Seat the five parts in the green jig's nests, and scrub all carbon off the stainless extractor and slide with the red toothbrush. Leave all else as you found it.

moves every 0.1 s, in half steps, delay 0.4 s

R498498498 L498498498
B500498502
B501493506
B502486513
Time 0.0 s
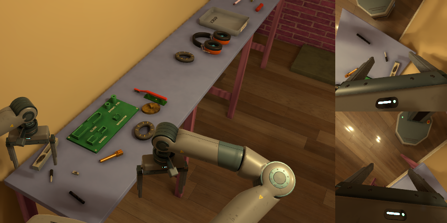C542 R510773445500600500401500483128e590720419 L395787482500600500401500483128e336736422

B503479520
B505472526
B506466531
B507460537
B508454543
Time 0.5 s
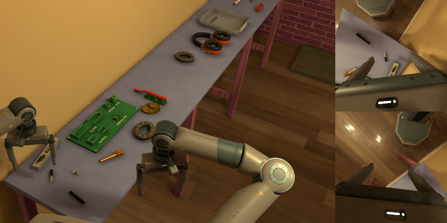C542 R510773447500600500402500480128e591720422 L394787481500600500402500481128e337736421

B510449549
B511444553
B512440556
B512436559
B513434563
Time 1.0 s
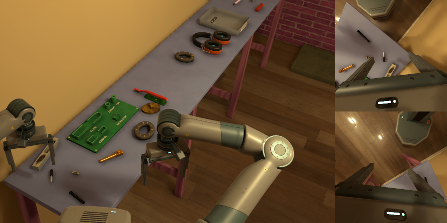C542 R513773462500600500406500467128e596720446 L393787479500600500405500467128e344736413

B514432565
B515430567
B515428567
B514428568
B514429567
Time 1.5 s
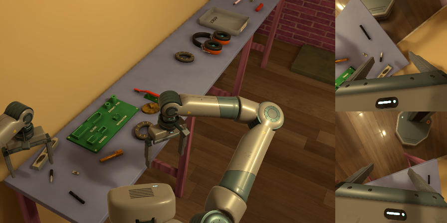C542 R514773485500600500415500447128e597720487 L392787476500600500415500447128e359736400

B514430567
B514432565
B513434563
B513437559
B512440556
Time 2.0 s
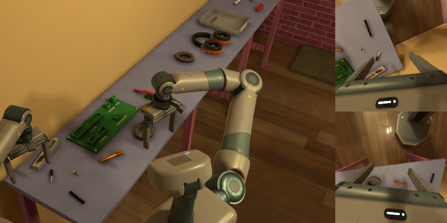C542 R508773512500600500431500427128e588720534 L393787472500600500431500428128e379736390

B511445552
B509450548
B508455543
B507460537
B506466531
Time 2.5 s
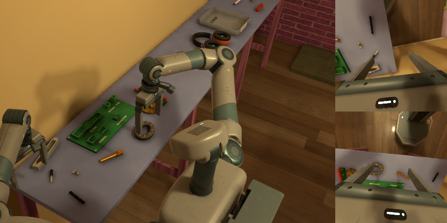C542 R496773533500600500449500414128e569720574 L393787469500600500449500414128e398736386

B504473525
B503480520
B502487513
B501493506
hold
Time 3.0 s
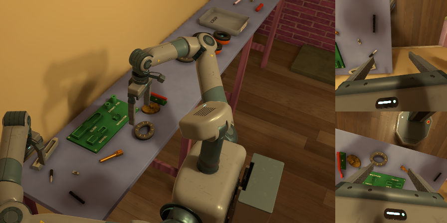C542 R487773546500600500462500407128e552720597 L394787467500600500462500408128e412736385

hold
R487504494500508500460 L507498481500498500500
R466510487500516500460 L512496461500494500500
R436522478500530500460 L518494430500490500500
R411530471500542500487 L524492403500486500500
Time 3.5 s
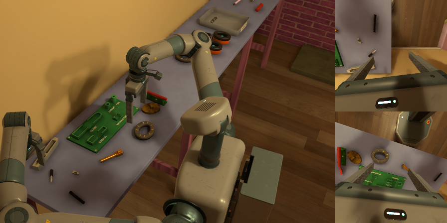C542 R484773548500600500465500406128e547720603 L394787466500600500465500406128e416736386

R388538463502554500500e394484464 L532488377500484500500
R375542459502560500500e383484454 L539488362500482500500
R367544458502564502500e379488446 L541492357500480498500
R365546458500564502500e379498442 L541498358500480498500
R365546458500564502500e382504438 L536506382500484498500
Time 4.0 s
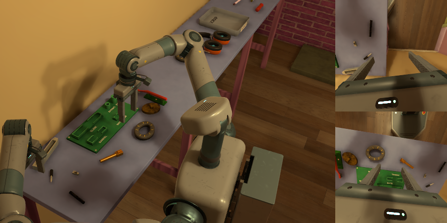C542 R473777545501600499448500415076e538719601 L397786454500600500471500404128e417736376

R364546460500564502500e385508432 L527510411500488498500
R364546460501564504500 L518510446
R364548462501566504500 L510506471498496498500
R364546460501566504500 L505500491498498500500
R364546462502566502500
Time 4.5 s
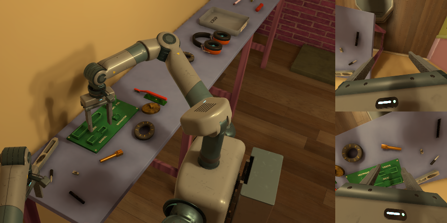C542 R444787536502600500415501448076e513717590 L405786426499600501484501401128e424738348

R364546460502564502500
R368544460501562504500
R390536466499554504500e417536403
R417526476499542504500 L504498501
R449512486499526504500
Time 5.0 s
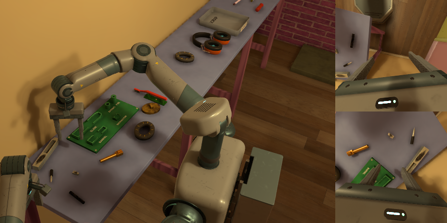C542 R414798527501600500400501494076e489721573 L406787421500600500486500401128e427739341

R475506494
R492500501
hold
hold
hold
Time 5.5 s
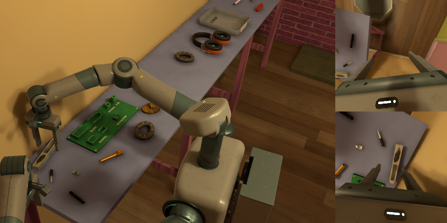C542 R394804521501600500404501527076e473728554 L406787421500600500486500401128e427739341

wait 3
R506496501 L506496501
hold
hold
L504496503
hold
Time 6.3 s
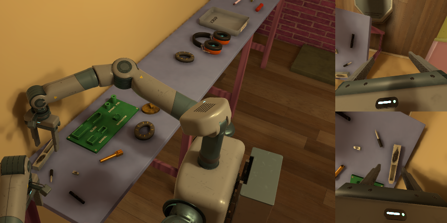C542 R393805521500600500404500527076e472728553 L406787421500600500486500401128e427739341

hold
R504520503500502500500
R504544503
R502562502
R502562502
R502546502
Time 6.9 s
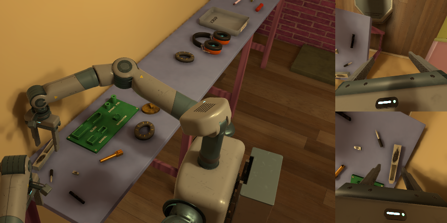C542 R394804521500600500404500527076e473728554 L406787421500600500486500401128e427739341

R504526501
hold
R504500501
R502498500500500500500
hold
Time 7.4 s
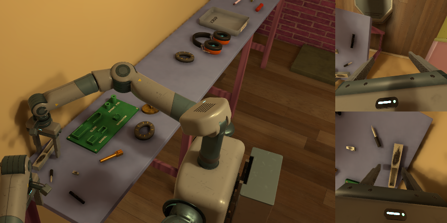C542 R393815521500600500404500528076e471734554 L406787421500600500486500401128e427739341

hold
hold
R504496503500500500460
R504496503500500500460
R504498503500500500460
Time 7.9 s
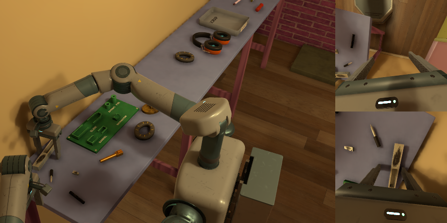C542 R393817521500600500404500528076e471735554 L407787421500600500486500401128e427739341

R504498501500500500464
hold
hold
hold
R504486501
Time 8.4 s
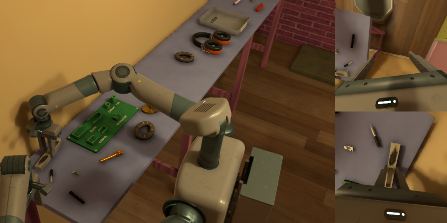C542 R393817521500600500404500528027e471735554 L406787421500600500486500401128e427739341

R505472505
R517450521500502502500
R534434541500506502500
R558434573500510500500
R574442598500514500500e567462581
R586462614498516500500e581472593
R591478621498516500500e589484596
R593492621498516500500e591494592
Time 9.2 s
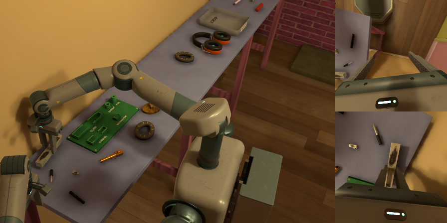C542 R396811524500600500404500529027e474731557 L406787421500600500486500401128e427739341

R592502619500516498500e591504584
R583510607500516498500e583508571
R572516589500512498500e568514557
R553516566500510500500e551512540
R536512544
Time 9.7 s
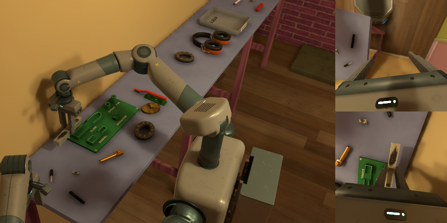C542 R413803547499600500408500540027e493724578 L407787421500600500486500401128e427739341

R519506523
hold
R504496501
hold
hold
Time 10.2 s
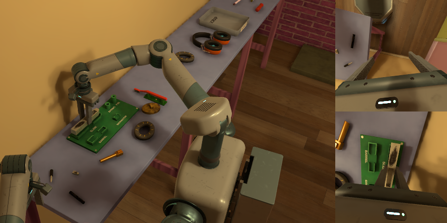C542 R427807566500600500412500548027e508726590 L407787421500600500486500401128e427739341

hold
hold
hold
hold
R503496496
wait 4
R500500500
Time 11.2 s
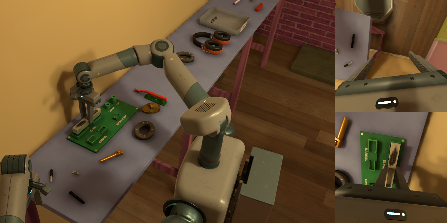C542 R428807567500600500412500548027e509726591 L407787421500600500486500401128e427739341

R500506500500498500500
R500516498
R502522498
R502520498
R502514500
R502506500
hold
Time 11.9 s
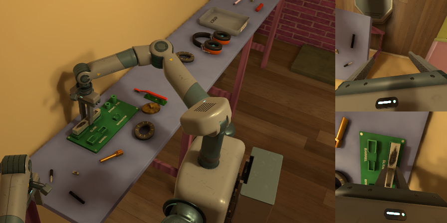C542 R427809567500600500412500547027e508727591 L407787421500600500486500401128e427739341

hold
hold
R502504500500498500518
hold
hold
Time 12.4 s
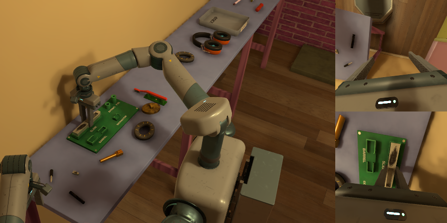C542 R427812567500600500412500547027e508729591 L407787421500600500486500401128e427739341

hold
R502490498
R502478498
R504462488498496500500
R504446470497488495500
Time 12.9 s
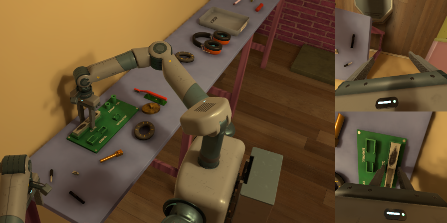C542 R427813567500600500411500546045e508729591 L406787421500600500486500401128e427739341

R505442436491476491500
R505452400486460486500e449484460
R507468374480450483500e436494452
R507482359476444482500e429506447
R509490356474442482500e429518447
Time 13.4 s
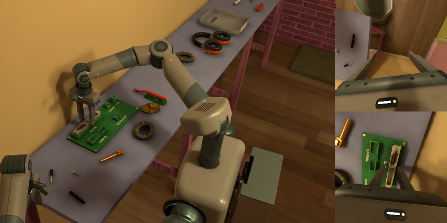C542 R427806564501600499410502543045e508727590 L407787421500600500486500401128e427739341

R509496356472442484500e426524443
R509498358470444485500
R509502358468444487500
R509504358465446489500
R509506358465446491500
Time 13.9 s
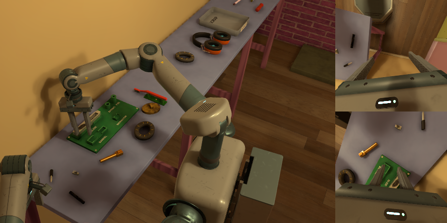C542 R428801536517598487402517504045e496725581 L406787421500600500486500401128e427739341

R509506358463448492500
R509508358460448494500e434554424
R509510358458450496500e437560420
R509512360456452496500e440562414
R509512374460458498500
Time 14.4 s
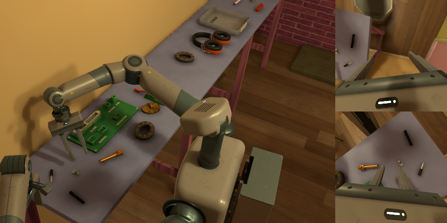C542 R429801509532592476409522464045e481733569 L406787421500600500486500401128e427739341

R507510400466466499500
R506506432476478500500
R504502462486488500500
R505500482
hold
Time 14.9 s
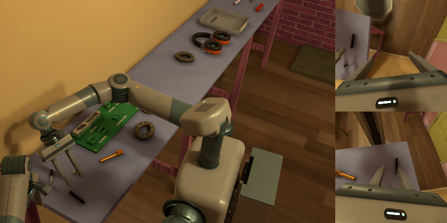C542 R431804476548580464433507426045e468745552 L406787421500600500486500401128e427739341

hold
hold
R502500502
hold
hold
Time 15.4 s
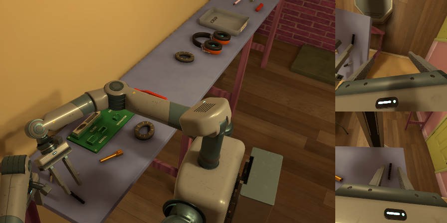C542 R431805469551577461439501421045e465750546 L407787421500600500486500401128e427739341

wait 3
R504498503
hold
hold
R504498503
hold
hold
R506520503498498500491
R506542503
R506558503
R504556503
R504540503
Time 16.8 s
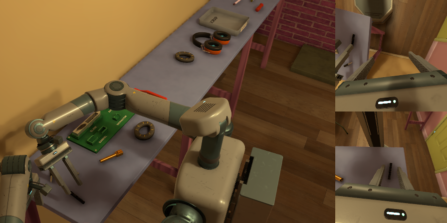C542 R431805469551577461439501421044e465750546 L406787421500600500486500401128e427739341

R504524503
hold
hold
hold
R502498500
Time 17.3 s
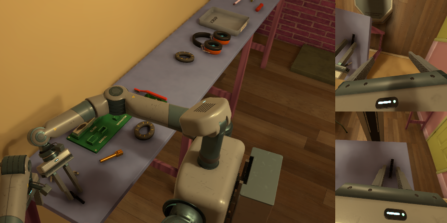C542 R431816469551576461439500421036e465757546 L406787421500600500486500401128e427739341

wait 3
R504498501500500502464
hold
hold
R502498502500500500500
R502496502
R502486502
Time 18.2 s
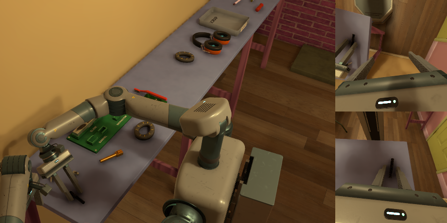C542 R431817469551576461439500421034e465757546 L406787421500600500486500401128e427739341

R505472509502500502500
R507456533506498511500e512458526
R512446567511498520500e530436557
R515446605518498531500
R519450634521498537500
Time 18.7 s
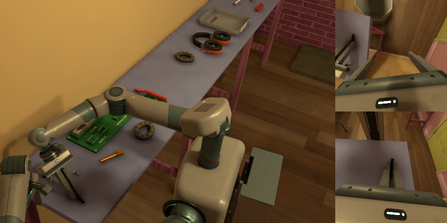C542 R431816469551577461439500421011e465757547 L406787421500600500486500401128e427739341

R520456651524496544500
R521462657528496545500e595432609
R521468659530496545500e602438602
R519472658530496545500e609448597
R519474660529496547500e616464594
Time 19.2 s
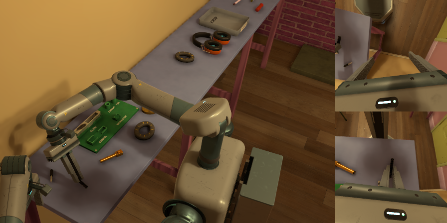C542 R433807482541585467440498420011e473744560 L406787421500600500486500401128e427739341

R518476662529496547500e620476589
R520478663529498547500e627488583
R520482663530498545500e632500578
R521484661530498545500e635510570
R519484660532496545500
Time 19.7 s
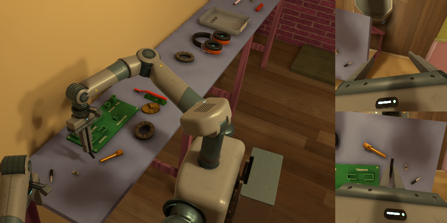C542 R436800516509599487444494418011e497732584 L407787421500600500486500401128e427739341

R521486661532496545500
R521488661532498545500
R521492661534498545500
R521498657534498545500
R521502643530498541500
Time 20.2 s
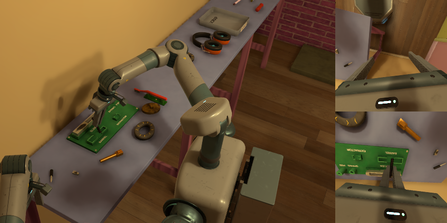C542 R441796554471595510448494415011e526732601 L407787421500600500486500401128e427739341

R518504622525498536500e618546509
R515504589520500527500
R509504560513500518500
R506502531509500509500
R502500512503500505500
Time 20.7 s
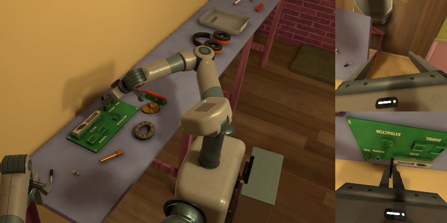C542 R445795589442576530451497413011e558744609 L407787421500600500486500401128e427739341

R502498502
hold
hold
hold
hold
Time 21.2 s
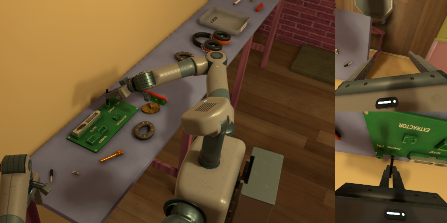C542 R447796602432564536452500412011e571749610 L407787421500600500486500401128e427739341

hold
R499496494
hold
hold
hold
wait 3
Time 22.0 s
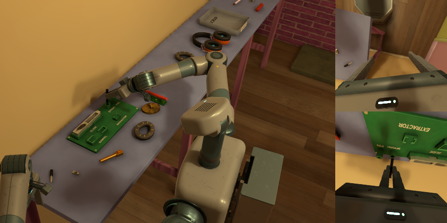C542 R446796602432564536452499412011e571749610 L407787421500600500486500401128e427739341

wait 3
R502504500502500498500
R504510501
R504520501
R502528498
R502532498
R502532498
R502526498
R502518498
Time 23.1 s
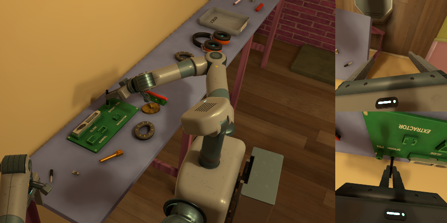C542 R447798602433564537452500412011e570749610 L407787421500600500486500401128e427739341

hold
hold
hold
R500498498
hold
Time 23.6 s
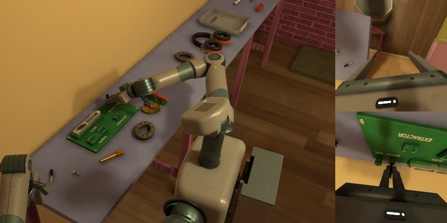C542 R447805602433564537452501412011e570751610 L407787421500600500486500401128e427739341

hold
R502498498500502500515
hold
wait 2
R502490498
R502478498
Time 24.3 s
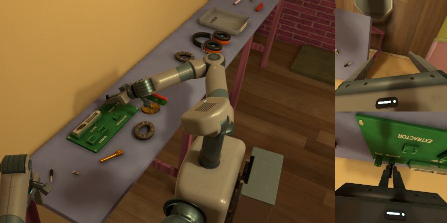C542 R447805602433564537452501412025e570751610 L407787421500600500486500401128e427739341

R501452496
R501424494500498498500
R506418471504492488500
R513434427506480471500e450452497
R517466387511468455500e422444497
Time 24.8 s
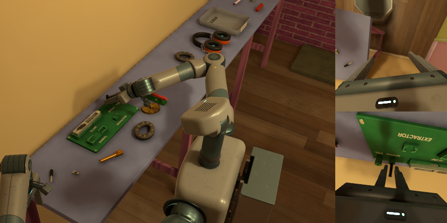C542 R447803602433564537451500413026e570751610 L407787421500600500486500401128e427739341

R520490365512460445500e402438494
R523510358510456443500e393440488
R525520358506454444500e384444479
R527528358504452446500e383448473
R527530358500450447500
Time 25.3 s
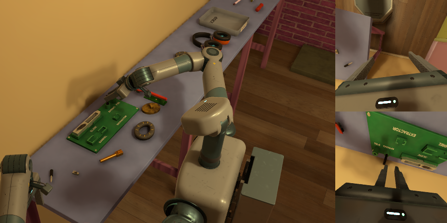C542 R448791589441574532464512407026e564744609 L407787421500600500486500401128e427739341

R527532356497448449500
R527534358495446451500
R527536358491446454500e382480452
R527538360488446456500
R525536374485450461500
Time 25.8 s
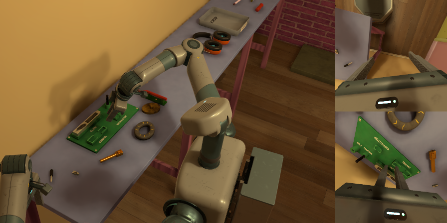C542 R453796559466592519505522403026e541732605 L407787421500600500486500401128e427739341

R519530398486460470500
R514520431489472480500
R510510461494486489500
R507504483497494495500
hold
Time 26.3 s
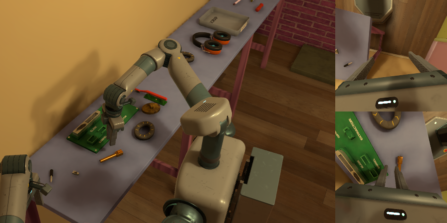C542 R458804530493600505548507412026e516728595 L406787421500600500486500401128e427739341

R502500498
hold
hold
hold
hold
hold
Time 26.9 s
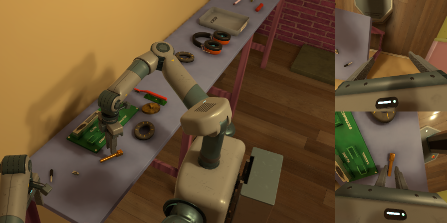C542 R459806523500600500556500417026e508730591 L407787421500600500486500401128e427739341

hold
R504498503
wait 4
R502522500500498500514
R500544502e492522501
R502560502
R502558502
R502542500
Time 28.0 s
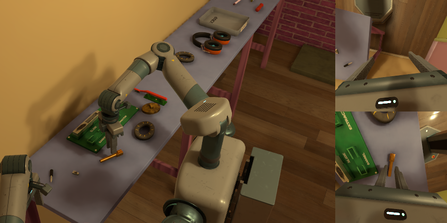C542 R460806523500600500556500417026e509730592 L407787421500600500486500401128e427739341

R502524500
hold
hold
hold
hold
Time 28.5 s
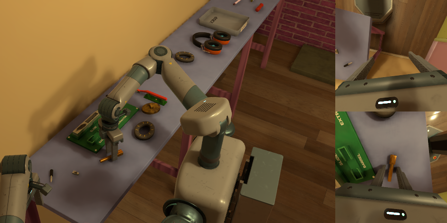C542 R459817523500600500557500418040e507735592 L406787421500600500486500401128e427739341

hold
R502498500500500500460
hold
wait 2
R502492498
R502480500500502500500
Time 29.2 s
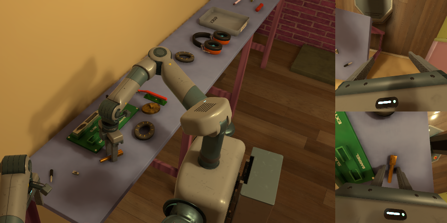C542 R459818524500600500557500418031e507736592 L407787421500600500486500401128e427739341

R499466504500512500500
R497456510500528500500
R491456517500546500500
R487462520500560500500e514476504
R484468526500570500500e512478502
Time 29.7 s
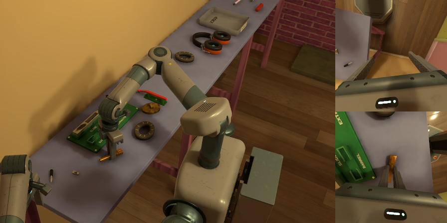C542 R459816524500600500556500417014e507736592 L407787421500600500486500401128e427739341

R484474526500574500500e512478502
R484480528500576500500
R484484528500576502500
R484488528500576502500
R484490526500576500500
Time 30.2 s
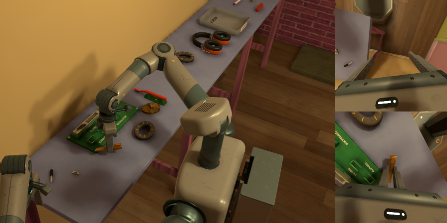C542 R457809527500600500526500403014e510731593 L407787421500600500486500401128e427739341

R484490526500576500500e502490498
R482492526502576500500e502488498
R482494528502574500500e502488498
R484496526500574500500
R484496526500576500500
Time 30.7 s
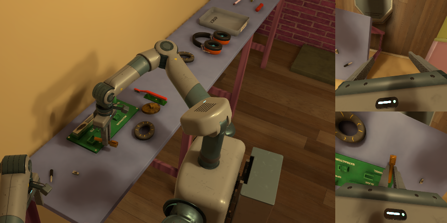C542 R453806533500600499464499407014e512729594 L407787421500600500486500401128e427739341

R484498526500576502500
R484500526500576502500
R484500528500576500500e498496498
R484502528500576500500e498494498
R484504528500576500500e495494495
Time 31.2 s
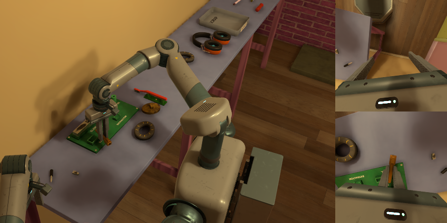C542 R449805539500600500419500441014e513727594 L407787421500600500486500401128e427739341

R484506526500576500500e496498497
R484508526500576500500
R484510524500570500500
R485510522502564502500
R489510519502552502500
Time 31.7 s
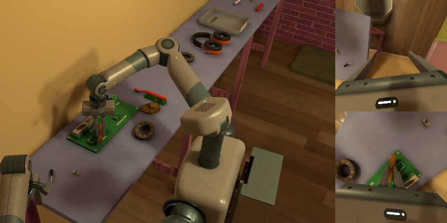C542 R445806545500600500400500494014e514726594 L407787421500600500486500401128e427739341

R494506513500538500500
R497504508500522500500
hold
hold
hold
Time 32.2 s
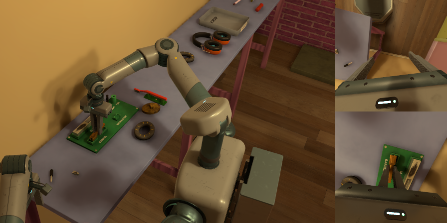C542 R441808550499600500409500542014e514726594 L407787421500600500486500401128e427739341

R502498498500500500500
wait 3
R502496500
hold
hold
R502502498
R502508498
R502514498
R502518498
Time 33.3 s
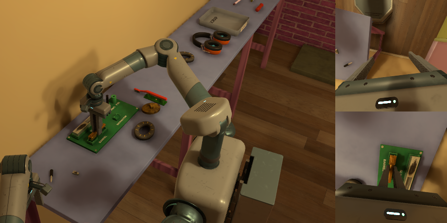C542 R440809551500600500412500548014e513726593 L407787421500600500486500401128e427739341

R502518498
R502514500
R502508500
hold
R502500500500502500500
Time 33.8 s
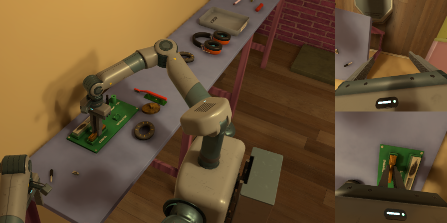C542 R440811551500600500412500548014e513728594 L407787421500600500486500401128e427739341

hold
hold
R502500500500500500500
R502500500500500500519
hold
hold
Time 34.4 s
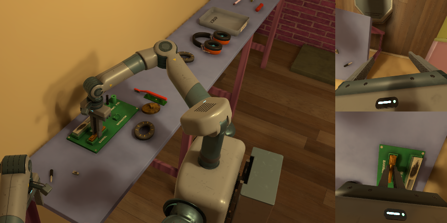C542 R440813551500600500412500548014e513729594 L407787421500600500486500401128e427739341

hold
R502490498e497490495
R502476498
R500458488
R493442465500498500500
R482442429500496500500
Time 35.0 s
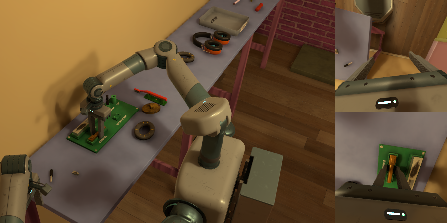C542 R440813551500600500412500548033e513729594 L407787421500600500486500401128e427739341

R472456391500492500500
R464476363500490500500e410472426
R458492348500490500500
R458504344500490500500
R458516346500490500500
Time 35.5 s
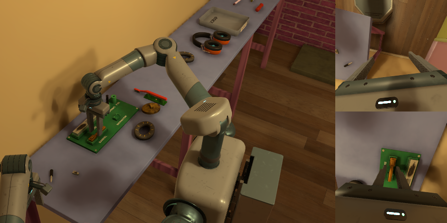C542 R439805546500600499412500547033e510724591 L407787421500600500486500401128e427739341

R464522363500492502500e411508406
R472522391498494502500e431508421
R483516427498496502500e455508447
R492510460
R498504484
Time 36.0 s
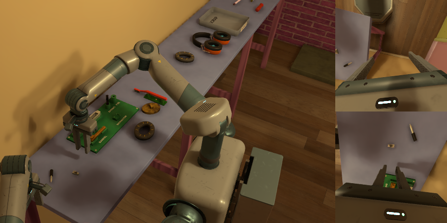C542 R430803515500600500409500541033e490720573 L406787421500600500486500401128e427739341

hold
hold
R502498500500498500500
hold
hold
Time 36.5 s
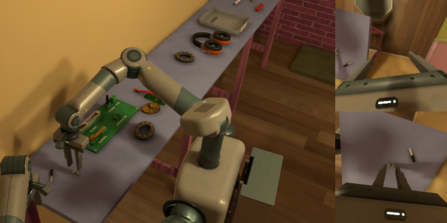C542 R425807499500600500408500538033e480720562 L406787421500600500486500401128e427739341

R504500501
hold
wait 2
R504518503500502500517
R504538503
R504552503
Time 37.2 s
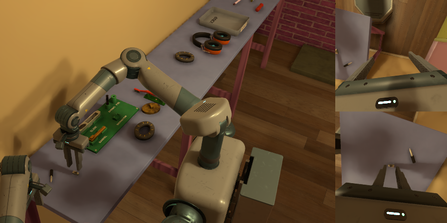C542 R425807498500600500407500537033e480721561 L406787421500600500486500401128e427739341

R502552500
R502538500
R504522501
hold
hold
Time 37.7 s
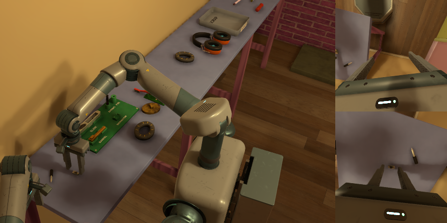C542 R426814498500600500408500538050e479724562 L406787421500600500486500401128e427739341

hold
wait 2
R502498500500500500460
R502498500500500500460
R502498500500500500465
hold
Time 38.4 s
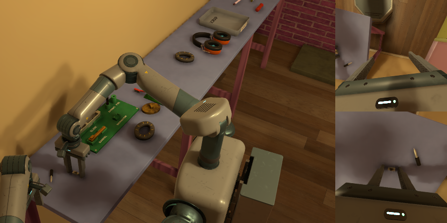C542 R426818498500600500408500538050e478727562 L406787421500600500486500401128e427739341

R502492502
R504480503
R508462513500508502500
R516444531500518502500
R526436558500532500500
R536438586500546500500e561460555
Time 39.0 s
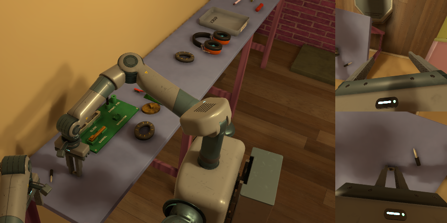C542 R425817498500600500408500538025e478727562 L406787421500600500486500401128e427739341

R541450605500558500500e573464565
R546462614500564500500e581472571
R547474618500566498500e581486569
R549482618500566498500e581492567
R549490618500566498500e582498563
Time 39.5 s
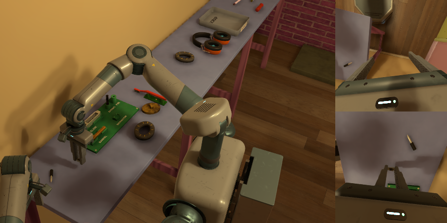C542 R430806509499600500417500556025e485720568 L406787421500600500486500401128e427739341

R549494618502566500500
R547498618502566500500
R547502618502566500500
R547506618500566500500
R547510618500566500500e578518544
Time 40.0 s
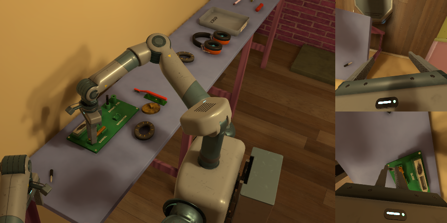C542 R439802534500600499454500589025e504716584 L407787421500600500486500401128e427739341

R548516616500564500500e575516537
R548520616502564498500
R544524610502562498500
R540526597502556500500e556542531
R533522578500544500500e547548527
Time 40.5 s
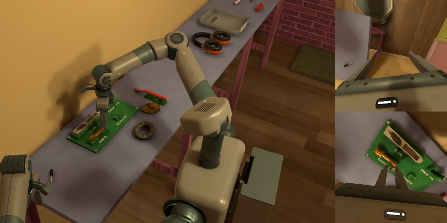C542 R449803560499600499502501600025e523719596 L407787421500600500486500401128e427739341

R524518556500530500500
R513510532500518500500
R508504515
R504500503502504500500
hold
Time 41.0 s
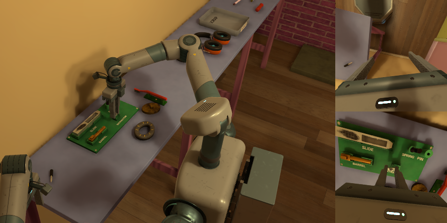C542 R458808581499600500542501591025e538725603 L407787421500600500486500401128e427739341

hold
hold
hold
hold
R500496498
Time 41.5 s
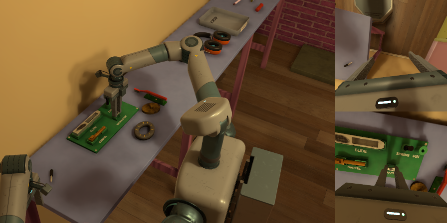C542 R459810584500600500548500588025e541728604 L407787421500600500486500401128e427739341

hold
hold
R500498498
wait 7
R502500498
R503504496
R503512496
R502516498
R502514498
R502510498
R502506498
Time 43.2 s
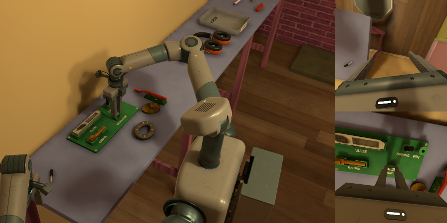C542 R458810584500600500548500588025e541728604 L407787421500600500486500401128e427739341

hold
hold
R502502498500500500519
hold
hold
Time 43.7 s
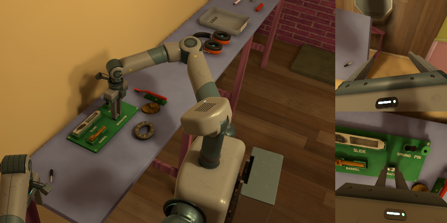C542 R459812584499600500548500588025e540729605 L407787421500600500486500401128e427739341

hold
R502490498
R501478496
R492466485498490500500
R479456465494474499500
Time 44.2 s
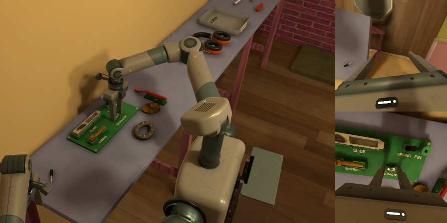C542 R459813584500600500548500588044e540729605 L407787421500600500486500401128e427739341

R464456440492456499500
R449462418490442501500e431478474
R441470404488432500500e420484470
R438478400486428502500e414490467
R438482400485428504500e414498465
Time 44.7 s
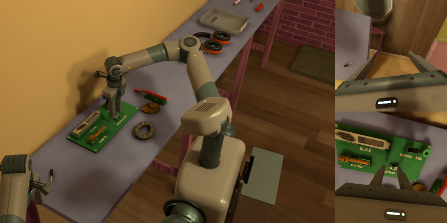C542 R456807581500600498540502592044e539728604 L407787421500600500486500401128e427739341

R438488400485428506500e416502463
R438490400485428508500
R436492400484428510500
R438496400482428512500
R438498400482428512500
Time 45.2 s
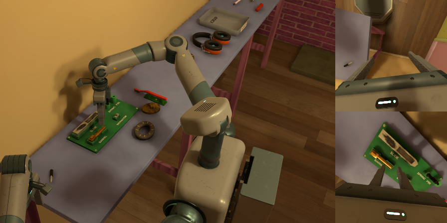C542 R443802561502599490490511599044e523724598 L407787421500600500486500401128e427739341

R438500400484428514500
R438500398484430516500
R438502400483430518500e423530446
R438504400481430517500e422532440
R438506400483430520500
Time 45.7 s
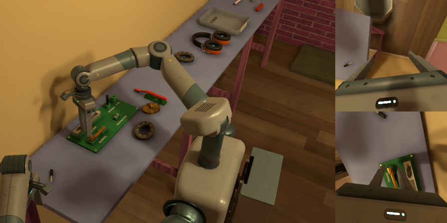C542 R429801539504598479440519578044e506728589 L407787421500600500486500401128e427739341

R438508400483430522500
R438510402482432524500
R438512402480432523500
R444514411483438522500
R456512429487450518500
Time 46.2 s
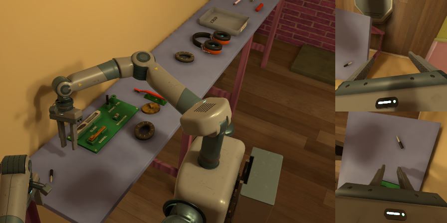C542 R415802517506595470407516533044e489734578 L407787421500600500486500401128e427739341

R471508451490468515500
R486502474495482509500
R496500489
hold
hold
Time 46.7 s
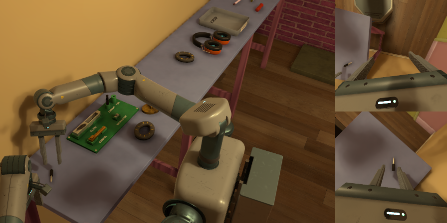C542 R403805498508592461401503487044e475743563 L406787421500600500486500401128e427739341

hold
hold
hold
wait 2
R505498505
hold
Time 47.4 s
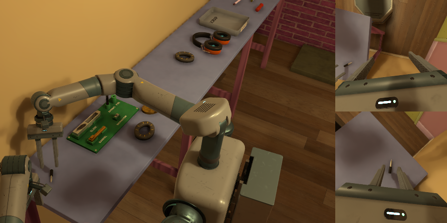C542 R401806496507591460402500482044e473745560 L406787421500600500486500401128e427739341

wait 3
R504520503500498500492
R503542505
R503560505
R503558505498500502500e496530499
R504544503e498522500
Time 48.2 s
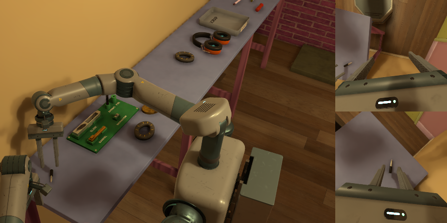C542 R401806496507591460402500482044e474745561 L406787421500600500486500401128e427739341

R504524503e496512497
Re498510498
hold
hold
hold
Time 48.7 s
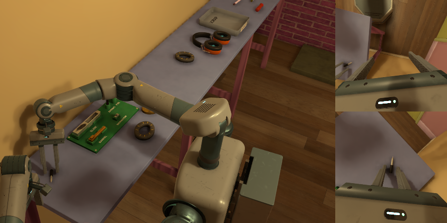C542 R401816497508591460402500481036e474750561 L406787421500600500486500401128e427739341

hold
R502498500500500500464
hold
hold
hold
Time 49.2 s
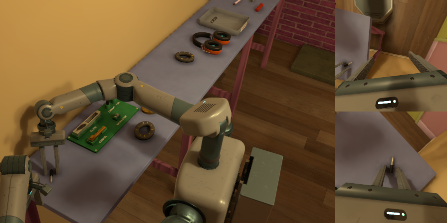C542 R402817497507591460402499481036e474751562 L406787421500600500486500401128e427739341

R504496501
R504486503
R505470507502498502500
R511444522503496508500
R520422539506490517500
R531404565508484527500
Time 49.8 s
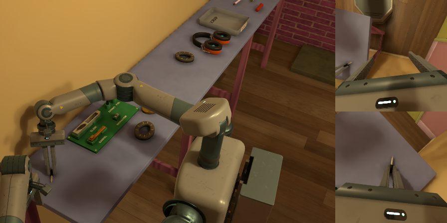C542 R402817497507591460402500481011e474751561 L406787421500600500486500401128e427739341

R540396587511480534500
R546396602515476539500
R548400610516474541500e600446588
R550408615520472543500
R551412617522472544500
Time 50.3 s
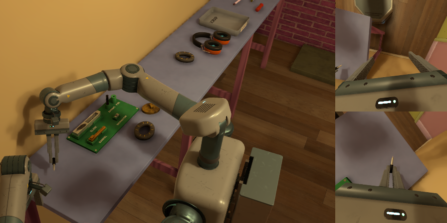C542 R405803504499593464404489475011e479743568 L406787421500600500486500401128e427739341

R553420621524472544500
R555424623528472545500
R556434626530472543500e631496568
R556438628532472543500
R558448630534472543500
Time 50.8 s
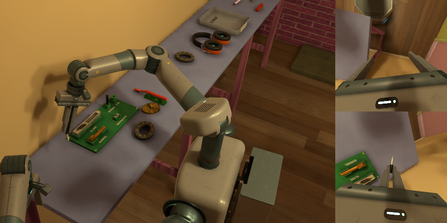C542 R415783529475593474419465454011e502732588 L407787421500600500486500401128e427739341

R558456630538472544500
R559470632540474542500
R559480632542476543500
R559496632544476541500e654556523
R559510632546478541500e658556511
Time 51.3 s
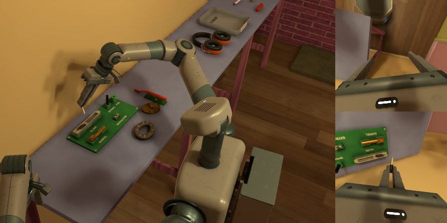C542 R426770556449585487445455429011e531732603 L407787421500600500486500401128e427739341

R560530628547480539500
R559548624545482537500
R556568615543486535500
R551582605540488530500
R544588585535492525500
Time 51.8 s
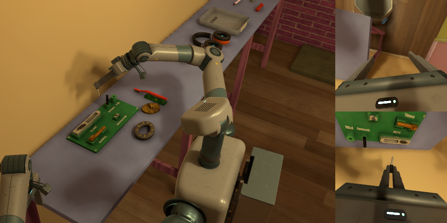C542 R439768585426567500472469409011e564743609 L407787421500600500486500401128e427739341

R534584568529492521500
R524566544520496513500
R516546527513498508500
R508524511
hold
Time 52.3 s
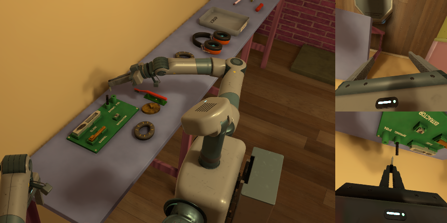C542 R450784609412546509486493401011e593754606 L407787421500600500486500401128e427739341

hold
hold
hold
hold
R501496496
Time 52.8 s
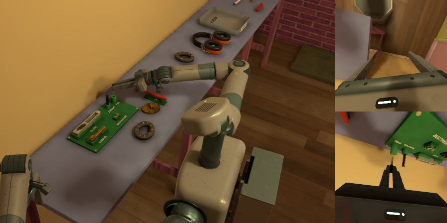C542 R452793614409541511488500401011e598755604 L407787421500600500486500401128e427739341

R499496496
hold
R499496496
hold
hold
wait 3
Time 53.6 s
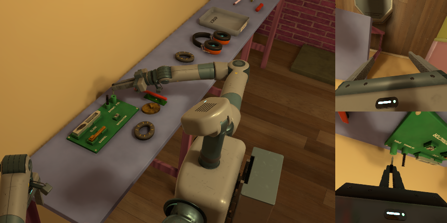C542 R452792614410541511488500401011e598755604 L407787421500600500486500401128e427739341

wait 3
R504500499
R506506499502498502500
R506516499
R505524497
R503528496
R500532498
R500532498
R503528496
R503522496
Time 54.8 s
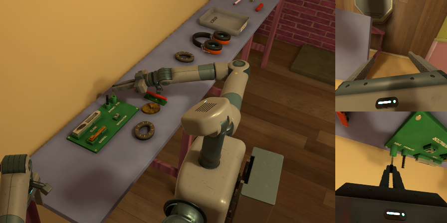C542 R452795614409540510489500401011e598755604 L407787421500600500486500401128e427739341

R502514498
R502508498
hold
hold
hold
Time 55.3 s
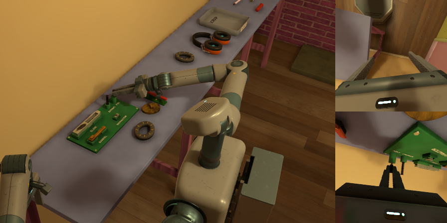C542 R452802614409540510489500401011e597756605 L407787421500600500486500401128e427739341

R502498498500500500515
hold
hold
R501498496
R501496496
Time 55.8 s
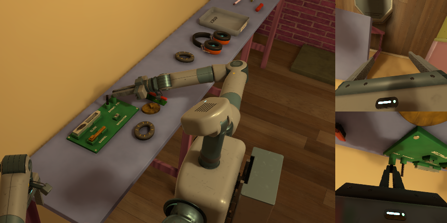C542 R452803614409540510489500401011e597756605 L407787421500600500486500401128e427739341

R501486496
R502470500
R506448503499502496500
R509434507496504489500
R519444519490506474500
R532466529484506459500
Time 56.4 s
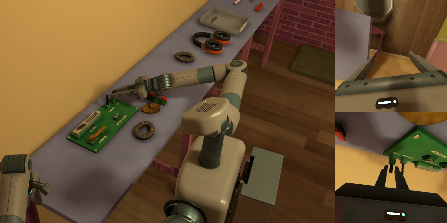C542 R452802614409540510489500401026e597756605 L407787421500600500486500401128e427739341

R543490537477508448500
R551506538475510440500
R555514540475514438500
R558520545477516434500e420480519 Le500500502
R560524545479520434500
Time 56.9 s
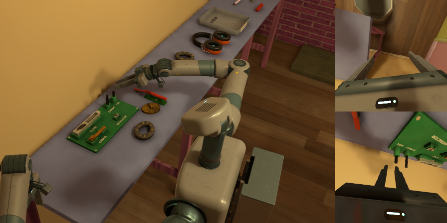C542 R456792618417555511484496401026e597754604 L407787421500600500486500401128e427739341

R562524548484520433500
R564528548486522433500
R563530550488524433500
R556528543491522440500
R543522535495518451500
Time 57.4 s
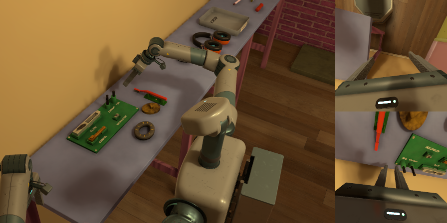C542 R466796627448585505472489405026e584751608 L407787421500600500486500401128e427739341

R531516523497512465500
R518508513
R511504506501504490500
hold
hold
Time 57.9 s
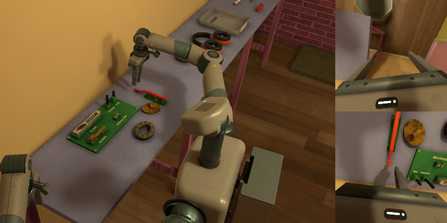C542 R479802637493600500454497411026e565747610 L407787421500600500486500401128e427739341

hold
hold
R499518496500500500510
R499540496
R501556496
R500556498
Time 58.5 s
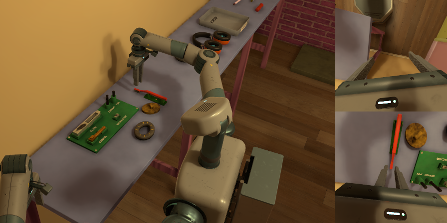C542 R481804639500600500452500412026e561747610 L407787421500600500486500401128e427739341

R502540498
R501522496
hold
R501500496
R502498498
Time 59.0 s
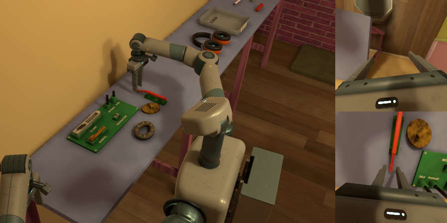C542 R480812638500600500452500412036e561749610 L407787421500600500486500401128e427739341

hold
hold
hold
R500498498500500500464
hold
hold
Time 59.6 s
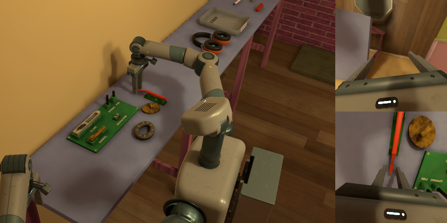C542 R480815638500600500452500412036e561750610 L407787421500600500486500401128e427739341

hold
R503494496
R503484496
R501472494
R495454479
R486440458e488478498
R473440425e484478498
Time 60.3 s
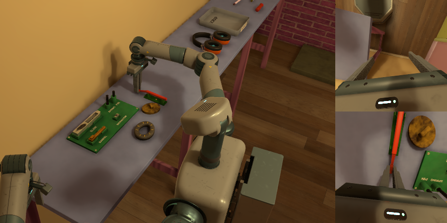C542 R480815638500600500452500412011e561750610 L407787421500600500486500401128e427739341

R463450397e472480498
R455468378e466484497
R450480371
R453492370
R451498369
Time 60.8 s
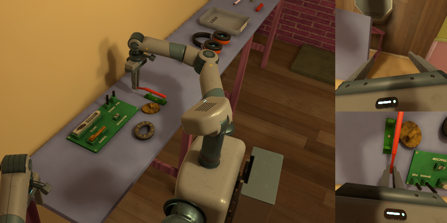C542 R478806633500600500452500412011e560747610 L407787421500600500486500401128e427739341

R453506370
R454512374
R461516393e441494489
R472514419
R483508451
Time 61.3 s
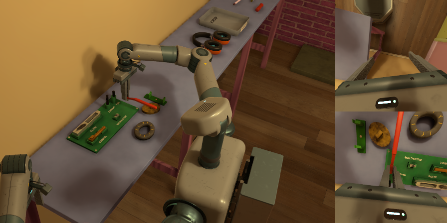C542 R466802603500600501452501412011e552745609 L407787421500600500486500401128e427739341

R494504473
R499502490
hold
hold
hold
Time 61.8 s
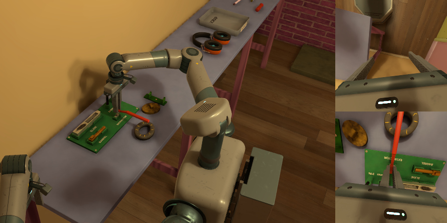C542 R459805585500600500452500412011e542744607 L406787421500600500486500401128e427739341

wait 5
R502508498
R502518498
R502524500
R504520503
R510512514
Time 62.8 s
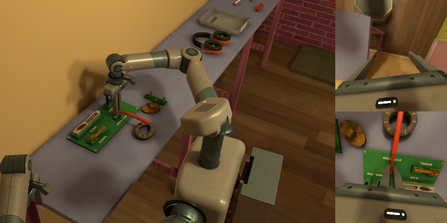C542 R459806584500600500452500412011e541744607 L407787421500600500486500401128e427739341

R515508520
R509508509502500500500
R496508489
R484508469
R481508463
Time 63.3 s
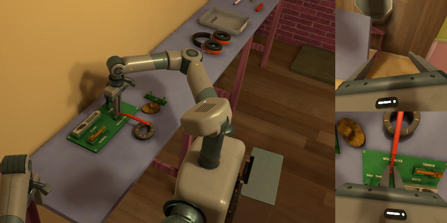C542 R460809585500600500452500412011e542746607 L407787421500600500486500401128e427739341

R492508483
R509508509
R522508531
R525508536
R514508516
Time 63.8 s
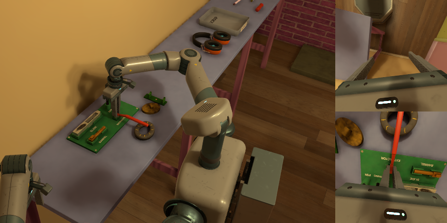C542 R458809582500600501452501412011e540746607 L407787421500600500486500401128e427739341

R498508490
R484508469
R481508463
R492508483
R509508509e504496501
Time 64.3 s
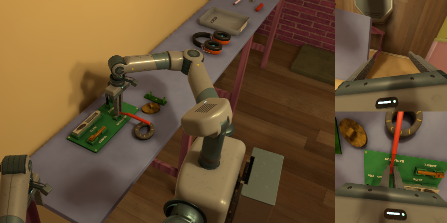C542 R460809586499600500452500412011e543746608 L407787421500600500486500401128e427739341

R520508531e523500505
R525508538
R513508518
R497508492
R484508469
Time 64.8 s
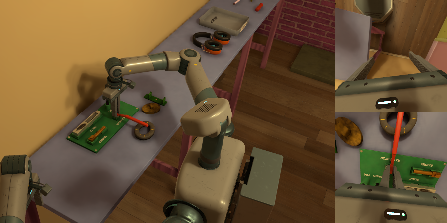C542 R458809583500600501452500412011e540746607 L406787421500600500486500401128e427739341

R481508463
R492508483
R509508509
R520508529
R525508536
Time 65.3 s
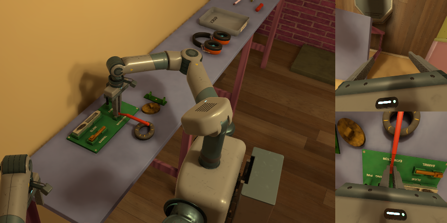C542 R459809583500600501452501412011e541746607 L407787421500600500486500401128e427739341

R512508516
R497508492
R484508469
R481508463
R492508483
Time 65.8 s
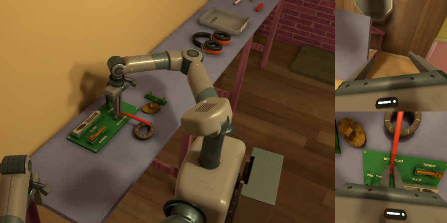C542 R460809586499600500452500412011e542746608 L407787421500600500486500401128e427739341

R509508509
R522508531
R525508536e527502506
R514508516e508496501
R498508490
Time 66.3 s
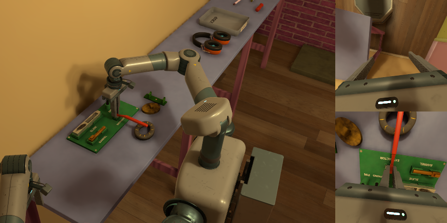C542 R458809582500600501452501412011e539746607 L407787421500600500486500401128e427739341

R484508469
R481508463
R492508483
R509508509
R522508531
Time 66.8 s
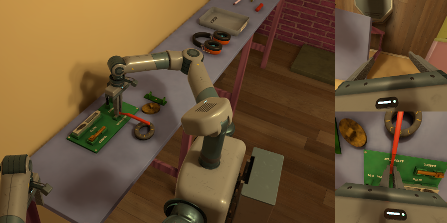C542 R460809585499600501452500412011e542746608 L407787421500600500486500401128e427739341

R525508538
R512508516
R496508489
R484508469
R481508463
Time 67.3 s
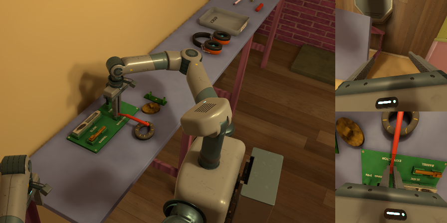C542 R459809584499600500452500412011e541746607 L406787421500600500486500401128e427739341

R494508483
R509508509
R522508531
R525508536
R512508516
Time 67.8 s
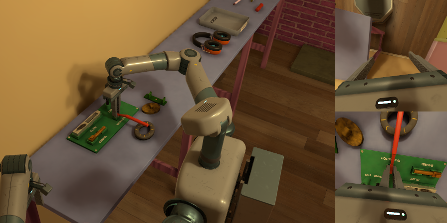C542 R458809582500600501452501412011e540746607 L407787421500600500486500401128e427739341

R496508489
R484508469
R481508463e469496493
R494508483e484494496
R507506507
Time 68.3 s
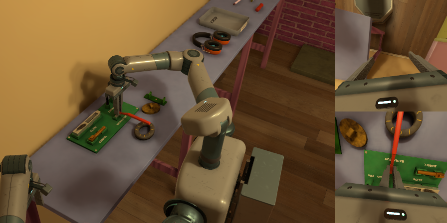C542 R460809586499600500452500412011e543747608 L407787421500600500486500401128e427739341

R514494516
R506480513
R483462493
R455448477
R427452459
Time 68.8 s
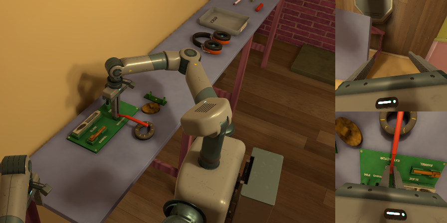C542 R458809583500600501452500412011e540745607 L407787421500600500486500401128e427739341

R406464450
R395482446
R395496446
R412506455
R435508464
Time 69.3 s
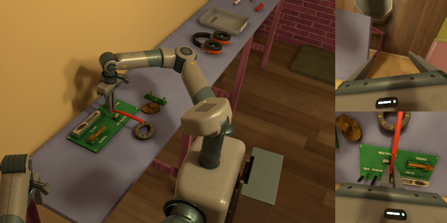C542 R450801580500600500452500412011e534742605 L407787421500600500486500401128e427739341

R460506480
R481502489
hold
hold
hold
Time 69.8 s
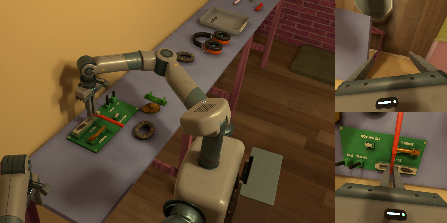C542 R431801570500600501452501412011e513741596 L406787421500600500486500401128e427739341

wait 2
R497502493
R494506487498500500500
R491514480
R491518480
R494520485
R496518489e491504495
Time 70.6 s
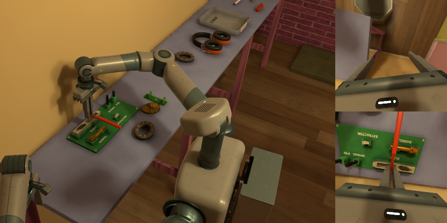C542 R429802569500600501452500412011e510741595 L407787421500600500486500401128e427739341

R492510483
R486508470
R480508459
R476508454
R476508454
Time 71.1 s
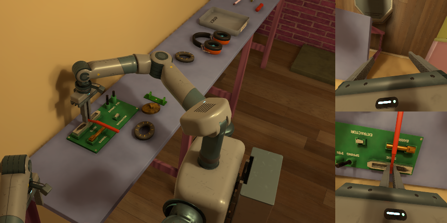C542 R427805566500600500452500412011e508743594 L407787421500600500486500401128e427739341

R476508454
R476508454
R477508452
R476508454
R480508459
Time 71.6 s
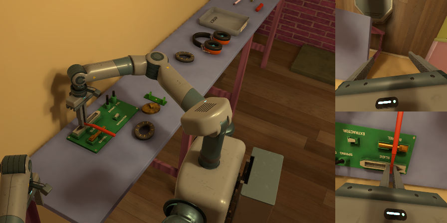C542 R423805559500600500452500412011e502742590 L407787421500600500486500401128e427739341

R492508483
R509508509
R520508531
R528508545
R529508549
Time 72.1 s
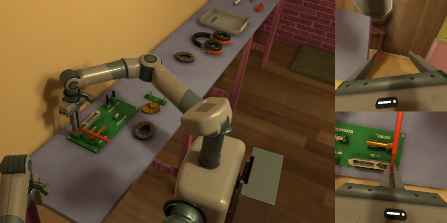C542 R418805550500600500452500412011e495742585 L407787421500600500486500401128e427739341

R529508549
R529508549
R529508549
R529508549e531502521
R526508544e524498516
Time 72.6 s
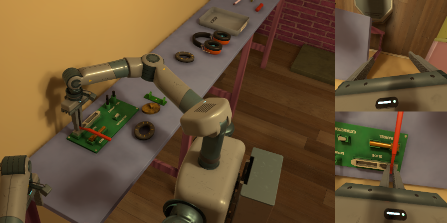C542 R420805554500600499452499412011e499742588 L407787421500600500486500401128e427739341

R513508520e507500505
R497508493
R486508472
R478508456
R477508452
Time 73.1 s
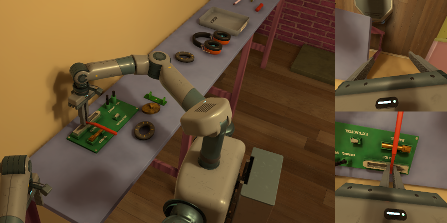C542 R425805563500600499452499412011e506742593 L407787421500600500486500401128e427739341

R477508452
R477508452
R477508452
R476508454
R480508459
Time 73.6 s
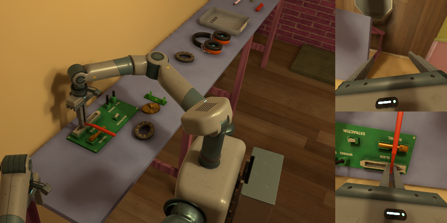C542 R423805559500600500452500412011e502742590 L407787421500600500486500401128e427739341

R492508483
R509508509
R520508531
R528508545
R529508549
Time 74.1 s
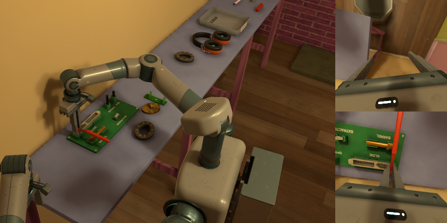C542 R418805550500600500452500412011e495741585 L407787421500600500486500401128e427739341

R529508549
R529508549
R529508549
R529508549
R526508542
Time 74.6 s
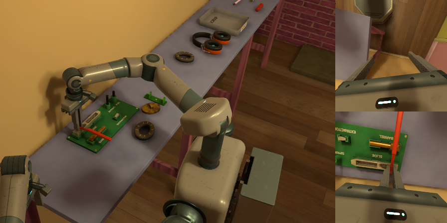C542 R420805553500600499452499412011e499742588 L407787421500600500486500401128e427739341

R513508518e509498505
R497508492
R486508472
R478508456
R476508454
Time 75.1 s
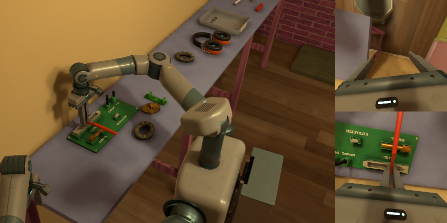C542 R425805563500600499452499412011e506743593 L407787421500600500486500401128e427739341

R477510452
R476510454
R477510452
R477510452
R480510457
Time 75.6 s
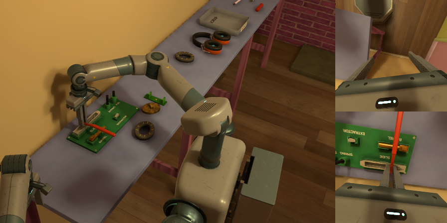C542 R423805559500600500452500412011e502742590 L407787421500600500486500401128e427739341

R493510481
R507510509
R520510531
R528510545
R529510549
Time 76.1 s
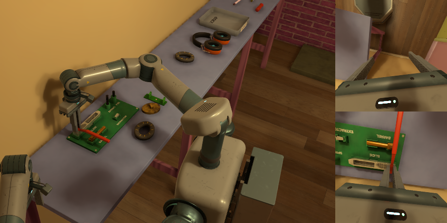C542 R418805550500600501452501412011e495741585 L407787421500600500486500401128e427739341

R529510551
R529510551
R529510551
R529510549
R526510544
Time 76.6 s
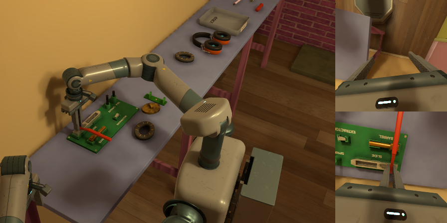C542 R420805554500600499452499412011e499742588 L407787421500600500486500401128e427739341

R513510520
R499510494
R486510472e474496482
R480510457500498500500
R477510452
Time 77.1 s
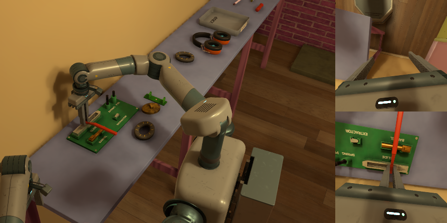C542 R425805562500600499452499412011e506743593 L407787421500600500486500401128e427739341

R475510450
R476510454
R476510454
R476510454
R480510457
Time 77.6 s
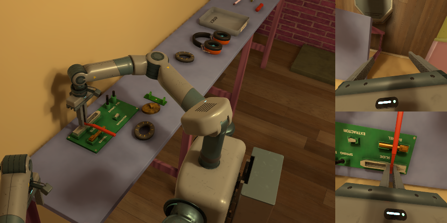C542 R423805559500600500452500412011e502741590 L407787421500600500486500401128e427739341

R493510481
R509510507
R520510531
R526510542
R521510535
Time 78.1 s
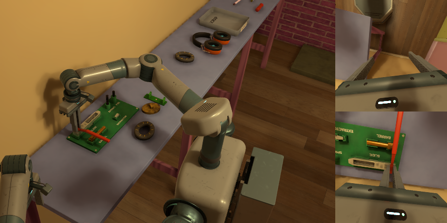C542 R418805550500600500452500412011e495741585 L407787421500600500486500401128e427739341

R515510522
hold
hold
hold
hold
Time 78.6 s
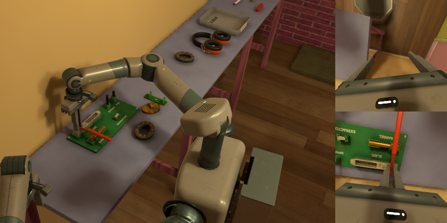C542 R420805553499600499453499412011e499742587 L407787421500600500486500401128e427739341

R513510520
R521510535
R528510547
R529510549
R529510549
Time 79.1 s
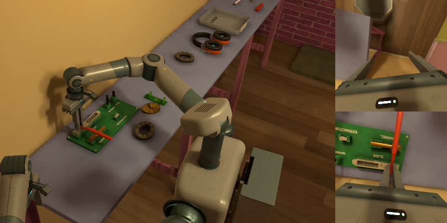C542 R420805554500600499453499412011e499742588 L407787421500600500486500401128e427739341

R529510549
R529510549
R528510547
R521510533
R513510520
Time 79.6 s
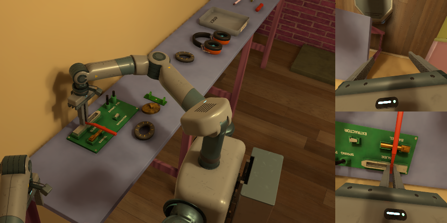C542 R425805562499600499453499412011e505743592 L407787421500600500486500401128e427739341

hold
hold
hold
hold
R499510496
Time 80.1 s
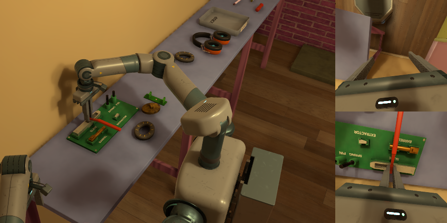C542 R428805569499600499453499412011e510743595 L407787421500600500486500401128e427739341

R494510485
R486510472e474498484
R481508463
R480508459
R480508457
R480508457
R480508459
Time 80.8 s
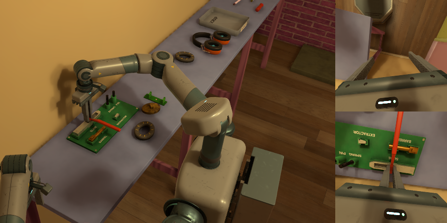C542 R428805567500600500452500412011e508743594 L407787421500600500486500401128e427739341

R481508463
R485508467
R483508465
R482508459
R478508454
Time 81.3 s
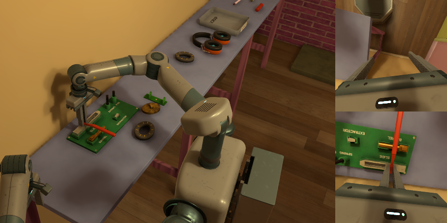C542 R423805559500600500452500412011e502742590 L407787421500600500486500401128e427739341

R478508456
R493508481
R509508509
R521508533
R526508542
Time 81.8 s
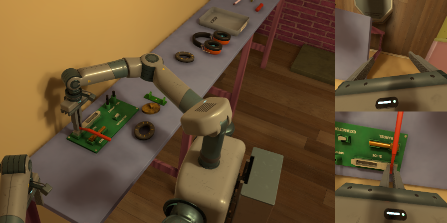C542 R419805552500600500452501412011e497742586 L407787421500600500486500401128e427739341

R515508522
R497508492
R484508469
R480508459
R492508483e489498490
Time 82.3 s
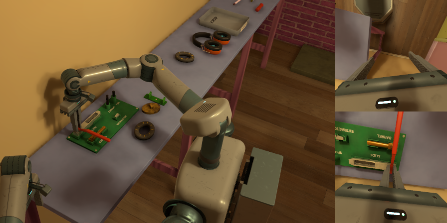C542 R419805552500600499453499412011e498742587 L407787421500600500486500401128e427739341

R509508509e505502505
R521508533e523506520
R529508547e531506525
R531508551
R529508549
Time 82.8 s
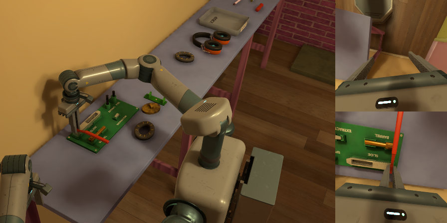C542 R417805549500600500452500412011e495742584 L407787421500600500486500401128e427739341

R527508548
R528508547
R527508548
R529510549
R529510549
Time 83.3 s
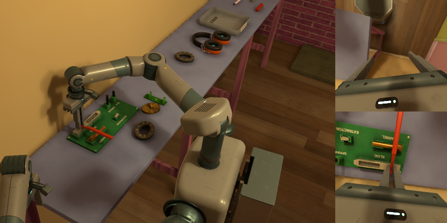C542 R422805556499600499453499412011e501741589 L407787421500600500486500401128e427739341

R528510547
R521510533
hold
hold
R505510507
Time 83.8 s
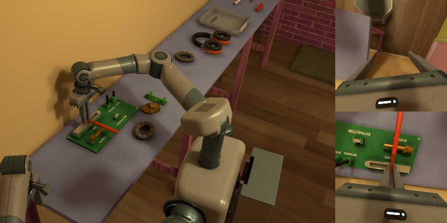C542 R426805565499600499453499412011e507742593 L407787421500600500486500401128e427739341

hold
hold
R507492509
R508472511
R520444527
R536422544
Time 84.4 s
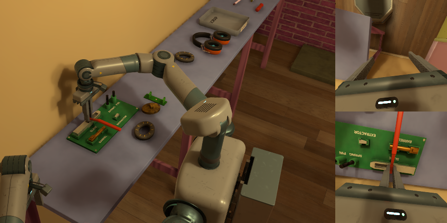C542 R428805568500600499453499412011e510742595 L407787421500600500486500401128e427739341

R558424571
R575438594
R587460612e584490535
R590478618e590496534
R592496619
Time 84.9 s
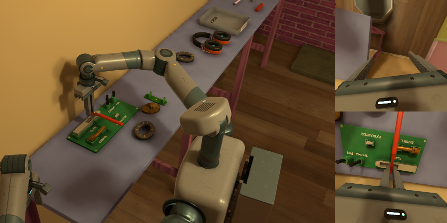C542 R430800572500600500453500412011e513739597 L406787421500600500486500401128e427739341

R590506618
R590518618
R588528616
R588540614
R587548612
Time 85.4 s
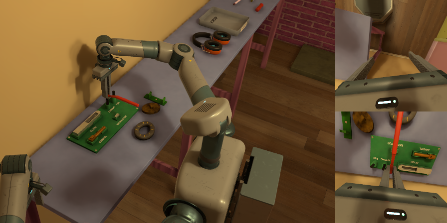C542 R448790596500600499453499412011e532737604 L407787421500600500486500401128e427739341

R583560607
R578566600e558524506
R563562580
R546550557
R528532532
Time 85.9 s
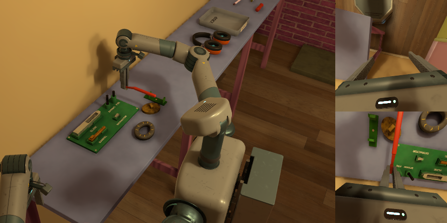C542 R467797621500600499453499412011e551744609 L407787421500600500486500401128e427739341

R514516514
R505504505
hold
hold
hold
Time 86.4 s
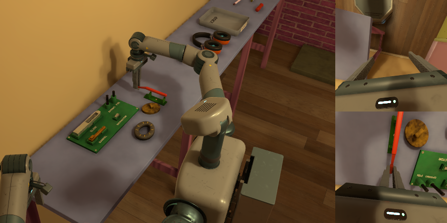C542 R480809638500600499453499412011e560748610 L407787421500600500486500401128e427739341

hold
hold
hold
R501496494
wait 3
R501502496
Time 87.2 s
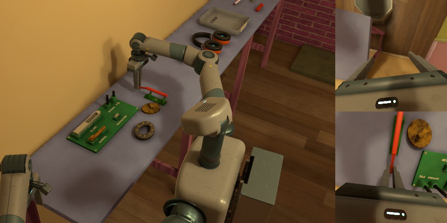C542 R480810639500600500453500412011e561748610 L407787421500600500486500401128e427739341

R501506494500502502500
R503514494
R503520496
R502518498
R500514498
R500506498502500500500
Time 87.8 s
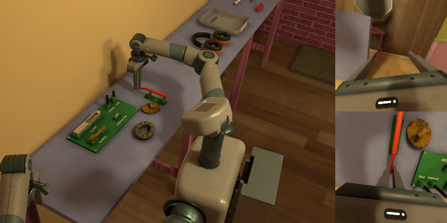C542 R480811638499600500452499412011e561749610 L407787421500600500486500401128e427739341

hold
hold
hold
R502498498500500500540
R502498498500500500540
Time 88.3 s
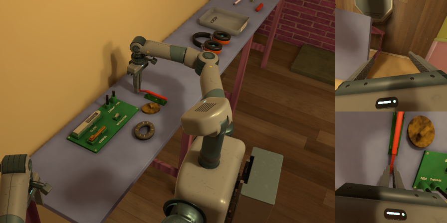C542 R480815638499600500452499412011e561750610 L407787421500600500486500401128e427739341

R503498496500500500540
R503496496500500500529
hold
R500496498
R500490498
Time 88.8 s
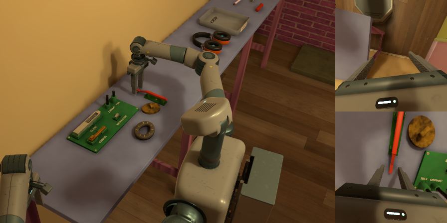C542 R480815638499600500452500412054e562750610 L407787421500600500486500401128e427739341

R500478498
R507456495
R516430488
R535408479
R558392466
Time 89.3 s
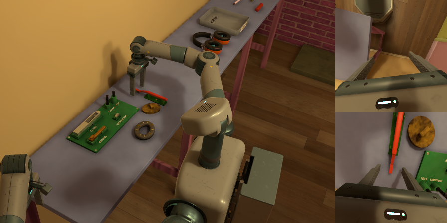C542 R480814638499600500452500412079e562750610 L407787421500600500486500401128e427739341

R571402460
R570428462
R553460469
R533484481
R516494488
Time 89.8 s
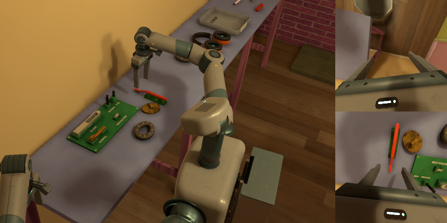C542 R487797634499600500452500412079e566747610 L407787421500600500486500401128e427739341

hold
hold
hold
hold
hold
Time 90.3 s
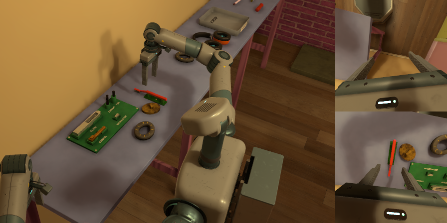C542 R495791630499600500452500412079e576747609 L407787421500600500486500401128e427739341

hold
hold
hold
hold
hold
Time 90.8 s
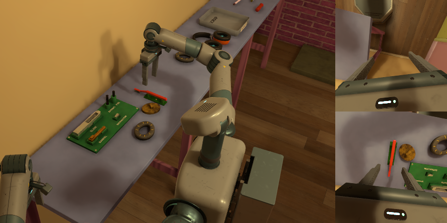C542 R496791630499600500452500412079e576747609 L407787421500600500486500401128e427739341

hold
hold
hold
hold
hold
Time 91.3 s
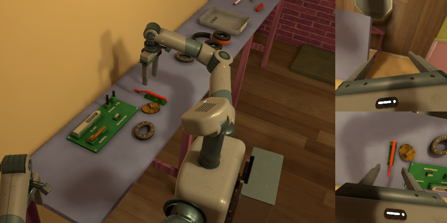C542 R496791630499600500452500412079e576747609 L407787421500600500486500401128e427739341

done
